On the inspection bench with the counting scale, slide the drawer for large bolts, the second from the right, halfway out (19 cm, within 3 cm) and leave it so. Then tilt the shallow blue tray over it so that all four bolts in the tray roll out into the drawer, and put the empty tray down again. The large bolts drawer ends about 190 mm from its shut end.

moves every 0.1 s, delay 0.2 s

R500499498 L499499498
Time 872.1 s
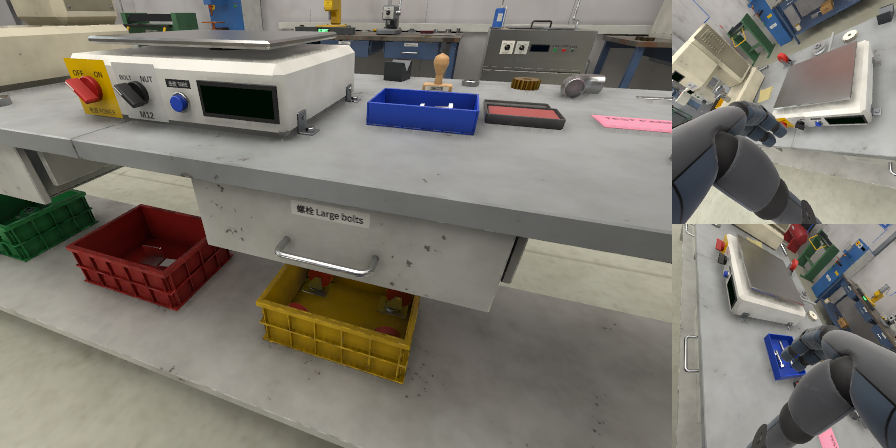C533 R554472314501600500458501591083t517489604i526592607m507592607e628467289 L467450308500600501542501409082t517511604i526408607m507408607e420428240

hold
R499499499e501498499 L499500499e500499501
Re502494496 Le499497500
Re504491493 Le499495499
R500500498e506489492 Le499494499
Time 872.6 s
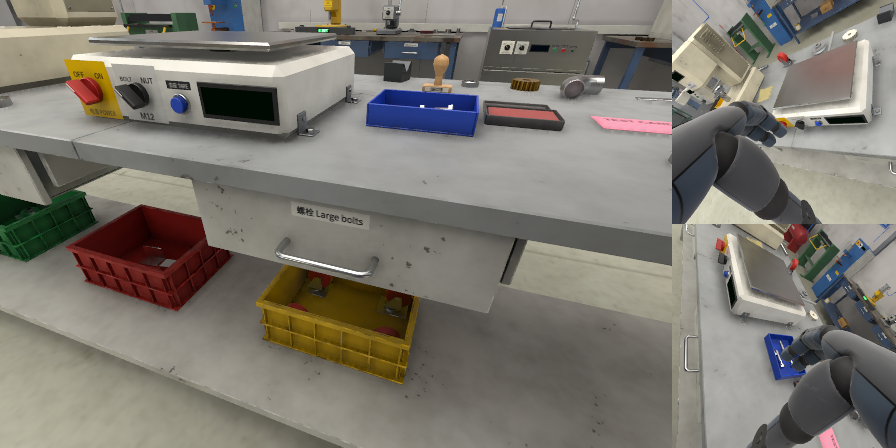C533 R554472314501600500458501591083t517489604i526592607m507592607e628467289 L467450308500600500542500409082t517511604i526408607m507408607e420428240

Re506488491 Le499493499
Re505487492 L500500498e498492499
Re506484491 Le498491499
Re506483490 Le499490499
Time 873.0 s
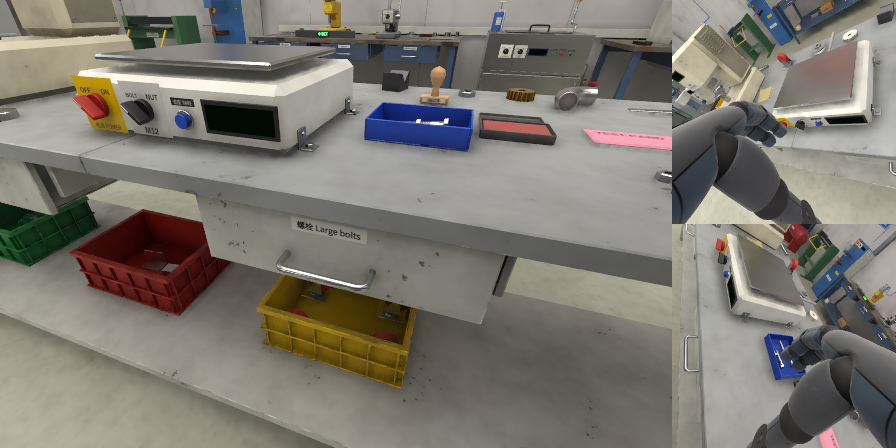C533 R550480312501600500457501590083t517489604i526592607m507592607e627470284 L463458306500600501543501410082t517511604i526408607m507408607e416433236

Re505483491 Le499490499
R499499499e504482492 L499499499e499489498
Re503484494 Le499490498
Re502488496 L499499498e499493499
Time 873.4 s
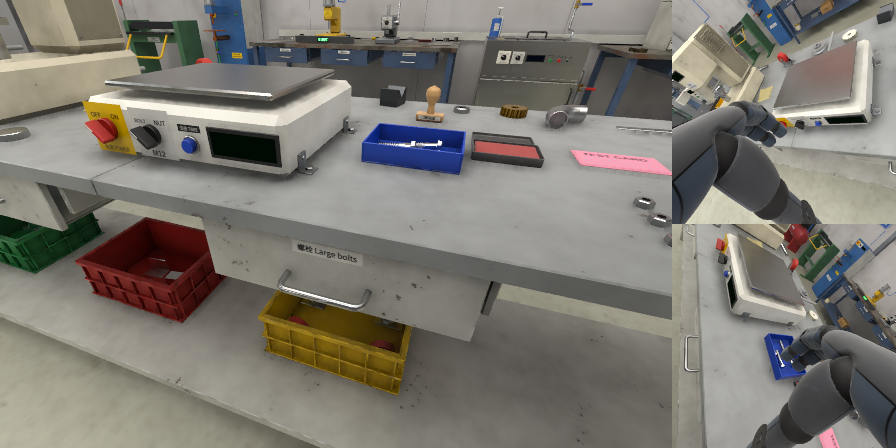C533 R553490312501600500457501590083t517489604i526592607m507592607e632473280 L467468307500600501542501409082t517511604i526408607m507408607e418439237

R499498499e501492497 L499498498e500495500
Re500495499 Le500496499
hold
R500498498
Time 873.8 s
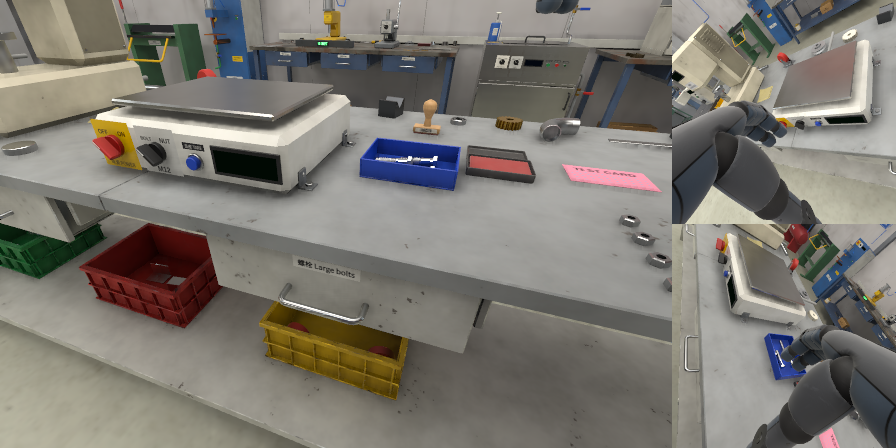C533 R548499317501600499458501591083t517489604i526592607m507592607e628475281 L461476312500600501542500409082t517511604i526408607m507408607e412443241

hold
R500497498
hold
L500499498t500496501i500505500m500505500
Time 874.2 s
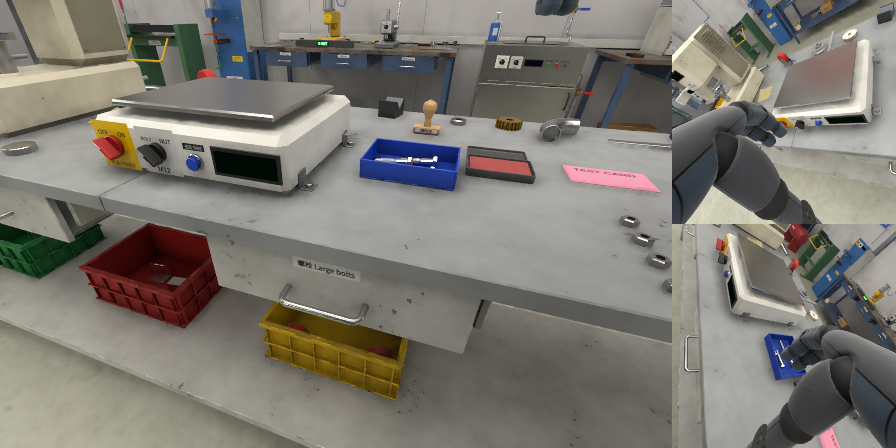C533 R548499317501600500458501591083t517489604i526592607m507592607e629475280 L461477312500600500542500409082t517511604i526408607m507408607e412443241

L502505499502502500500t500489501i500512500m500512500
L504513501503503500500i500512500m500512500
L507526503506506501500t500487500i500512500m500512500
L510538504508509501500t500488500i500512500m500512500
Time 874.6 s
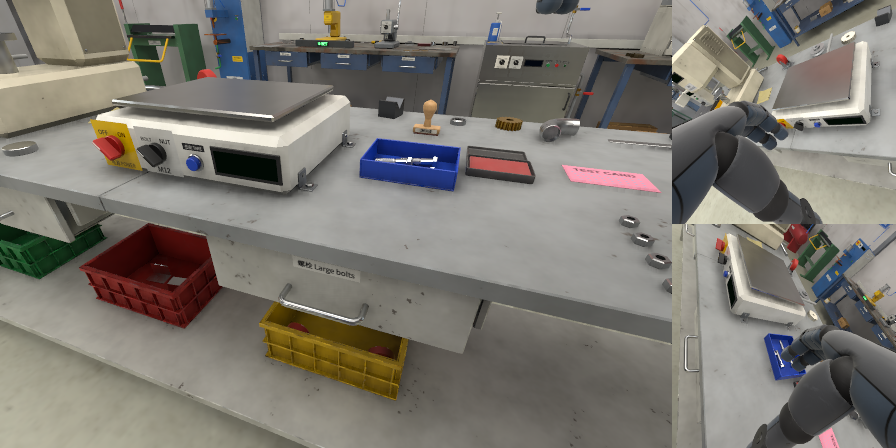C533 R548499317501600500458501591083t517489604i526592607m507592607e629475280 L462479312500600502540502408073t517504606i526416607m507416607e411443241

L512545504509510501500t500487500i500512500m500512500
L513548505510511501500t500488500i500512500m500512500
L514549505511511501500t500493500i500504500m500502500e497530507
L514549505511511501500t500499500i500503500m500503500e500528507
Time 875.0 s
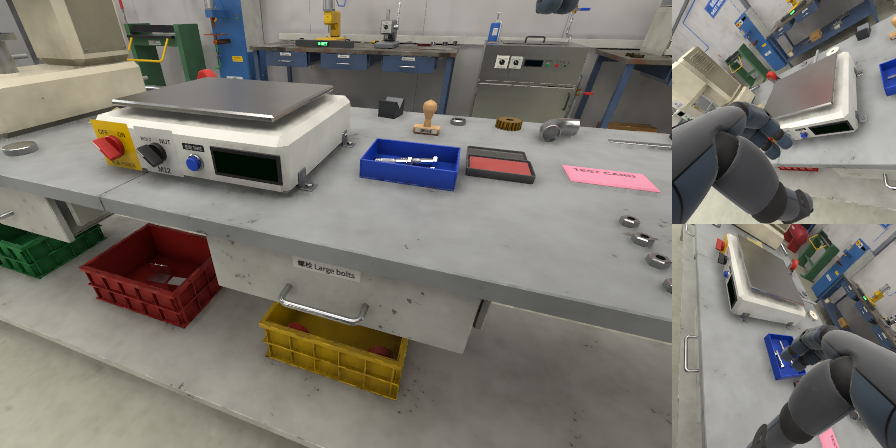C533 R548499317501600500458501591083t517489604i526592607m507592607e629475280 L466496315500599514528513405044t517490606i526430607m507430607e409452243

L514548504510511501500t500501500i500502500
L513549504510511501500t500491499i500510498m500506499
L513549504510510501500t500498500i500502500m500502500
L513549504510510501500t500493499i500506499m500503499e504540503
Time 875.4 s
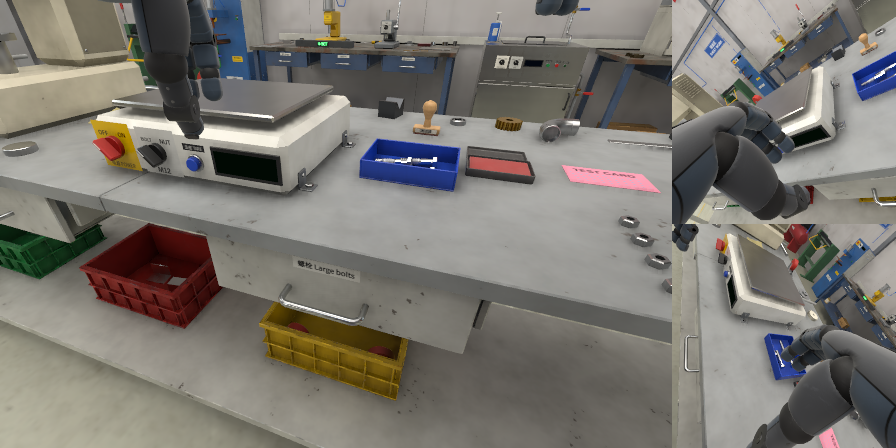C533 R548499317501600500458501591083t517489604i526592607m507592607e629475280 L473517318501596528512528405036t517486606i526434607m507434607e408465247

L514548504510511501500t500502500i500498500m500498500e507539502
L514548504510511501500e509541500
L513549503510510501500e511543498
L513549503510510500500e512544496
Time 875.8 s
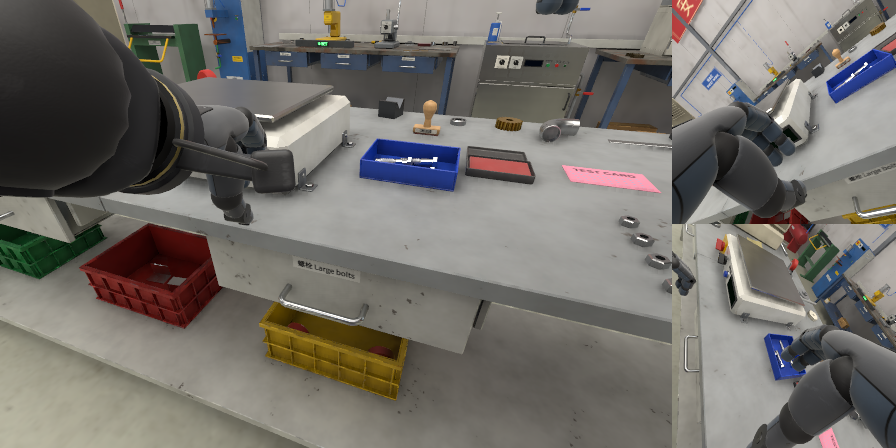C533 R548499317501600500458501591083t517489604i526592607m507592607e629475280 L479539321506591541496542409028t517481605i526438606m507438606e410482248

L514549502510510500500e515545494
L513548502510510501500e518545491
L513546502509509501500e521542490
L512544501509509501500e524539489
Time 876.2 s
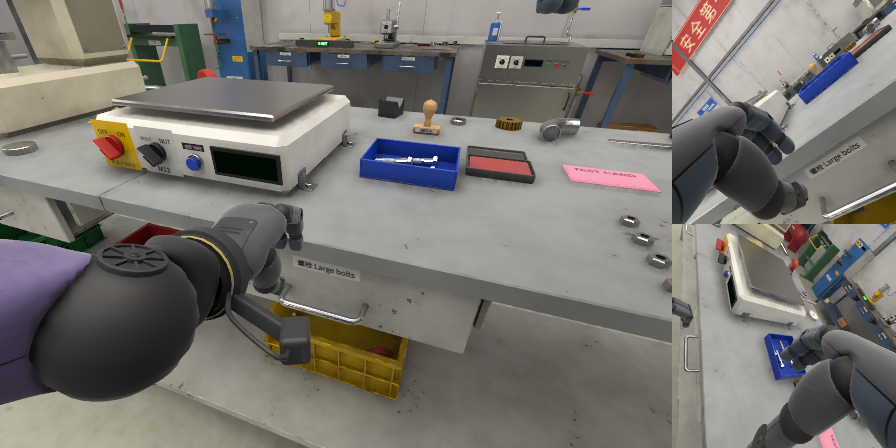C533 R548499317501600500458501591083t517489604i526592607m507592607e629475280 L485561323512584552484554417031t517483605i526436606m507436606e416501246

L510534500507507501500
L506521500504504501500
L503509500502502500500
hold
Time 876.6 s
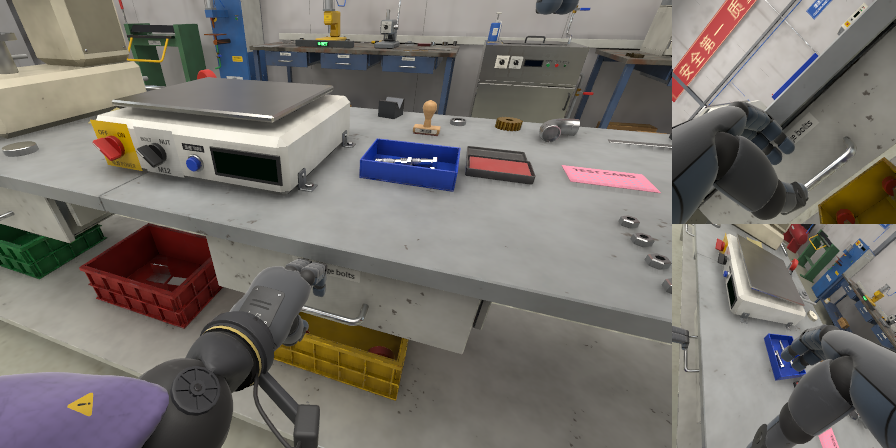C533 R548499317501600500458501591083t517489604i526592607m507592607e629475280 L490578324517579559474562426031t517483605i526436606m507436606e425517242

hold
hold
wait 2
L499496498
hold
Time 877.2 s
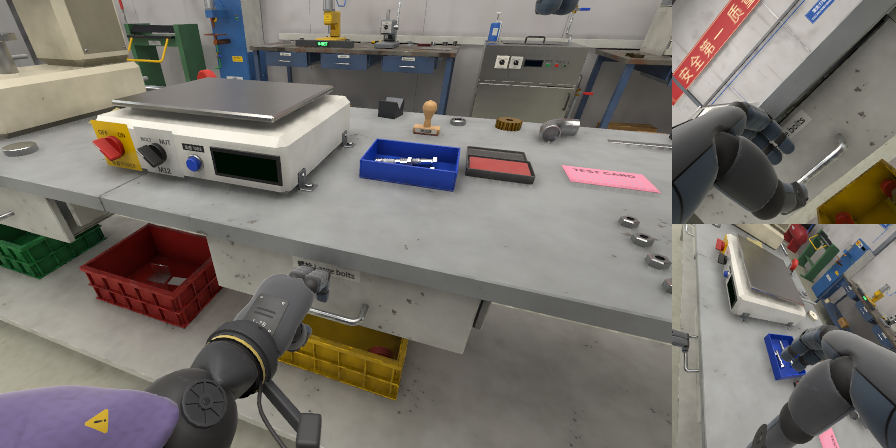C533 R548499317501600500458501591083t517489604i526592607m507592607e628475280 L491580324518578560473562427031t517483605i526436606m507436606e427519241

L499497499
hold
hold
L501504504501500500500
L503510509
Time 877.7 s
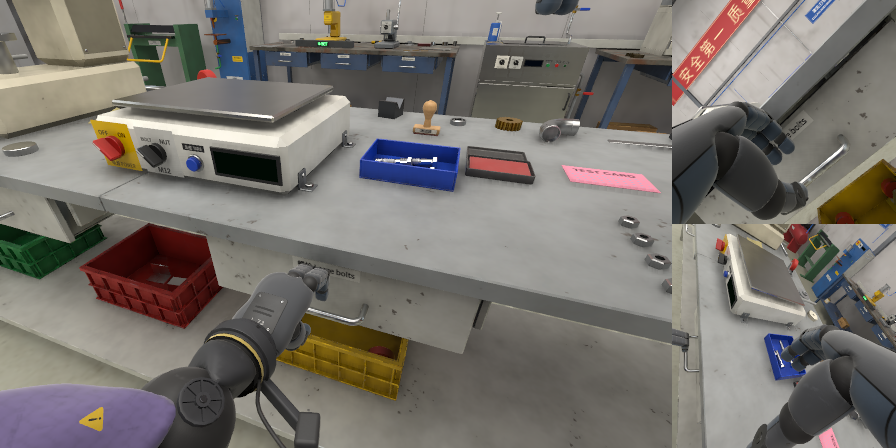C533 R548499317501600500458501591083t517489604i526592607m507592607e628475280 L490579324518578560473562427031t517483605i526436606m507436606e426519241

L505516513t500496500i500503500m500501500
L505518516t500499500i500502500m500502500e534518495
L504515512t500494500i500504500e532516494
R499499499t500505501i500494500m500494500 L502511506500500500500t500497500i500504500m500504500e524509497
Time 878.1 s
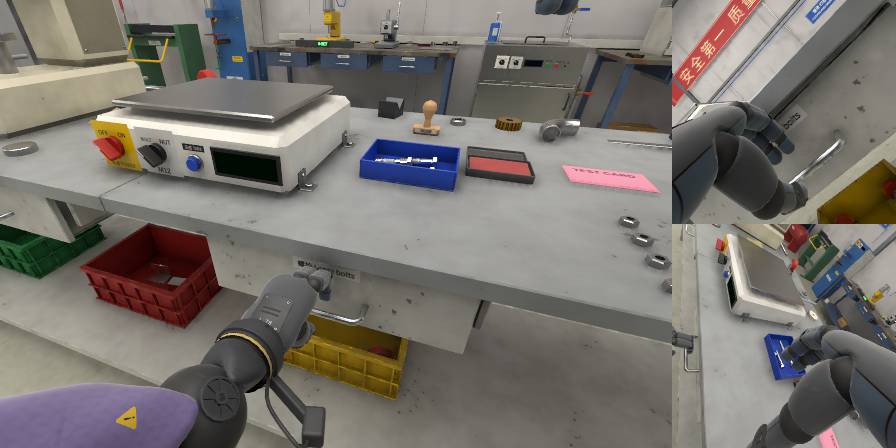C533 R548499317501600500458501591083t517489604i526592607m507592607e629475280 L492583328518578561473563427030t517483605i526436606m507436606e433522241

R495502504501502502500t500511501i500488500m500488500 L501504503t500496500i500504500m500504500e514503499
R490507511501505503500t500512501i500488500m500488500 Lt500497500i500504500m500504500
R483513520502508506500t500513500i500488500m500488500 Lt500497500i500504500m500504500
R478519529503511508500t500512500i500488500m500488500 Lt500497500i500504500m500504500
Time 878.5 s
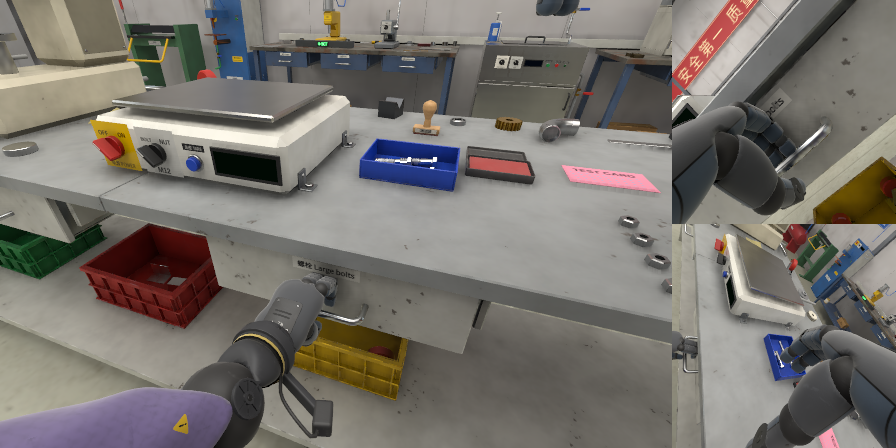C533 R547500318500600500459500591077t517494605i526587607m507587607e628475281 L493589332518578560473563427022t517478605i526441606m507441606e443527239

R476522534504514510500t500513500i500488500m500488500 Lt500497500i500504500m500504500
R477524536505515511500t500514500i500488500m500488500 Lt500497500i500504500m500504500
R479525536505515511500t500512500i500488500m500488500 Lt500497500i500504500m500504500
R481525536504515511500t500510500i500489500m500489500 Lt500496500i500504500m500504500
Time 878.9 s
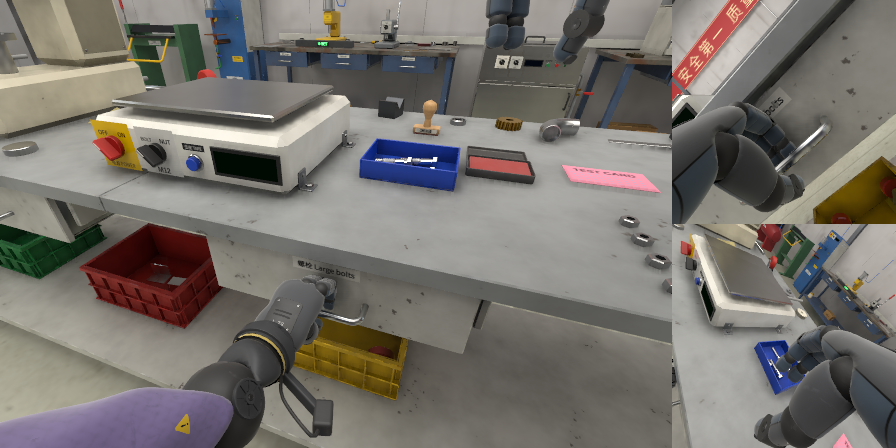C533 R538507330489599505474493596047t517509606i526571607m507571607e622481288 L493589332518578560473563427014t517475605i526445606m507445606e443527239

R483526535504515511500t500504500i500494500m500494500 Li500504500m500504500
R486527535505515511500t500502500i500496500m500496500 L499498498t499496500i500504500m500504500
R490528535505515511500t500499500m500499500e483520507 L498498495t499496500i500504500m500504500
R494529534505515511500t500505499i500495499m500497499 L497498490t500496500i500504500m500504500
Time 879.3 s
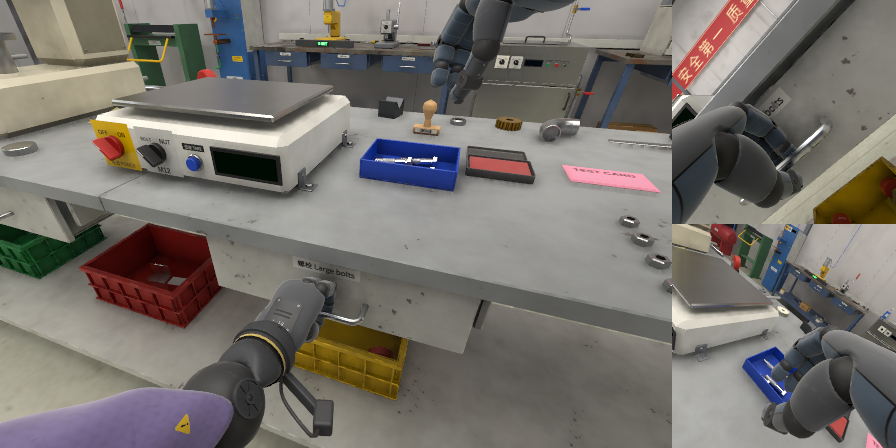C533 R530519346475596514499485599022t517521606i526559607m507559607e613491294 L493589332518578561473563427005t517471605i526450606m507450606e443527239

R498529534505515511500t500502500i500499500m500499500 L494499481t500496500i500499500m500499500e479510486
R501530533504514511500t500504499i500497499m500498499 L490500471t500496500i500501499m500501499e470516476
R504528530504514510500t500500501i500501500m500501500 L486499461t501495498i500510496m500508497e463515472
R506526527504513510500 L484498455t502486494i500520492m500514495e460510472
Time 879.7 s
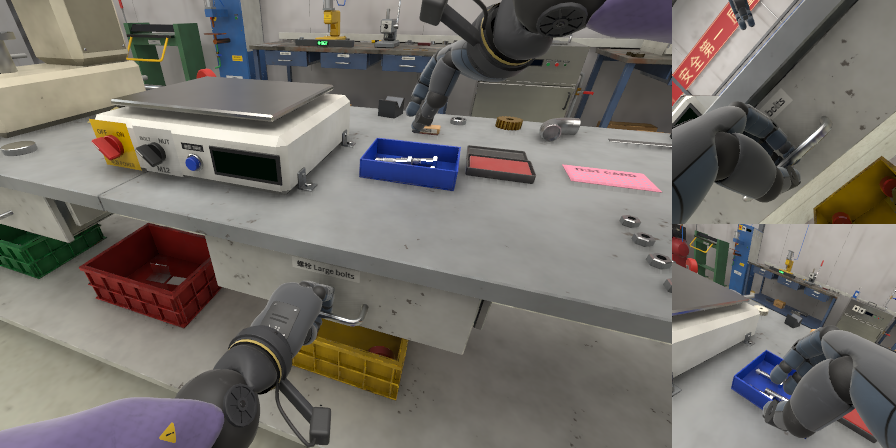C533 R526529362465589527523480595017t517524605i526556606m507556606e605496296 L491585329517578561473563427004t517467605i526448609m507448609e438525236

R506520521503510508500t500499500 L483498452t503478488i500526487m500518492e460506472
R505513513502507505500 L483499451t503477488i500524487e463504472
R503505506 L482499451t503477487m500514493e467502471
R501500500501501500500 L483498451i500521488m500513494e470500470
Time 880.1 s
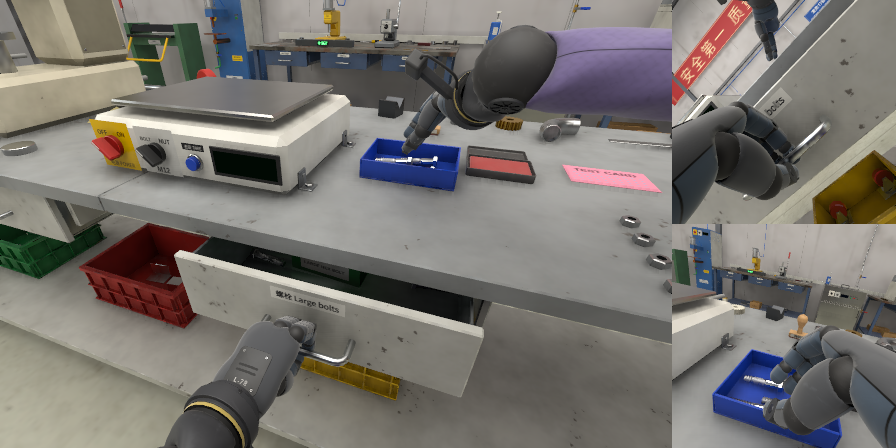C533 R529541375458582538543480588017t517524606i526556606m507556606e600504296 L485586313517578561473563427000t517464605i526449608m507449608e422530225

L484498455e474500472
R499498498 L487498462e479499476
L490498472
L493498481
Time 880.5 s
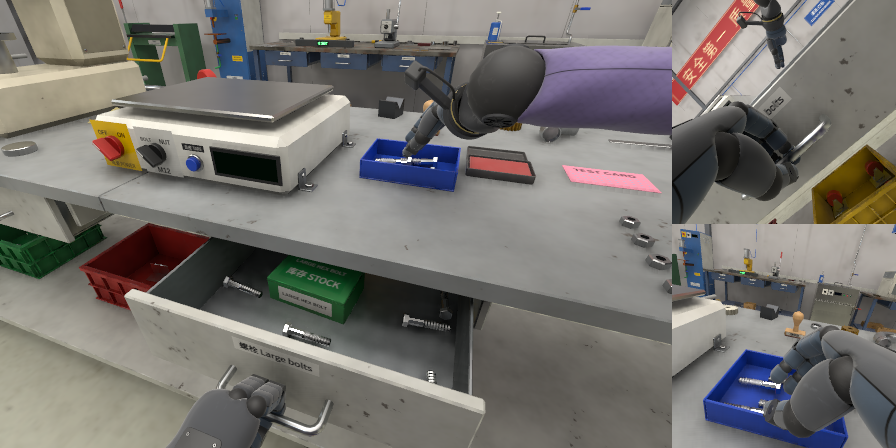C533 R533544375458581541546480587017t517524605i526556606m507556606e602506294 L482587293517578561473563427000t517463604i526450608m507450608e413531211

L496498488
hold
hold
hold
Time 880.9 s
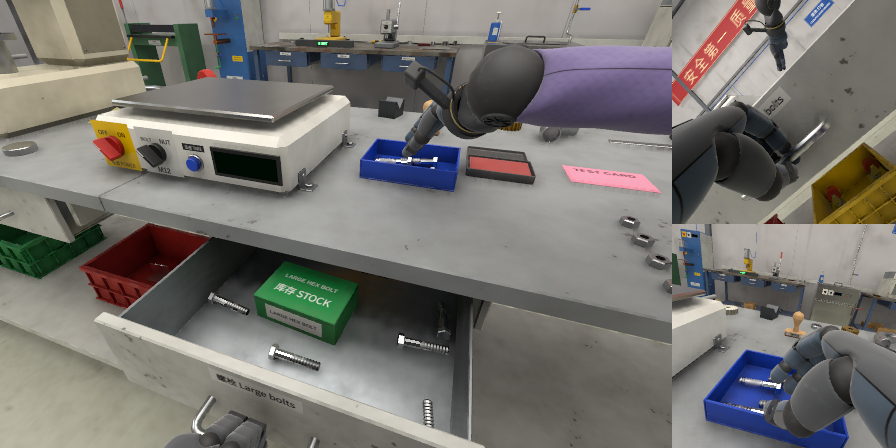C533 R531546377459581541546480586017t517524605i526556606m507556606e599509296 L476589288517577561473563428000t517463604i526450608m507450608e406534209

hold
hold
R499496497
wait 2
R500498498
hold
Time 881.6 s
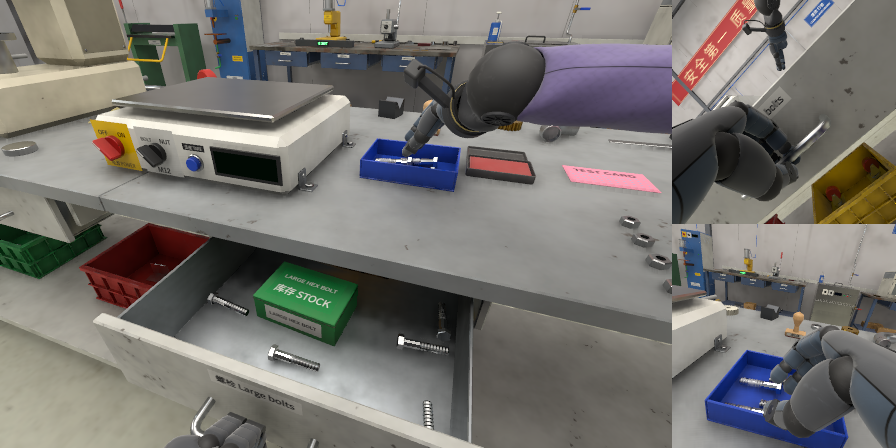C533 R530545377459581541546480586017t517524605i526556606m507556606e600508296 L476589287517577561473563428000t517463604i526450608m507450608e406534208

L500499499
hold
hold
L499497497
hold
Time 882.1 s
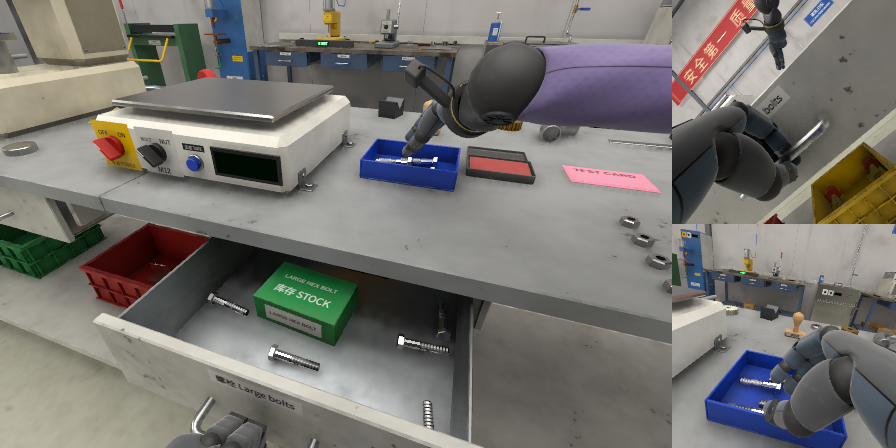C533 R531545377459581541546480586017t517523605i526556606m507556606e600508296 L476590288518578561473563427000t518462603i526452607m507452607e407534209

R501499497 Lt501488495i500510495m500505498
R503503496 Lt500499500i500501500m500501500
R506509494 Lt500502500i500498500m500498500
R508515494 Lt500503500i500496500m500496500
R507518495 Lt500509500i500491499m500492499
R504518496 Lt500520501i500484498m500486499
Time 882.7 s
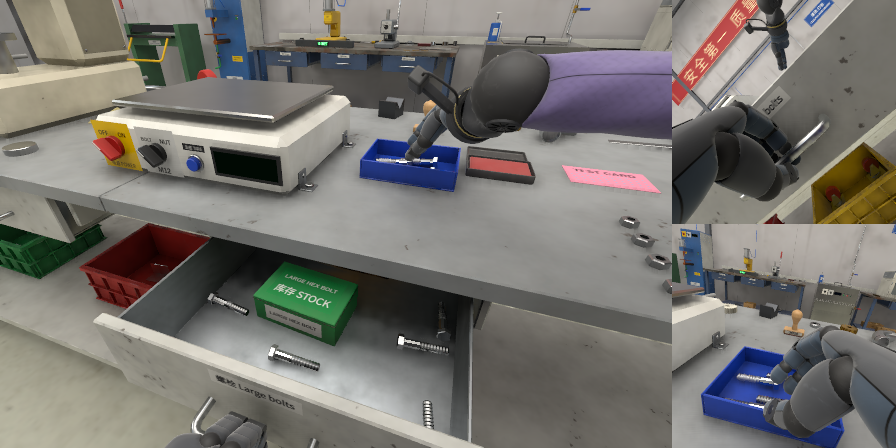C533 R534545374459581541546480587017t517524605i526556606m507556606e604507294 L479587286517577561473563427000t517464604i526450608m507450608e410531207

R500515498 Li500488499m500487499
R499510499 Lt499511501i500493500m500493500
R500505499 Li500499500m500499500
R500501498
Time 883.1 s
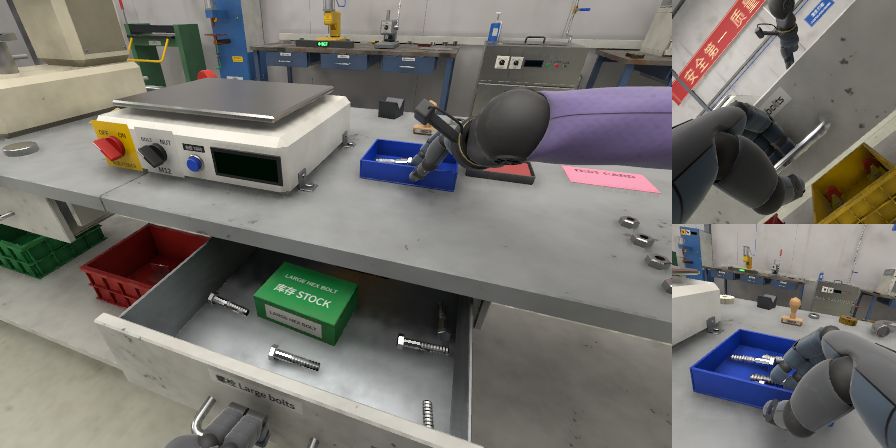C533 R536552373458581541546480587017t517523605i526556606m507556606e604510292 L479587286517577561473563427022t517476605i526439607m507439607e409531207

hold
hold
Rt500504500i500496500m500496500
hold
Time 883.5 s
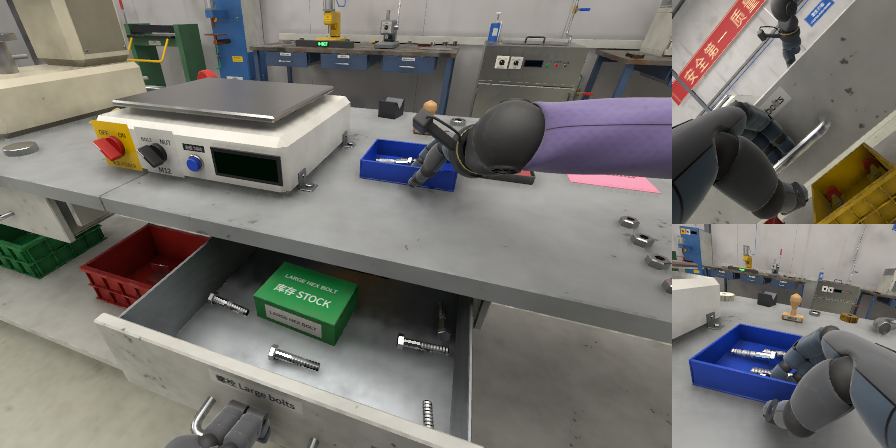C533 R536555373459581541546480587017t517523605i526556606m507556606e604511292 L479587286517577561473563427032t517484606i526436607m507436607e409531207

Rt500504500i500495500m500495500
Rt500504500i500495500m500495500
Ri500496500m500496500
Rt500503500i500501500m500501500
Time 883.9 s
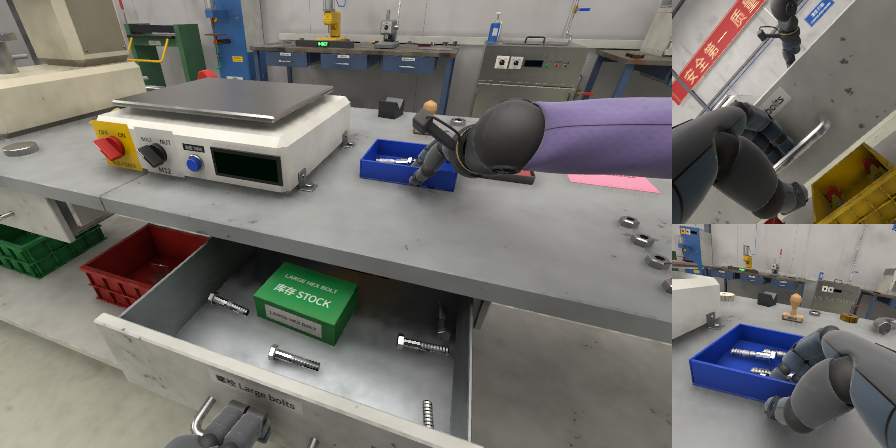C533 R536555373459581541546480587009t517527605i526552606m507552606e604511292 L479587286517577561473563427032t517484606i526436607m507436607e409531207

Rt500504500i500501500m500501500
hold
Rt500504500
Rt500504500
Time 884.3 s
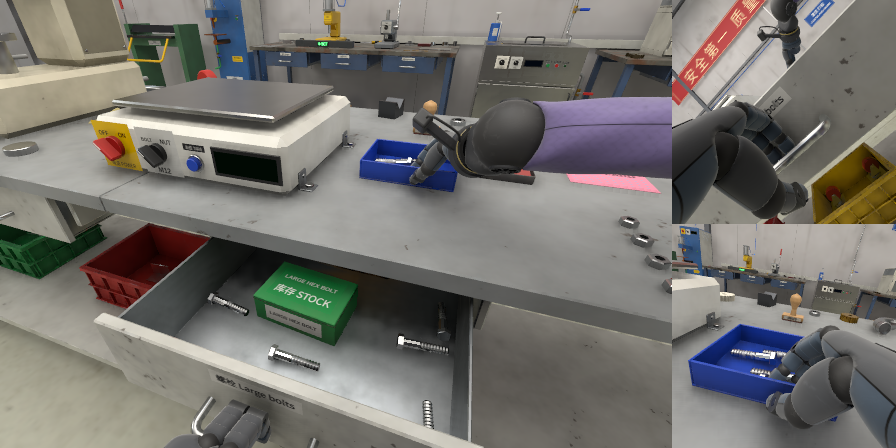C533 R536555373459581541546480587005t517531605i526552607m507552607e604511292 L479587286517577561473563427032t517484606i526436607m507436607e409531207

Rt500504500
Rt500507497i500493497m500496498
Rt502517492i500487494m500492497
Rt503524486i500481490m500489495
R500497499501500500500t503523487i500483491m500491496 L499496496
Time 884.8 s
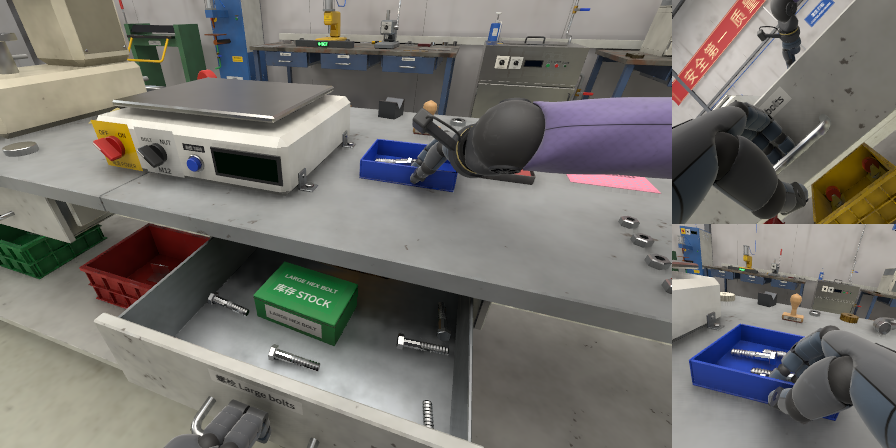C533 R536555373459581541546480587000t517536605i526550606m507550606e604511292 L479587286517577561473563427032t517484606i526436607m507436607e409531207

R500494499502501500500t503523488i500483491 L497490490
R500490499503502499500 L493485483
R499486499505503499500 L486482475
R499484499506504498500 L476485469e473485476
R499483498506504498500 L467492464e472482471
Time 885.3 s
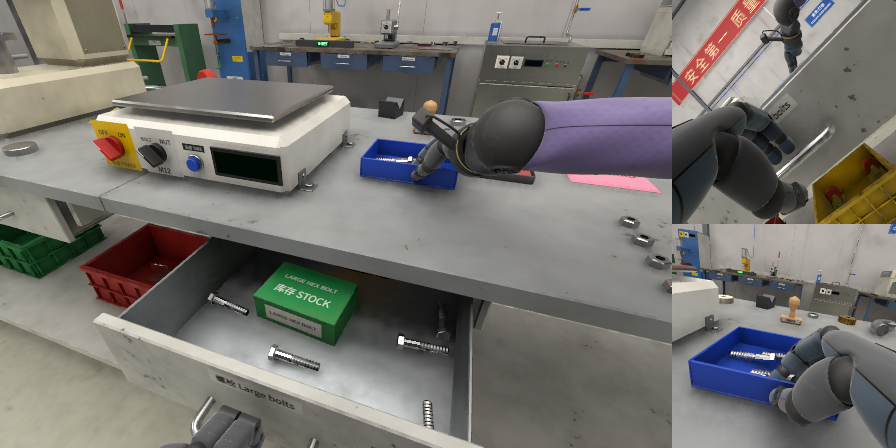C533 R534556375460581543547478585000t517536604i526549606m507549606e601513293 L475586284518577561473563427032t517484606i526436607m507436607e403532206

R499483498506504498500 L466497467
R500487499505503499500 L474499474
R501491499504502499500 L484499483
hold
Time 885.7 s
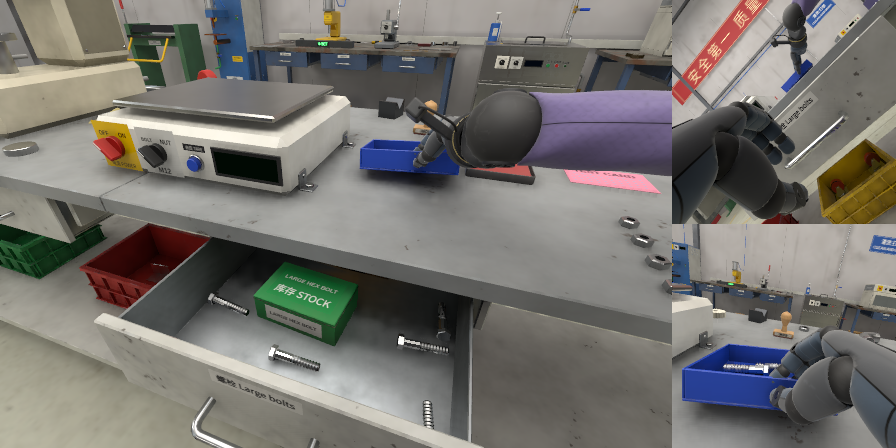C533 R536548373465578551551470581000t517537604i526550607m507550607e603511292 L465580269517577561473563427032t517484606i526436607m507436607e395523192

Rt503522489i500481489m500489495 L499499498
hold
hold
R500497499
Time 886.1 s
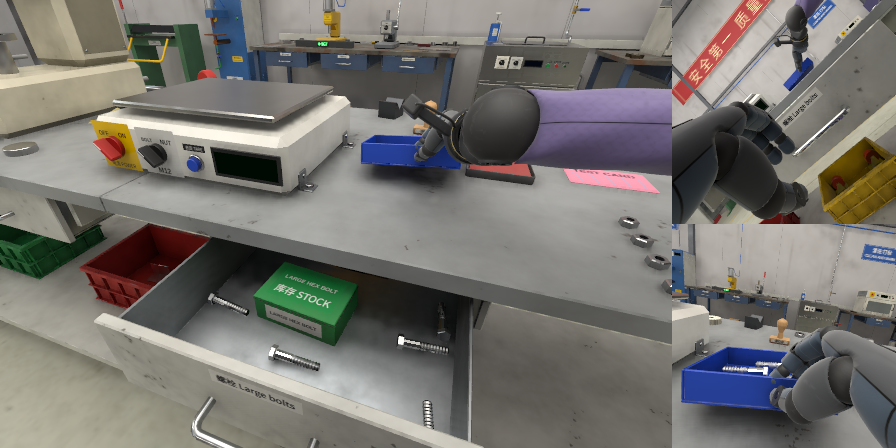C533 R536546374466577554552467579000t517537604i526550607m507550607e602512292 L461580265517577561473563427032t517484606i526436607m507436607e393521187

hold
L500500499
hold
hold
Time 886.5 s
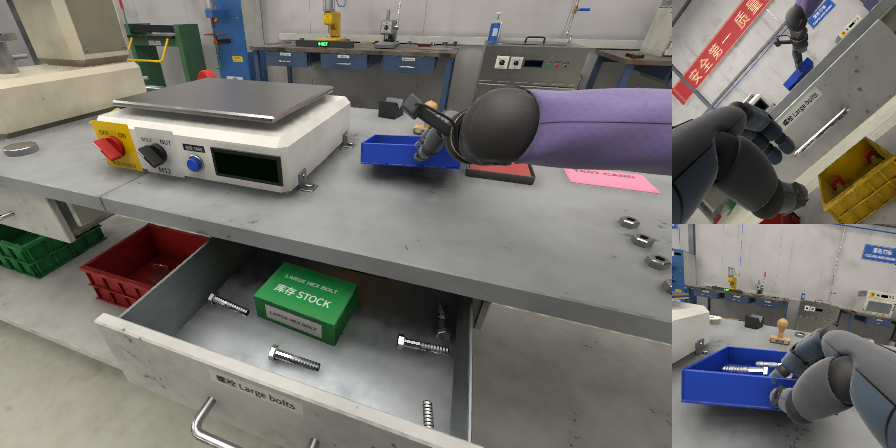C533 R536546374466577554552467579000t517537604i526550607m507550607e602512292 L461580265517577561473563427032t517484606i526436607m507436607e393521188

hold
R500493493501498498500e504494502
R500488486501495495500
R499482477500491491500
R497477470500488488500
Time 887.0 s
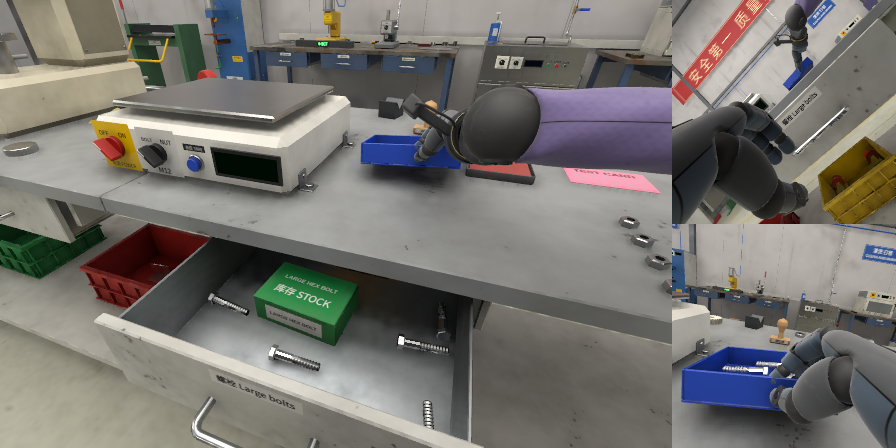C533 R536546373467577554551467580000t517537604i526550607m507550607e603510292 L461581265517577561473563427032t517484606i526436607m507436607e393521188

R496475468500487487500t503521490
R495477468500486487500
R493479470501485488500
R492480472502485488500
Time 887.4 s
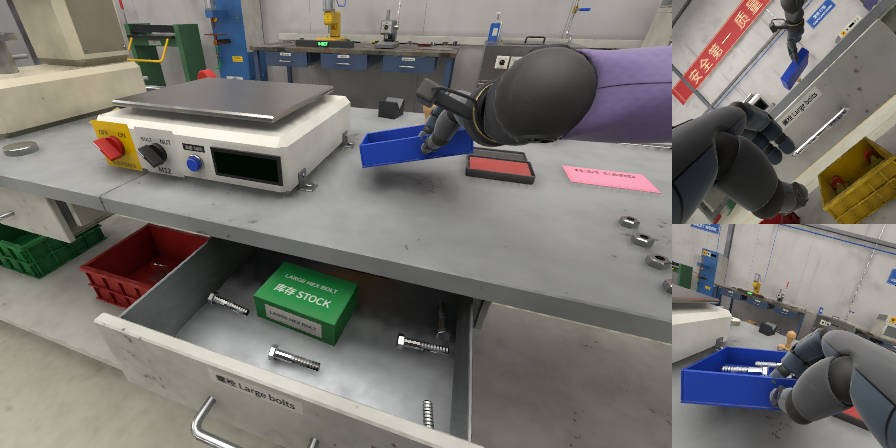C533 R535538361471583548532461587000t517537604i526550607m507550607e610504291 L461580265517577561473563427032t517484606i526436607m507436607e393521188

R491483474502485488500
R489484476503484489500
R488487477503484490500
R487488479503484491500
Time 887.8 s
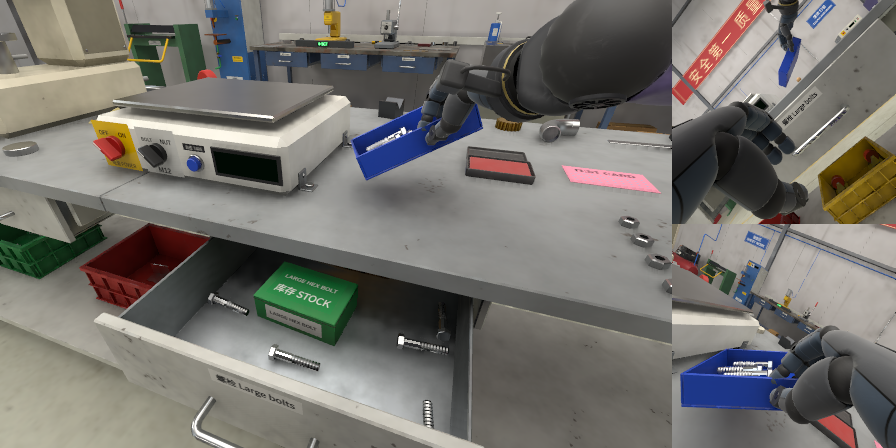C533 R532530350477587543504457590000t517537604i526550607m507550607e614499291 L461580265517577561473563427032t517484606i526436607m507436607e393521188

R485491480504484491500
R484493482504483491500e498493504
R483495483504483492500
R483496486505484492500
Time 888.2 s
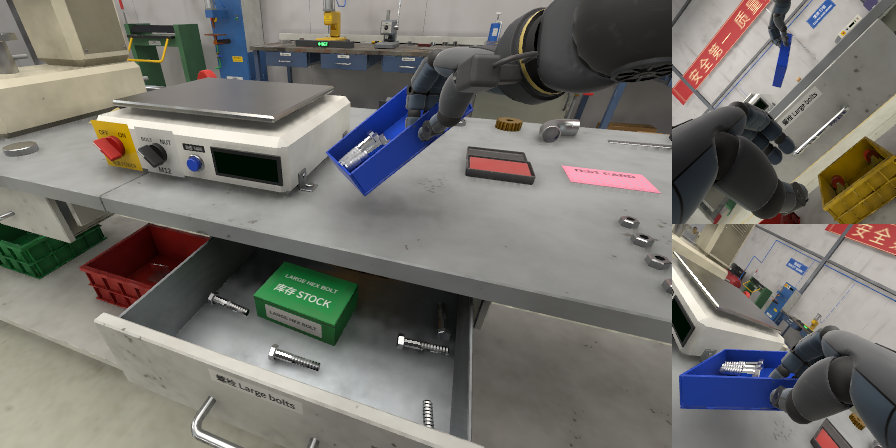C533 R526526341481589541476455586000t517537604i526550607m507550607e616496291 L461580265517577561473563427032t517484606i526436607m507436607e393521188

R481499486506484492500
R480501487506484492500
R479503488507484492500
R478503490508484492500
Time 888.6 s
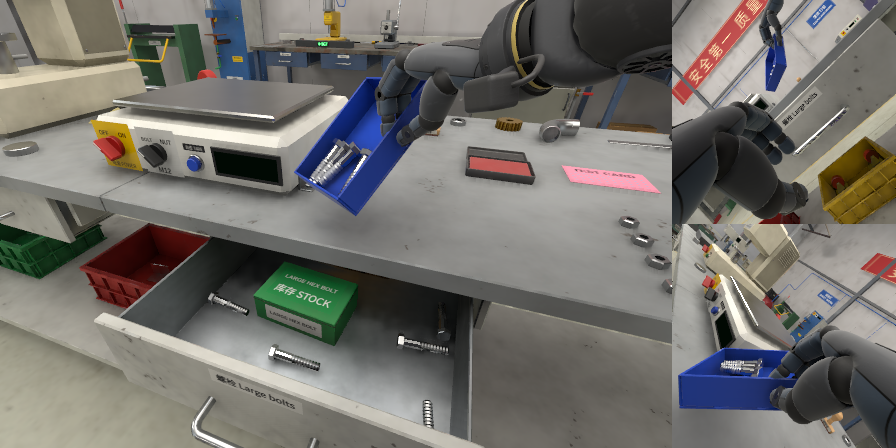C533 R519526335483589542450455574000t517537604i526550607m507550607e614495293 L461580265517577561473563427032t517484606i526436607m507436607e393521188

R478506491508485492500
R478507491509486492500
R478508491510486491500
R478508491511487490500t504521490m500488494
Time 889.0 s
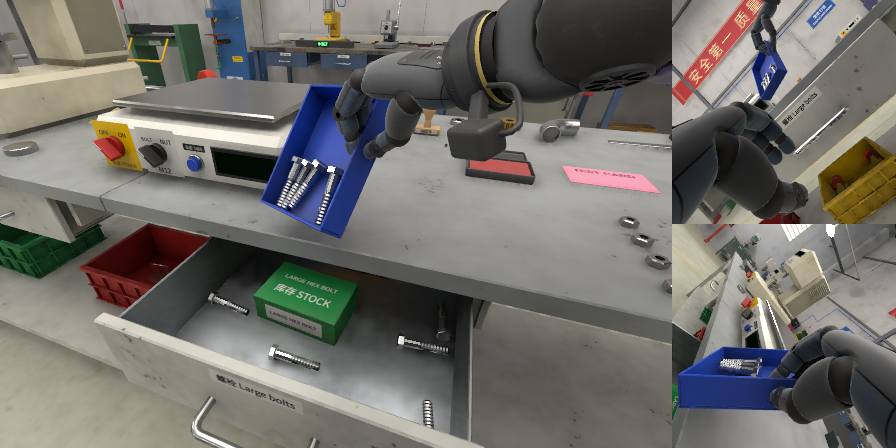C533 R509529331484587547428457555000t517537604i526550607m507550607e608497296 L461580265517577561473563427032t517484606i526436607m507436607e393521188

R478510491512488490500e478504509
R479511490513490491500
R480511490514492491500
R481511489514493490500
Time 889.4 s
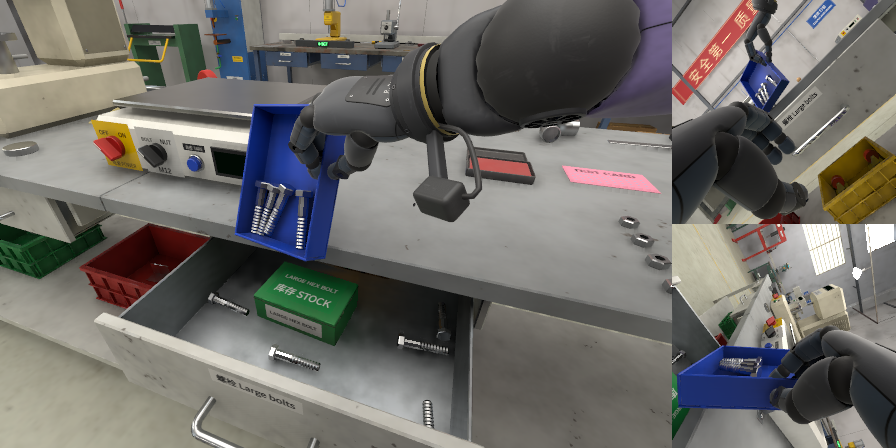C533 R500534328487581556413463533000t517537604i526550607m507550607e600499299 L461580265517577561473563427032t517484606i526436607m507436607e393521188

R483511489515494490500
R484512488516496490500
R485513488516498490500
R487511488515500491500e471512501
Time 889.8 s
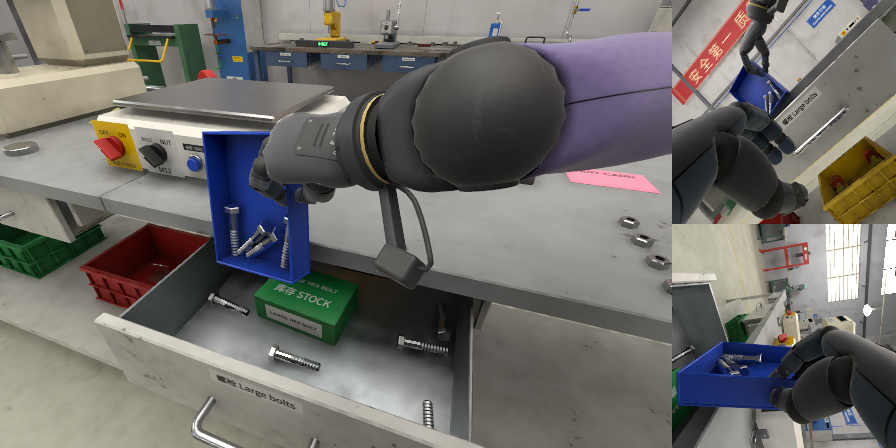C533 R492539325492570571405472516000t517537604i526550607m507550607e590503302 L461580265517577561473563427032t517484606i526436607m507436607e393521188

R489510489515502492500
R490510489514503492500
R491510489513505492500
R492510490513507492500
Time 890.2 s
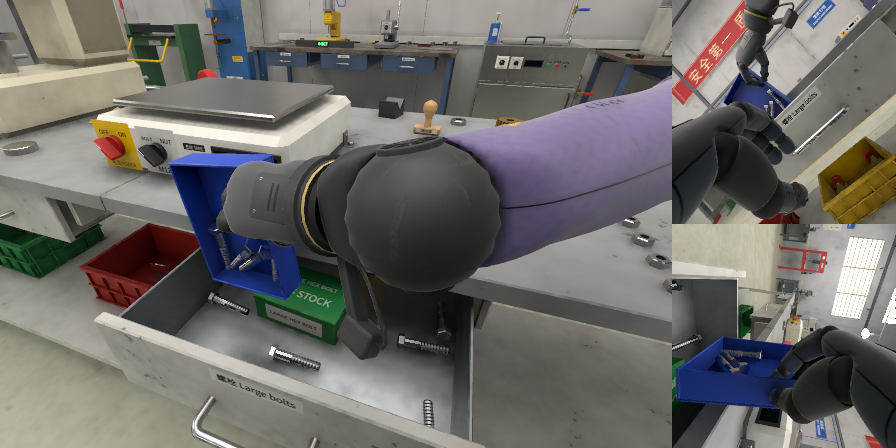C533 R483547322501553585402484511000t517537604i526550607m507550607e576511303 L458583266518577561473563427032t517484606i526436607m507436607e389524190

R492509490513507492500
R492510490513507493500
R493512490513507494500
R494512490513507494500e472511487
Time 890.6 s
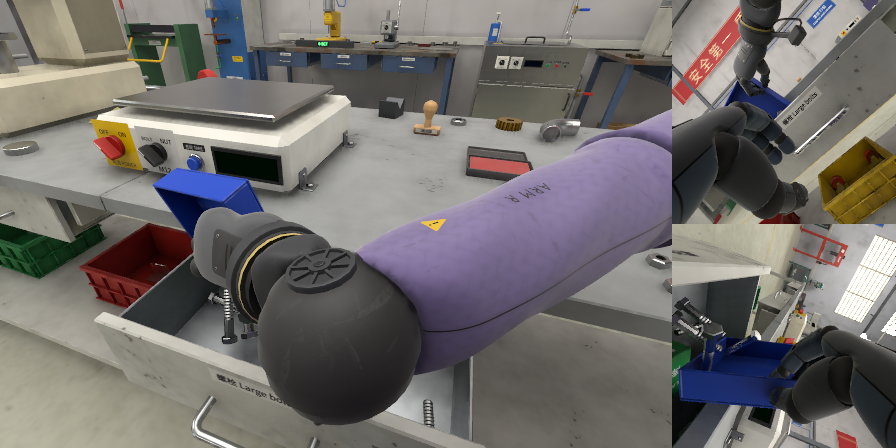C533 R480551319515535592402494518000t517537604i526549606m507550606e564518300 L458582267518577561473563428032t517484606i526436607m507436607e389524190

R495513490514506495500
R494513491514504496500 L501499499
R496511492511502496500
R498506495508501497500
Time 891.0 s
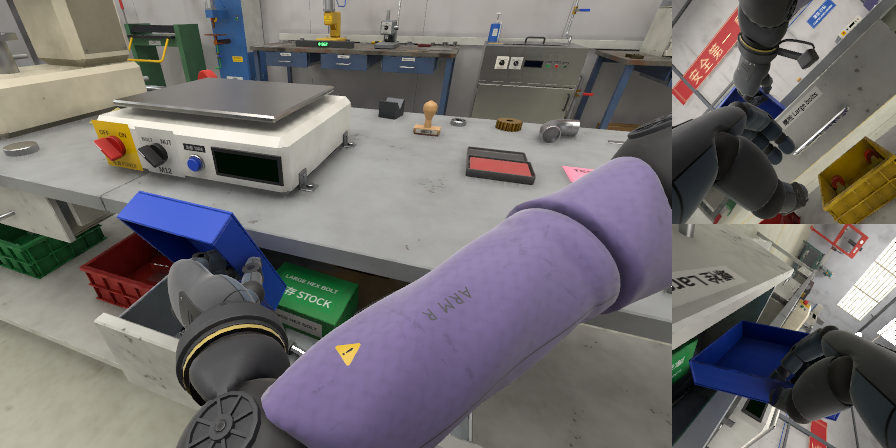C533 R480554313526515595404499527000t517536605i526549606m507549606e555521293 L461580265517577561473563427032t517484606i526436607m507436607e393521188

R500502497
hold
hold
hold
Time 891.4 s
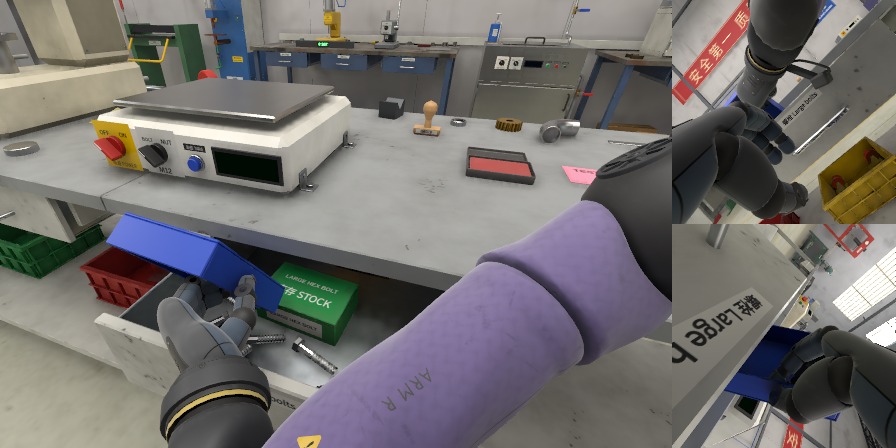C533 R478558311529502596404500529000t517536605i526549606m507549606e550524289 L461580265517577561473563427032t517484606i526436607m507436607e393521188

hold
hold
R501499500
R502499500
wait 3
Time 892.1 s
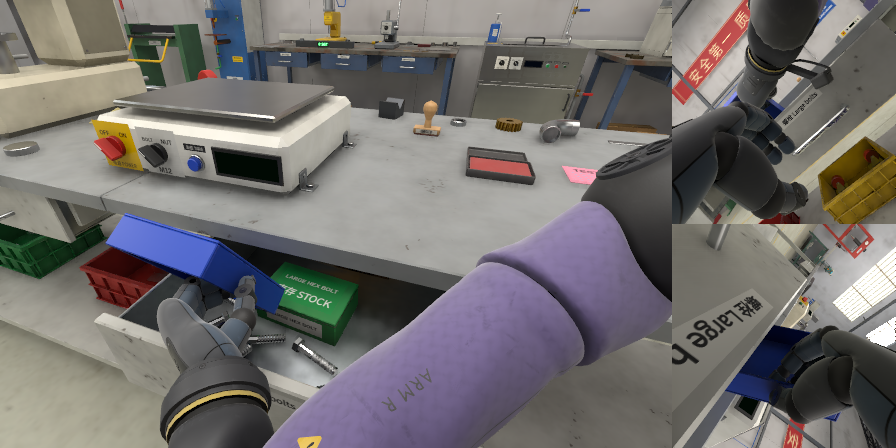C533 R478558311529502596404500529000t517536605i526549606m507549606e550524289 L461580265517577561473563427032t517484606i526436607m507436607e393521188

R501495501498501501500
R501491503494503502500
R501485505490504504500
R501481506486505506500
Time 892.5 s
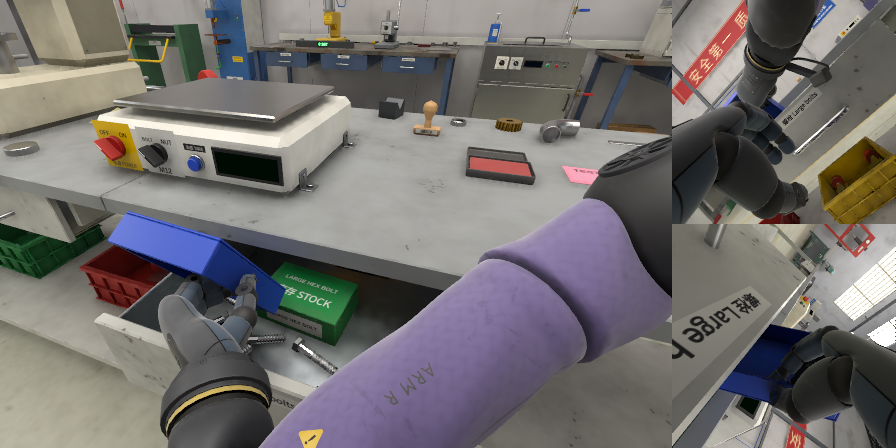C533 R479557311530505595404500530000t517536605i526548606m507549606e550524289 L461580265517577561473563427032t517484606i526436607m507436607e393521188

R502479508484506506500
R503480509483506507500e505491509
R504481508484506508500e505491509
R506481508484507508500
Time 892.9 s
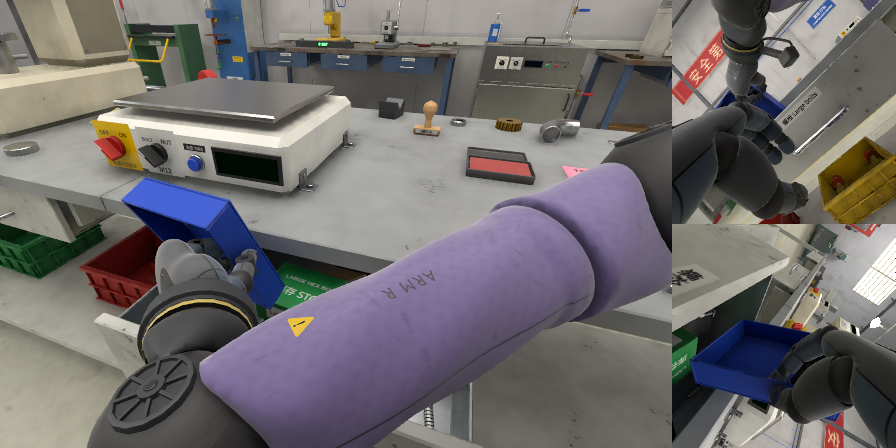C533 R479550314536527589407500537000t517536605i526548606m507549606e552522292 L461580265517577561473563427032t517484606i526436607m507436607e393521188

R507483508484507508500
R508484508484507508500
R509485507485507509500
R510485506486507510500
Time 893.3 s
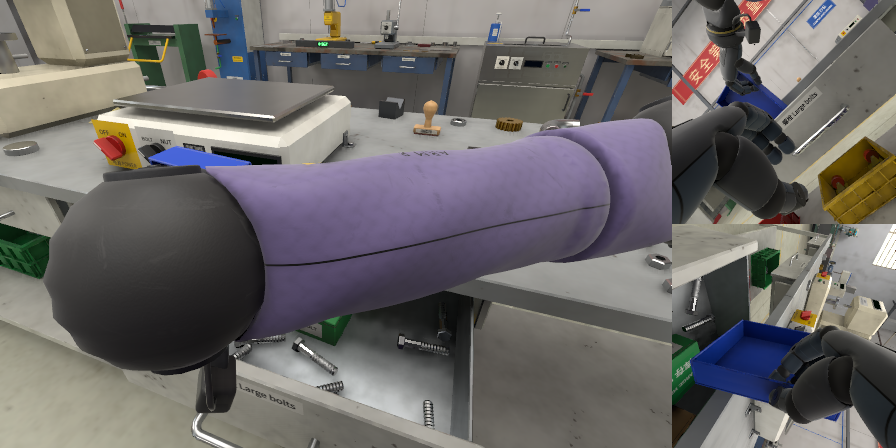C533 R479546320540552576412499547000t517536605i526548606m507549606e553521296 L458583266518577561473563428032t517484606i526436607m507436607e390524190

R511487506486507510500
R512487505486508510500
R513488505487509510500
R514489504487509511500
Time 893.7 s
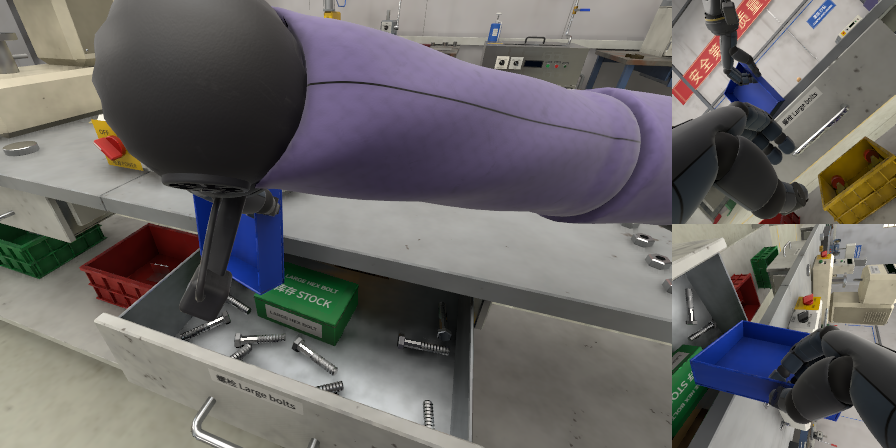C533 R483541322538572558418498557000t517536605i526549606m507549606e557521297 L458583266518577561473563428032t517484606i526436607m507436607e389524190

R516490503488509512500
R517490502489510512500e516501500
R518491501489510512500
R519492501490511512500
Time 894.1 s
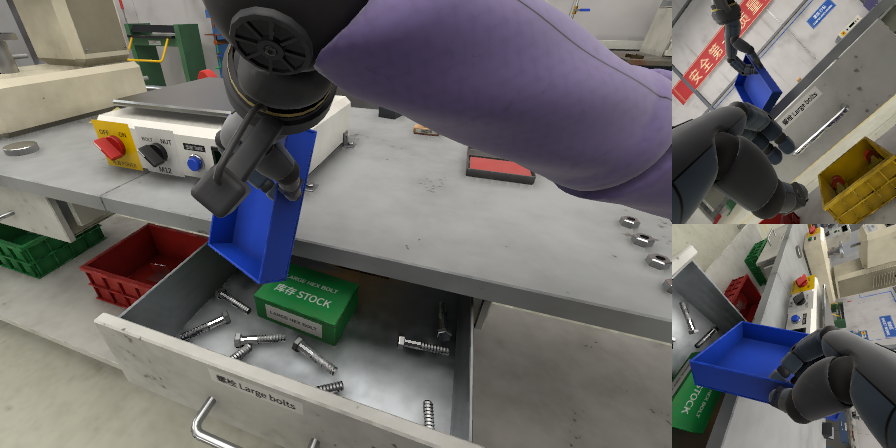C533 R489537323531587538427496568000t517536605i526549606m507549606e562522297 L458583266518577561473563428032t517484606i526436607m507436607e389524190

R520493501491512512500
R521494501492512512500
R522495502493512512500
R522495503494513512500
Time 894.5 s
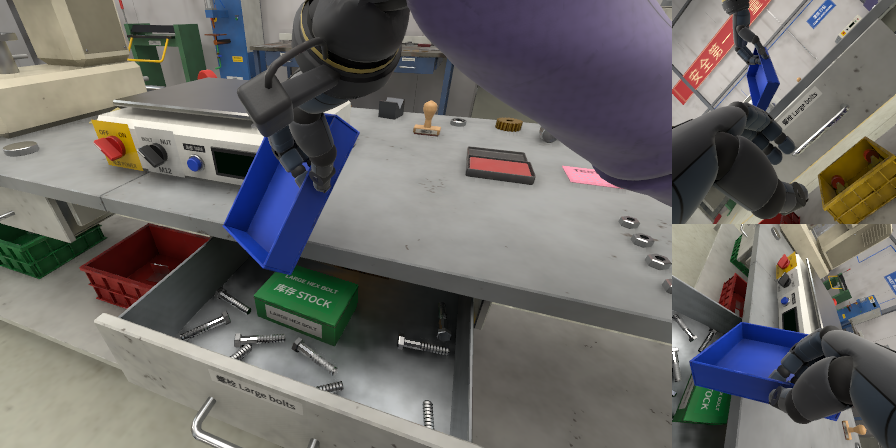C533 R499533322519596520440495580000t517536605i526549606m507549606e572521294 L461580265517577561473563427032t517484606i526436607m507436607e393521188

R523496504495514512500
R524497506496515512500
R524499509496515511500
R523500511497515511500
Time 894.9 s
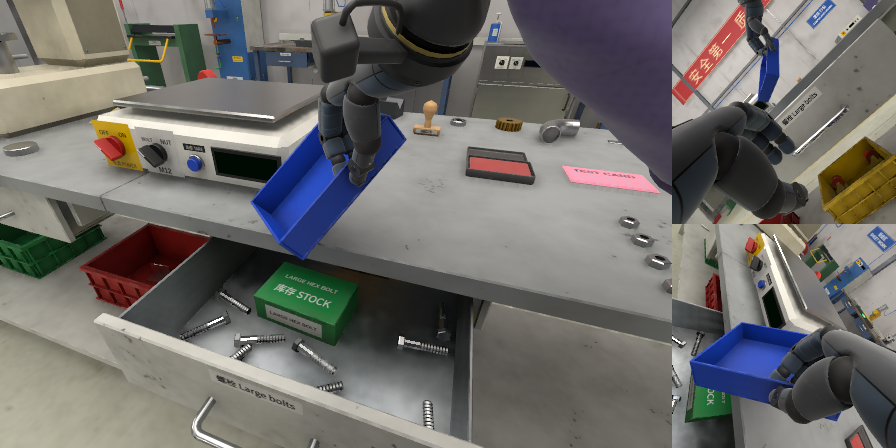C533 R508531323504599510458493590000t517536605i526549606m507549606e581524291 L461580265517577561473563427032t517484606i526436607m507436607e393521188

R523502515498515511500
R523504518499516511500
R522506522500516511500
R521508526501516511500
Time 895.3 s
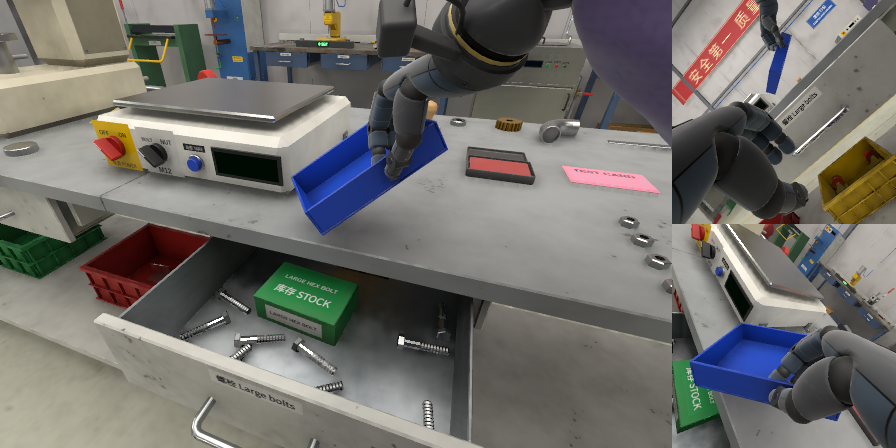C533 R518532329489599506481492598000t517536605i526549606m507549606e589527285 L461580265517577561473563427032t517484606i526436607m507436607e393521188

R520510531501515511500
R518511533501515511500e507503492
R516513536502515512500
R515515540503514513500
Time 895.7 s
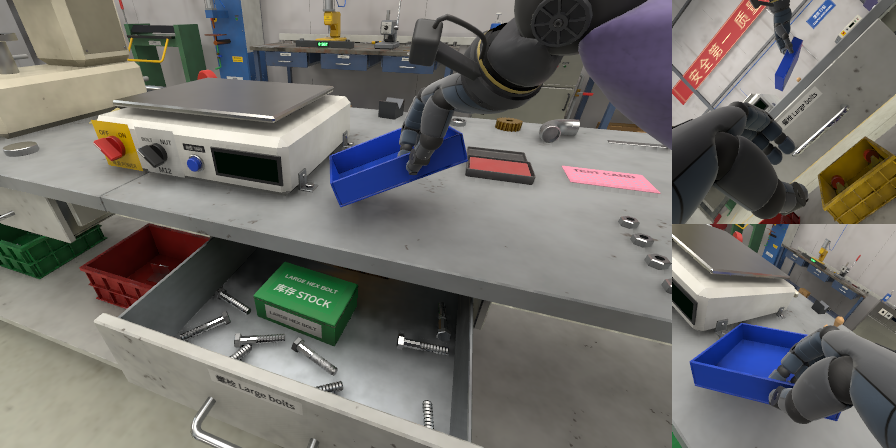C533 R526536341475596511505490599000t517536605i526549606m507549606e595529280 L461580265517577561473563427032t517484606i526436607m507436607e393521188

R513518542504513513500
R511518543504513512500
R509518539504512511500
R506518534504510510500
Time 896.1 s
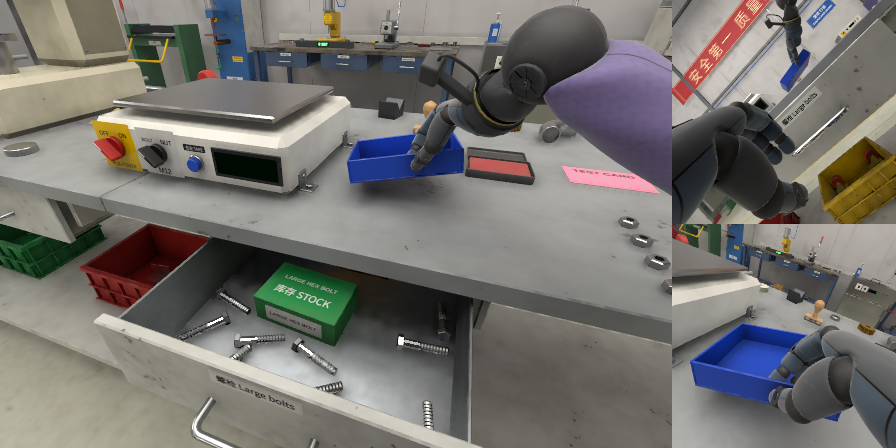C533 R532544359461590521528489595000t517536605i526549606m507549606e594532277 L461581265517577561473563427032t517484606i526436607m507436607e393521188

R503518522504506507500
R501516509
R500512501501501501500
R499507499
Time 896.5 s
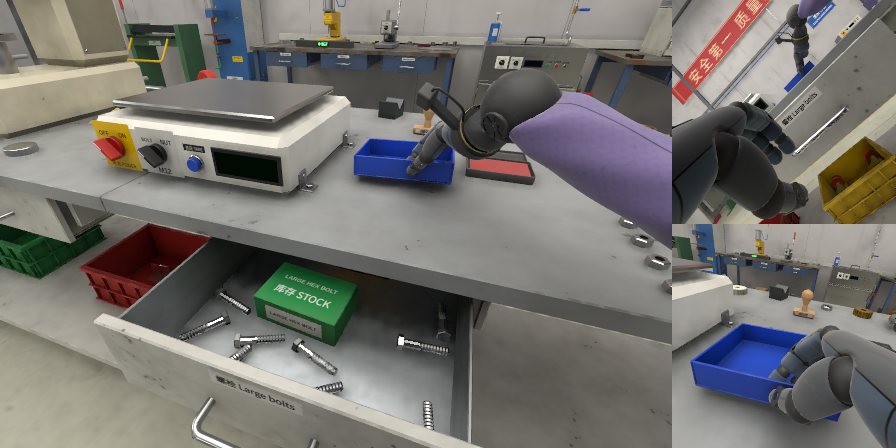C533 R534552372453583531540489591000t517536605i526549606m507549606e588534277 L461581265517577561473563427032t517484606i526436607m507436607e393521188

R500503499
hold
hold
R500500499t502511496i500491496m500495498
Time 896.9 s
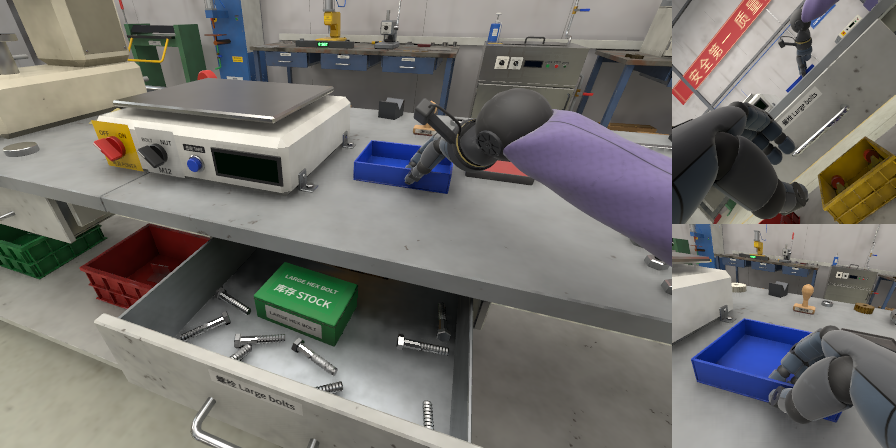C533 R534555373453583531541489591000t517535605i526549606m507549606e587535276 L461581265517577561473563427032t517484606i526436607m507436607e393521188

Rt499500500i500499500m500499500
Rt500498500i500502500m500502500
Rt500496500i500504500m500504500
Rt500491500i500508500m500508500
Rt500490500m500508500
Rt500493500i500503500m500504500
hold
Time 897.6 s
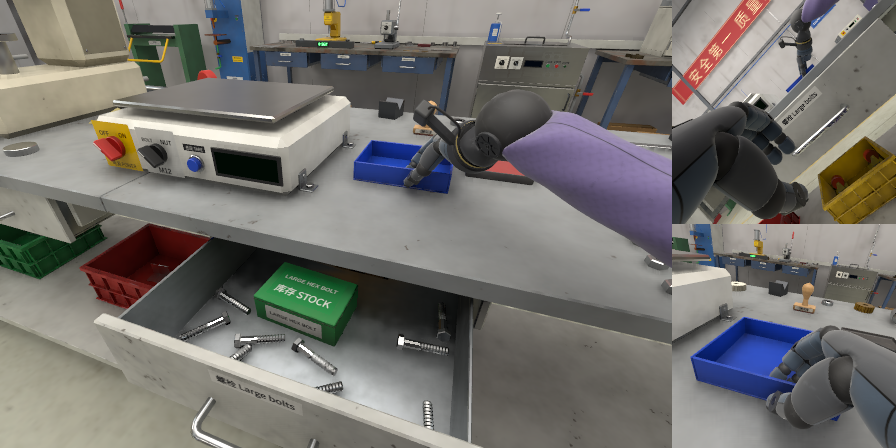C533 R534556372453583531541489591010t517529605i526555606m507555606e587535276 L461581265517577561473563427032t517484606i526436607m507436607e393521188

R500494499i500499500m500499500
R500488499
R501478498t500493500i500506500m500506500e505494507
R502468496
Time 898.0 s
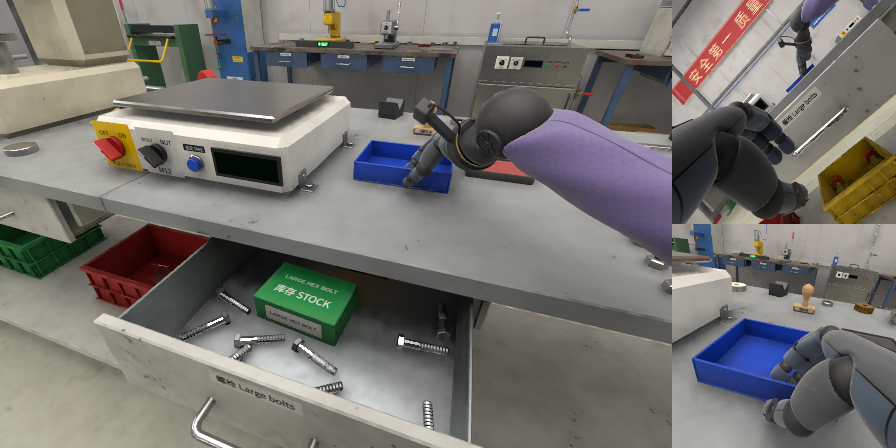C533 R534555372453583531541489591017t517524605i526556606m507556606e587535276 L461581265517577561473563427032t517484606i526436607m507436607e393521188

R504459490t500488500i500512500m500512500
R506453481t500487500i500512500m500512500
R506456478i500510500m500510500
R505466481t500494500
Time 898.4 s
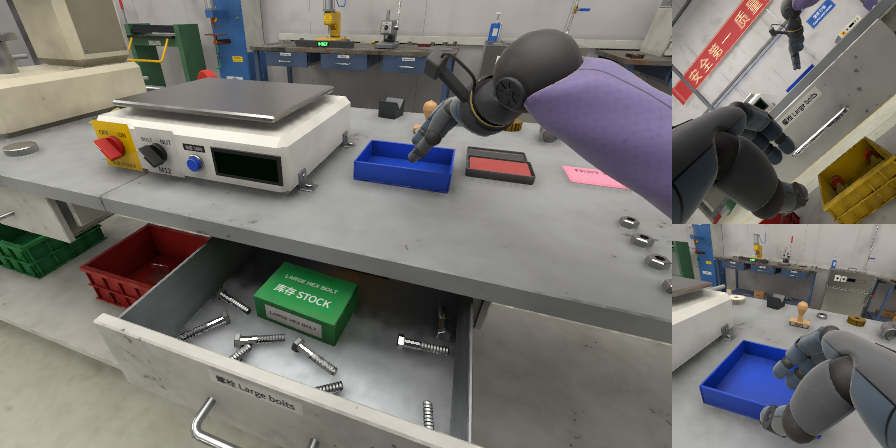C533 R535540369453583531541489590034t517515605i526565606m507565606e590533278 L461580265517577561473563427032t517484606i526436607m507436607e393521188

R503479488
R501490494
hold
hold
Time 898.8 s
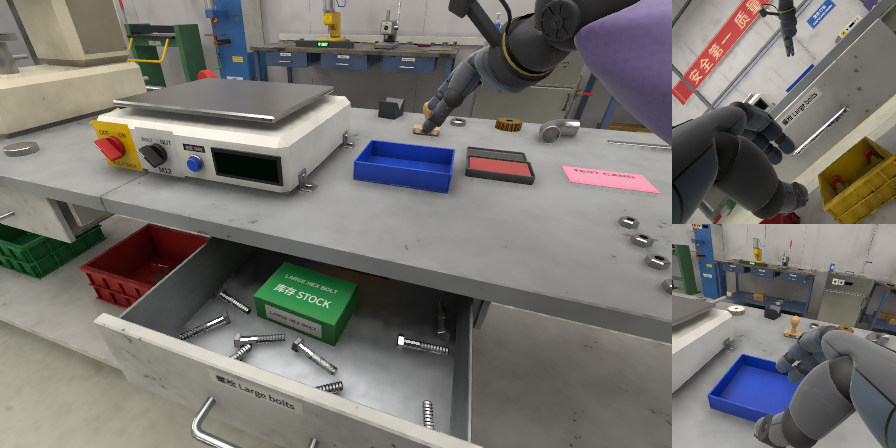C533 R537528363453583531541489591050t517507605i526573606m507573606e593531279 L461580265517577561473563427032t517484606i526436607m507436607e393521188

hold
hold
hold
hold
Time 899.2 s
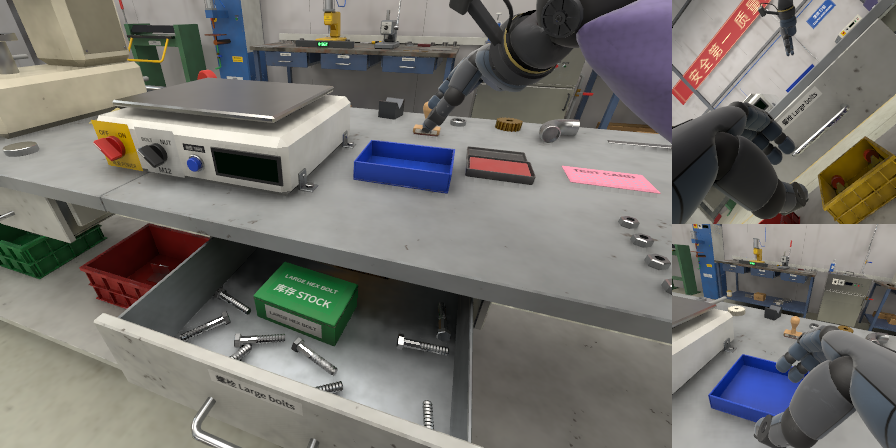C533 R536528363453583531541489591050t517507605i526573606m507573606e593531279 L461580265517577561473563427032t517484606i526436607m507436607e393521188

hold
hold
hold
hold
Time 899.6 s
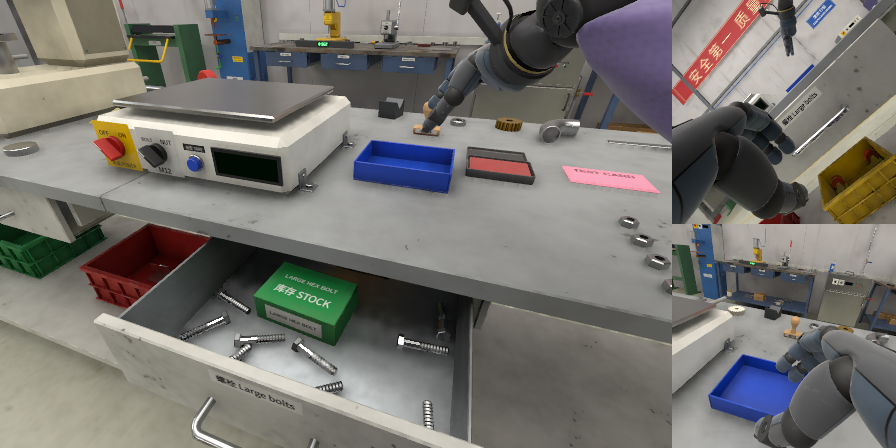C533 R536528363453583531541489591050t517507605i526573606m507573606e593531279 L461580265517577561473563427032t517484606i526436607m507436607e393521188

done
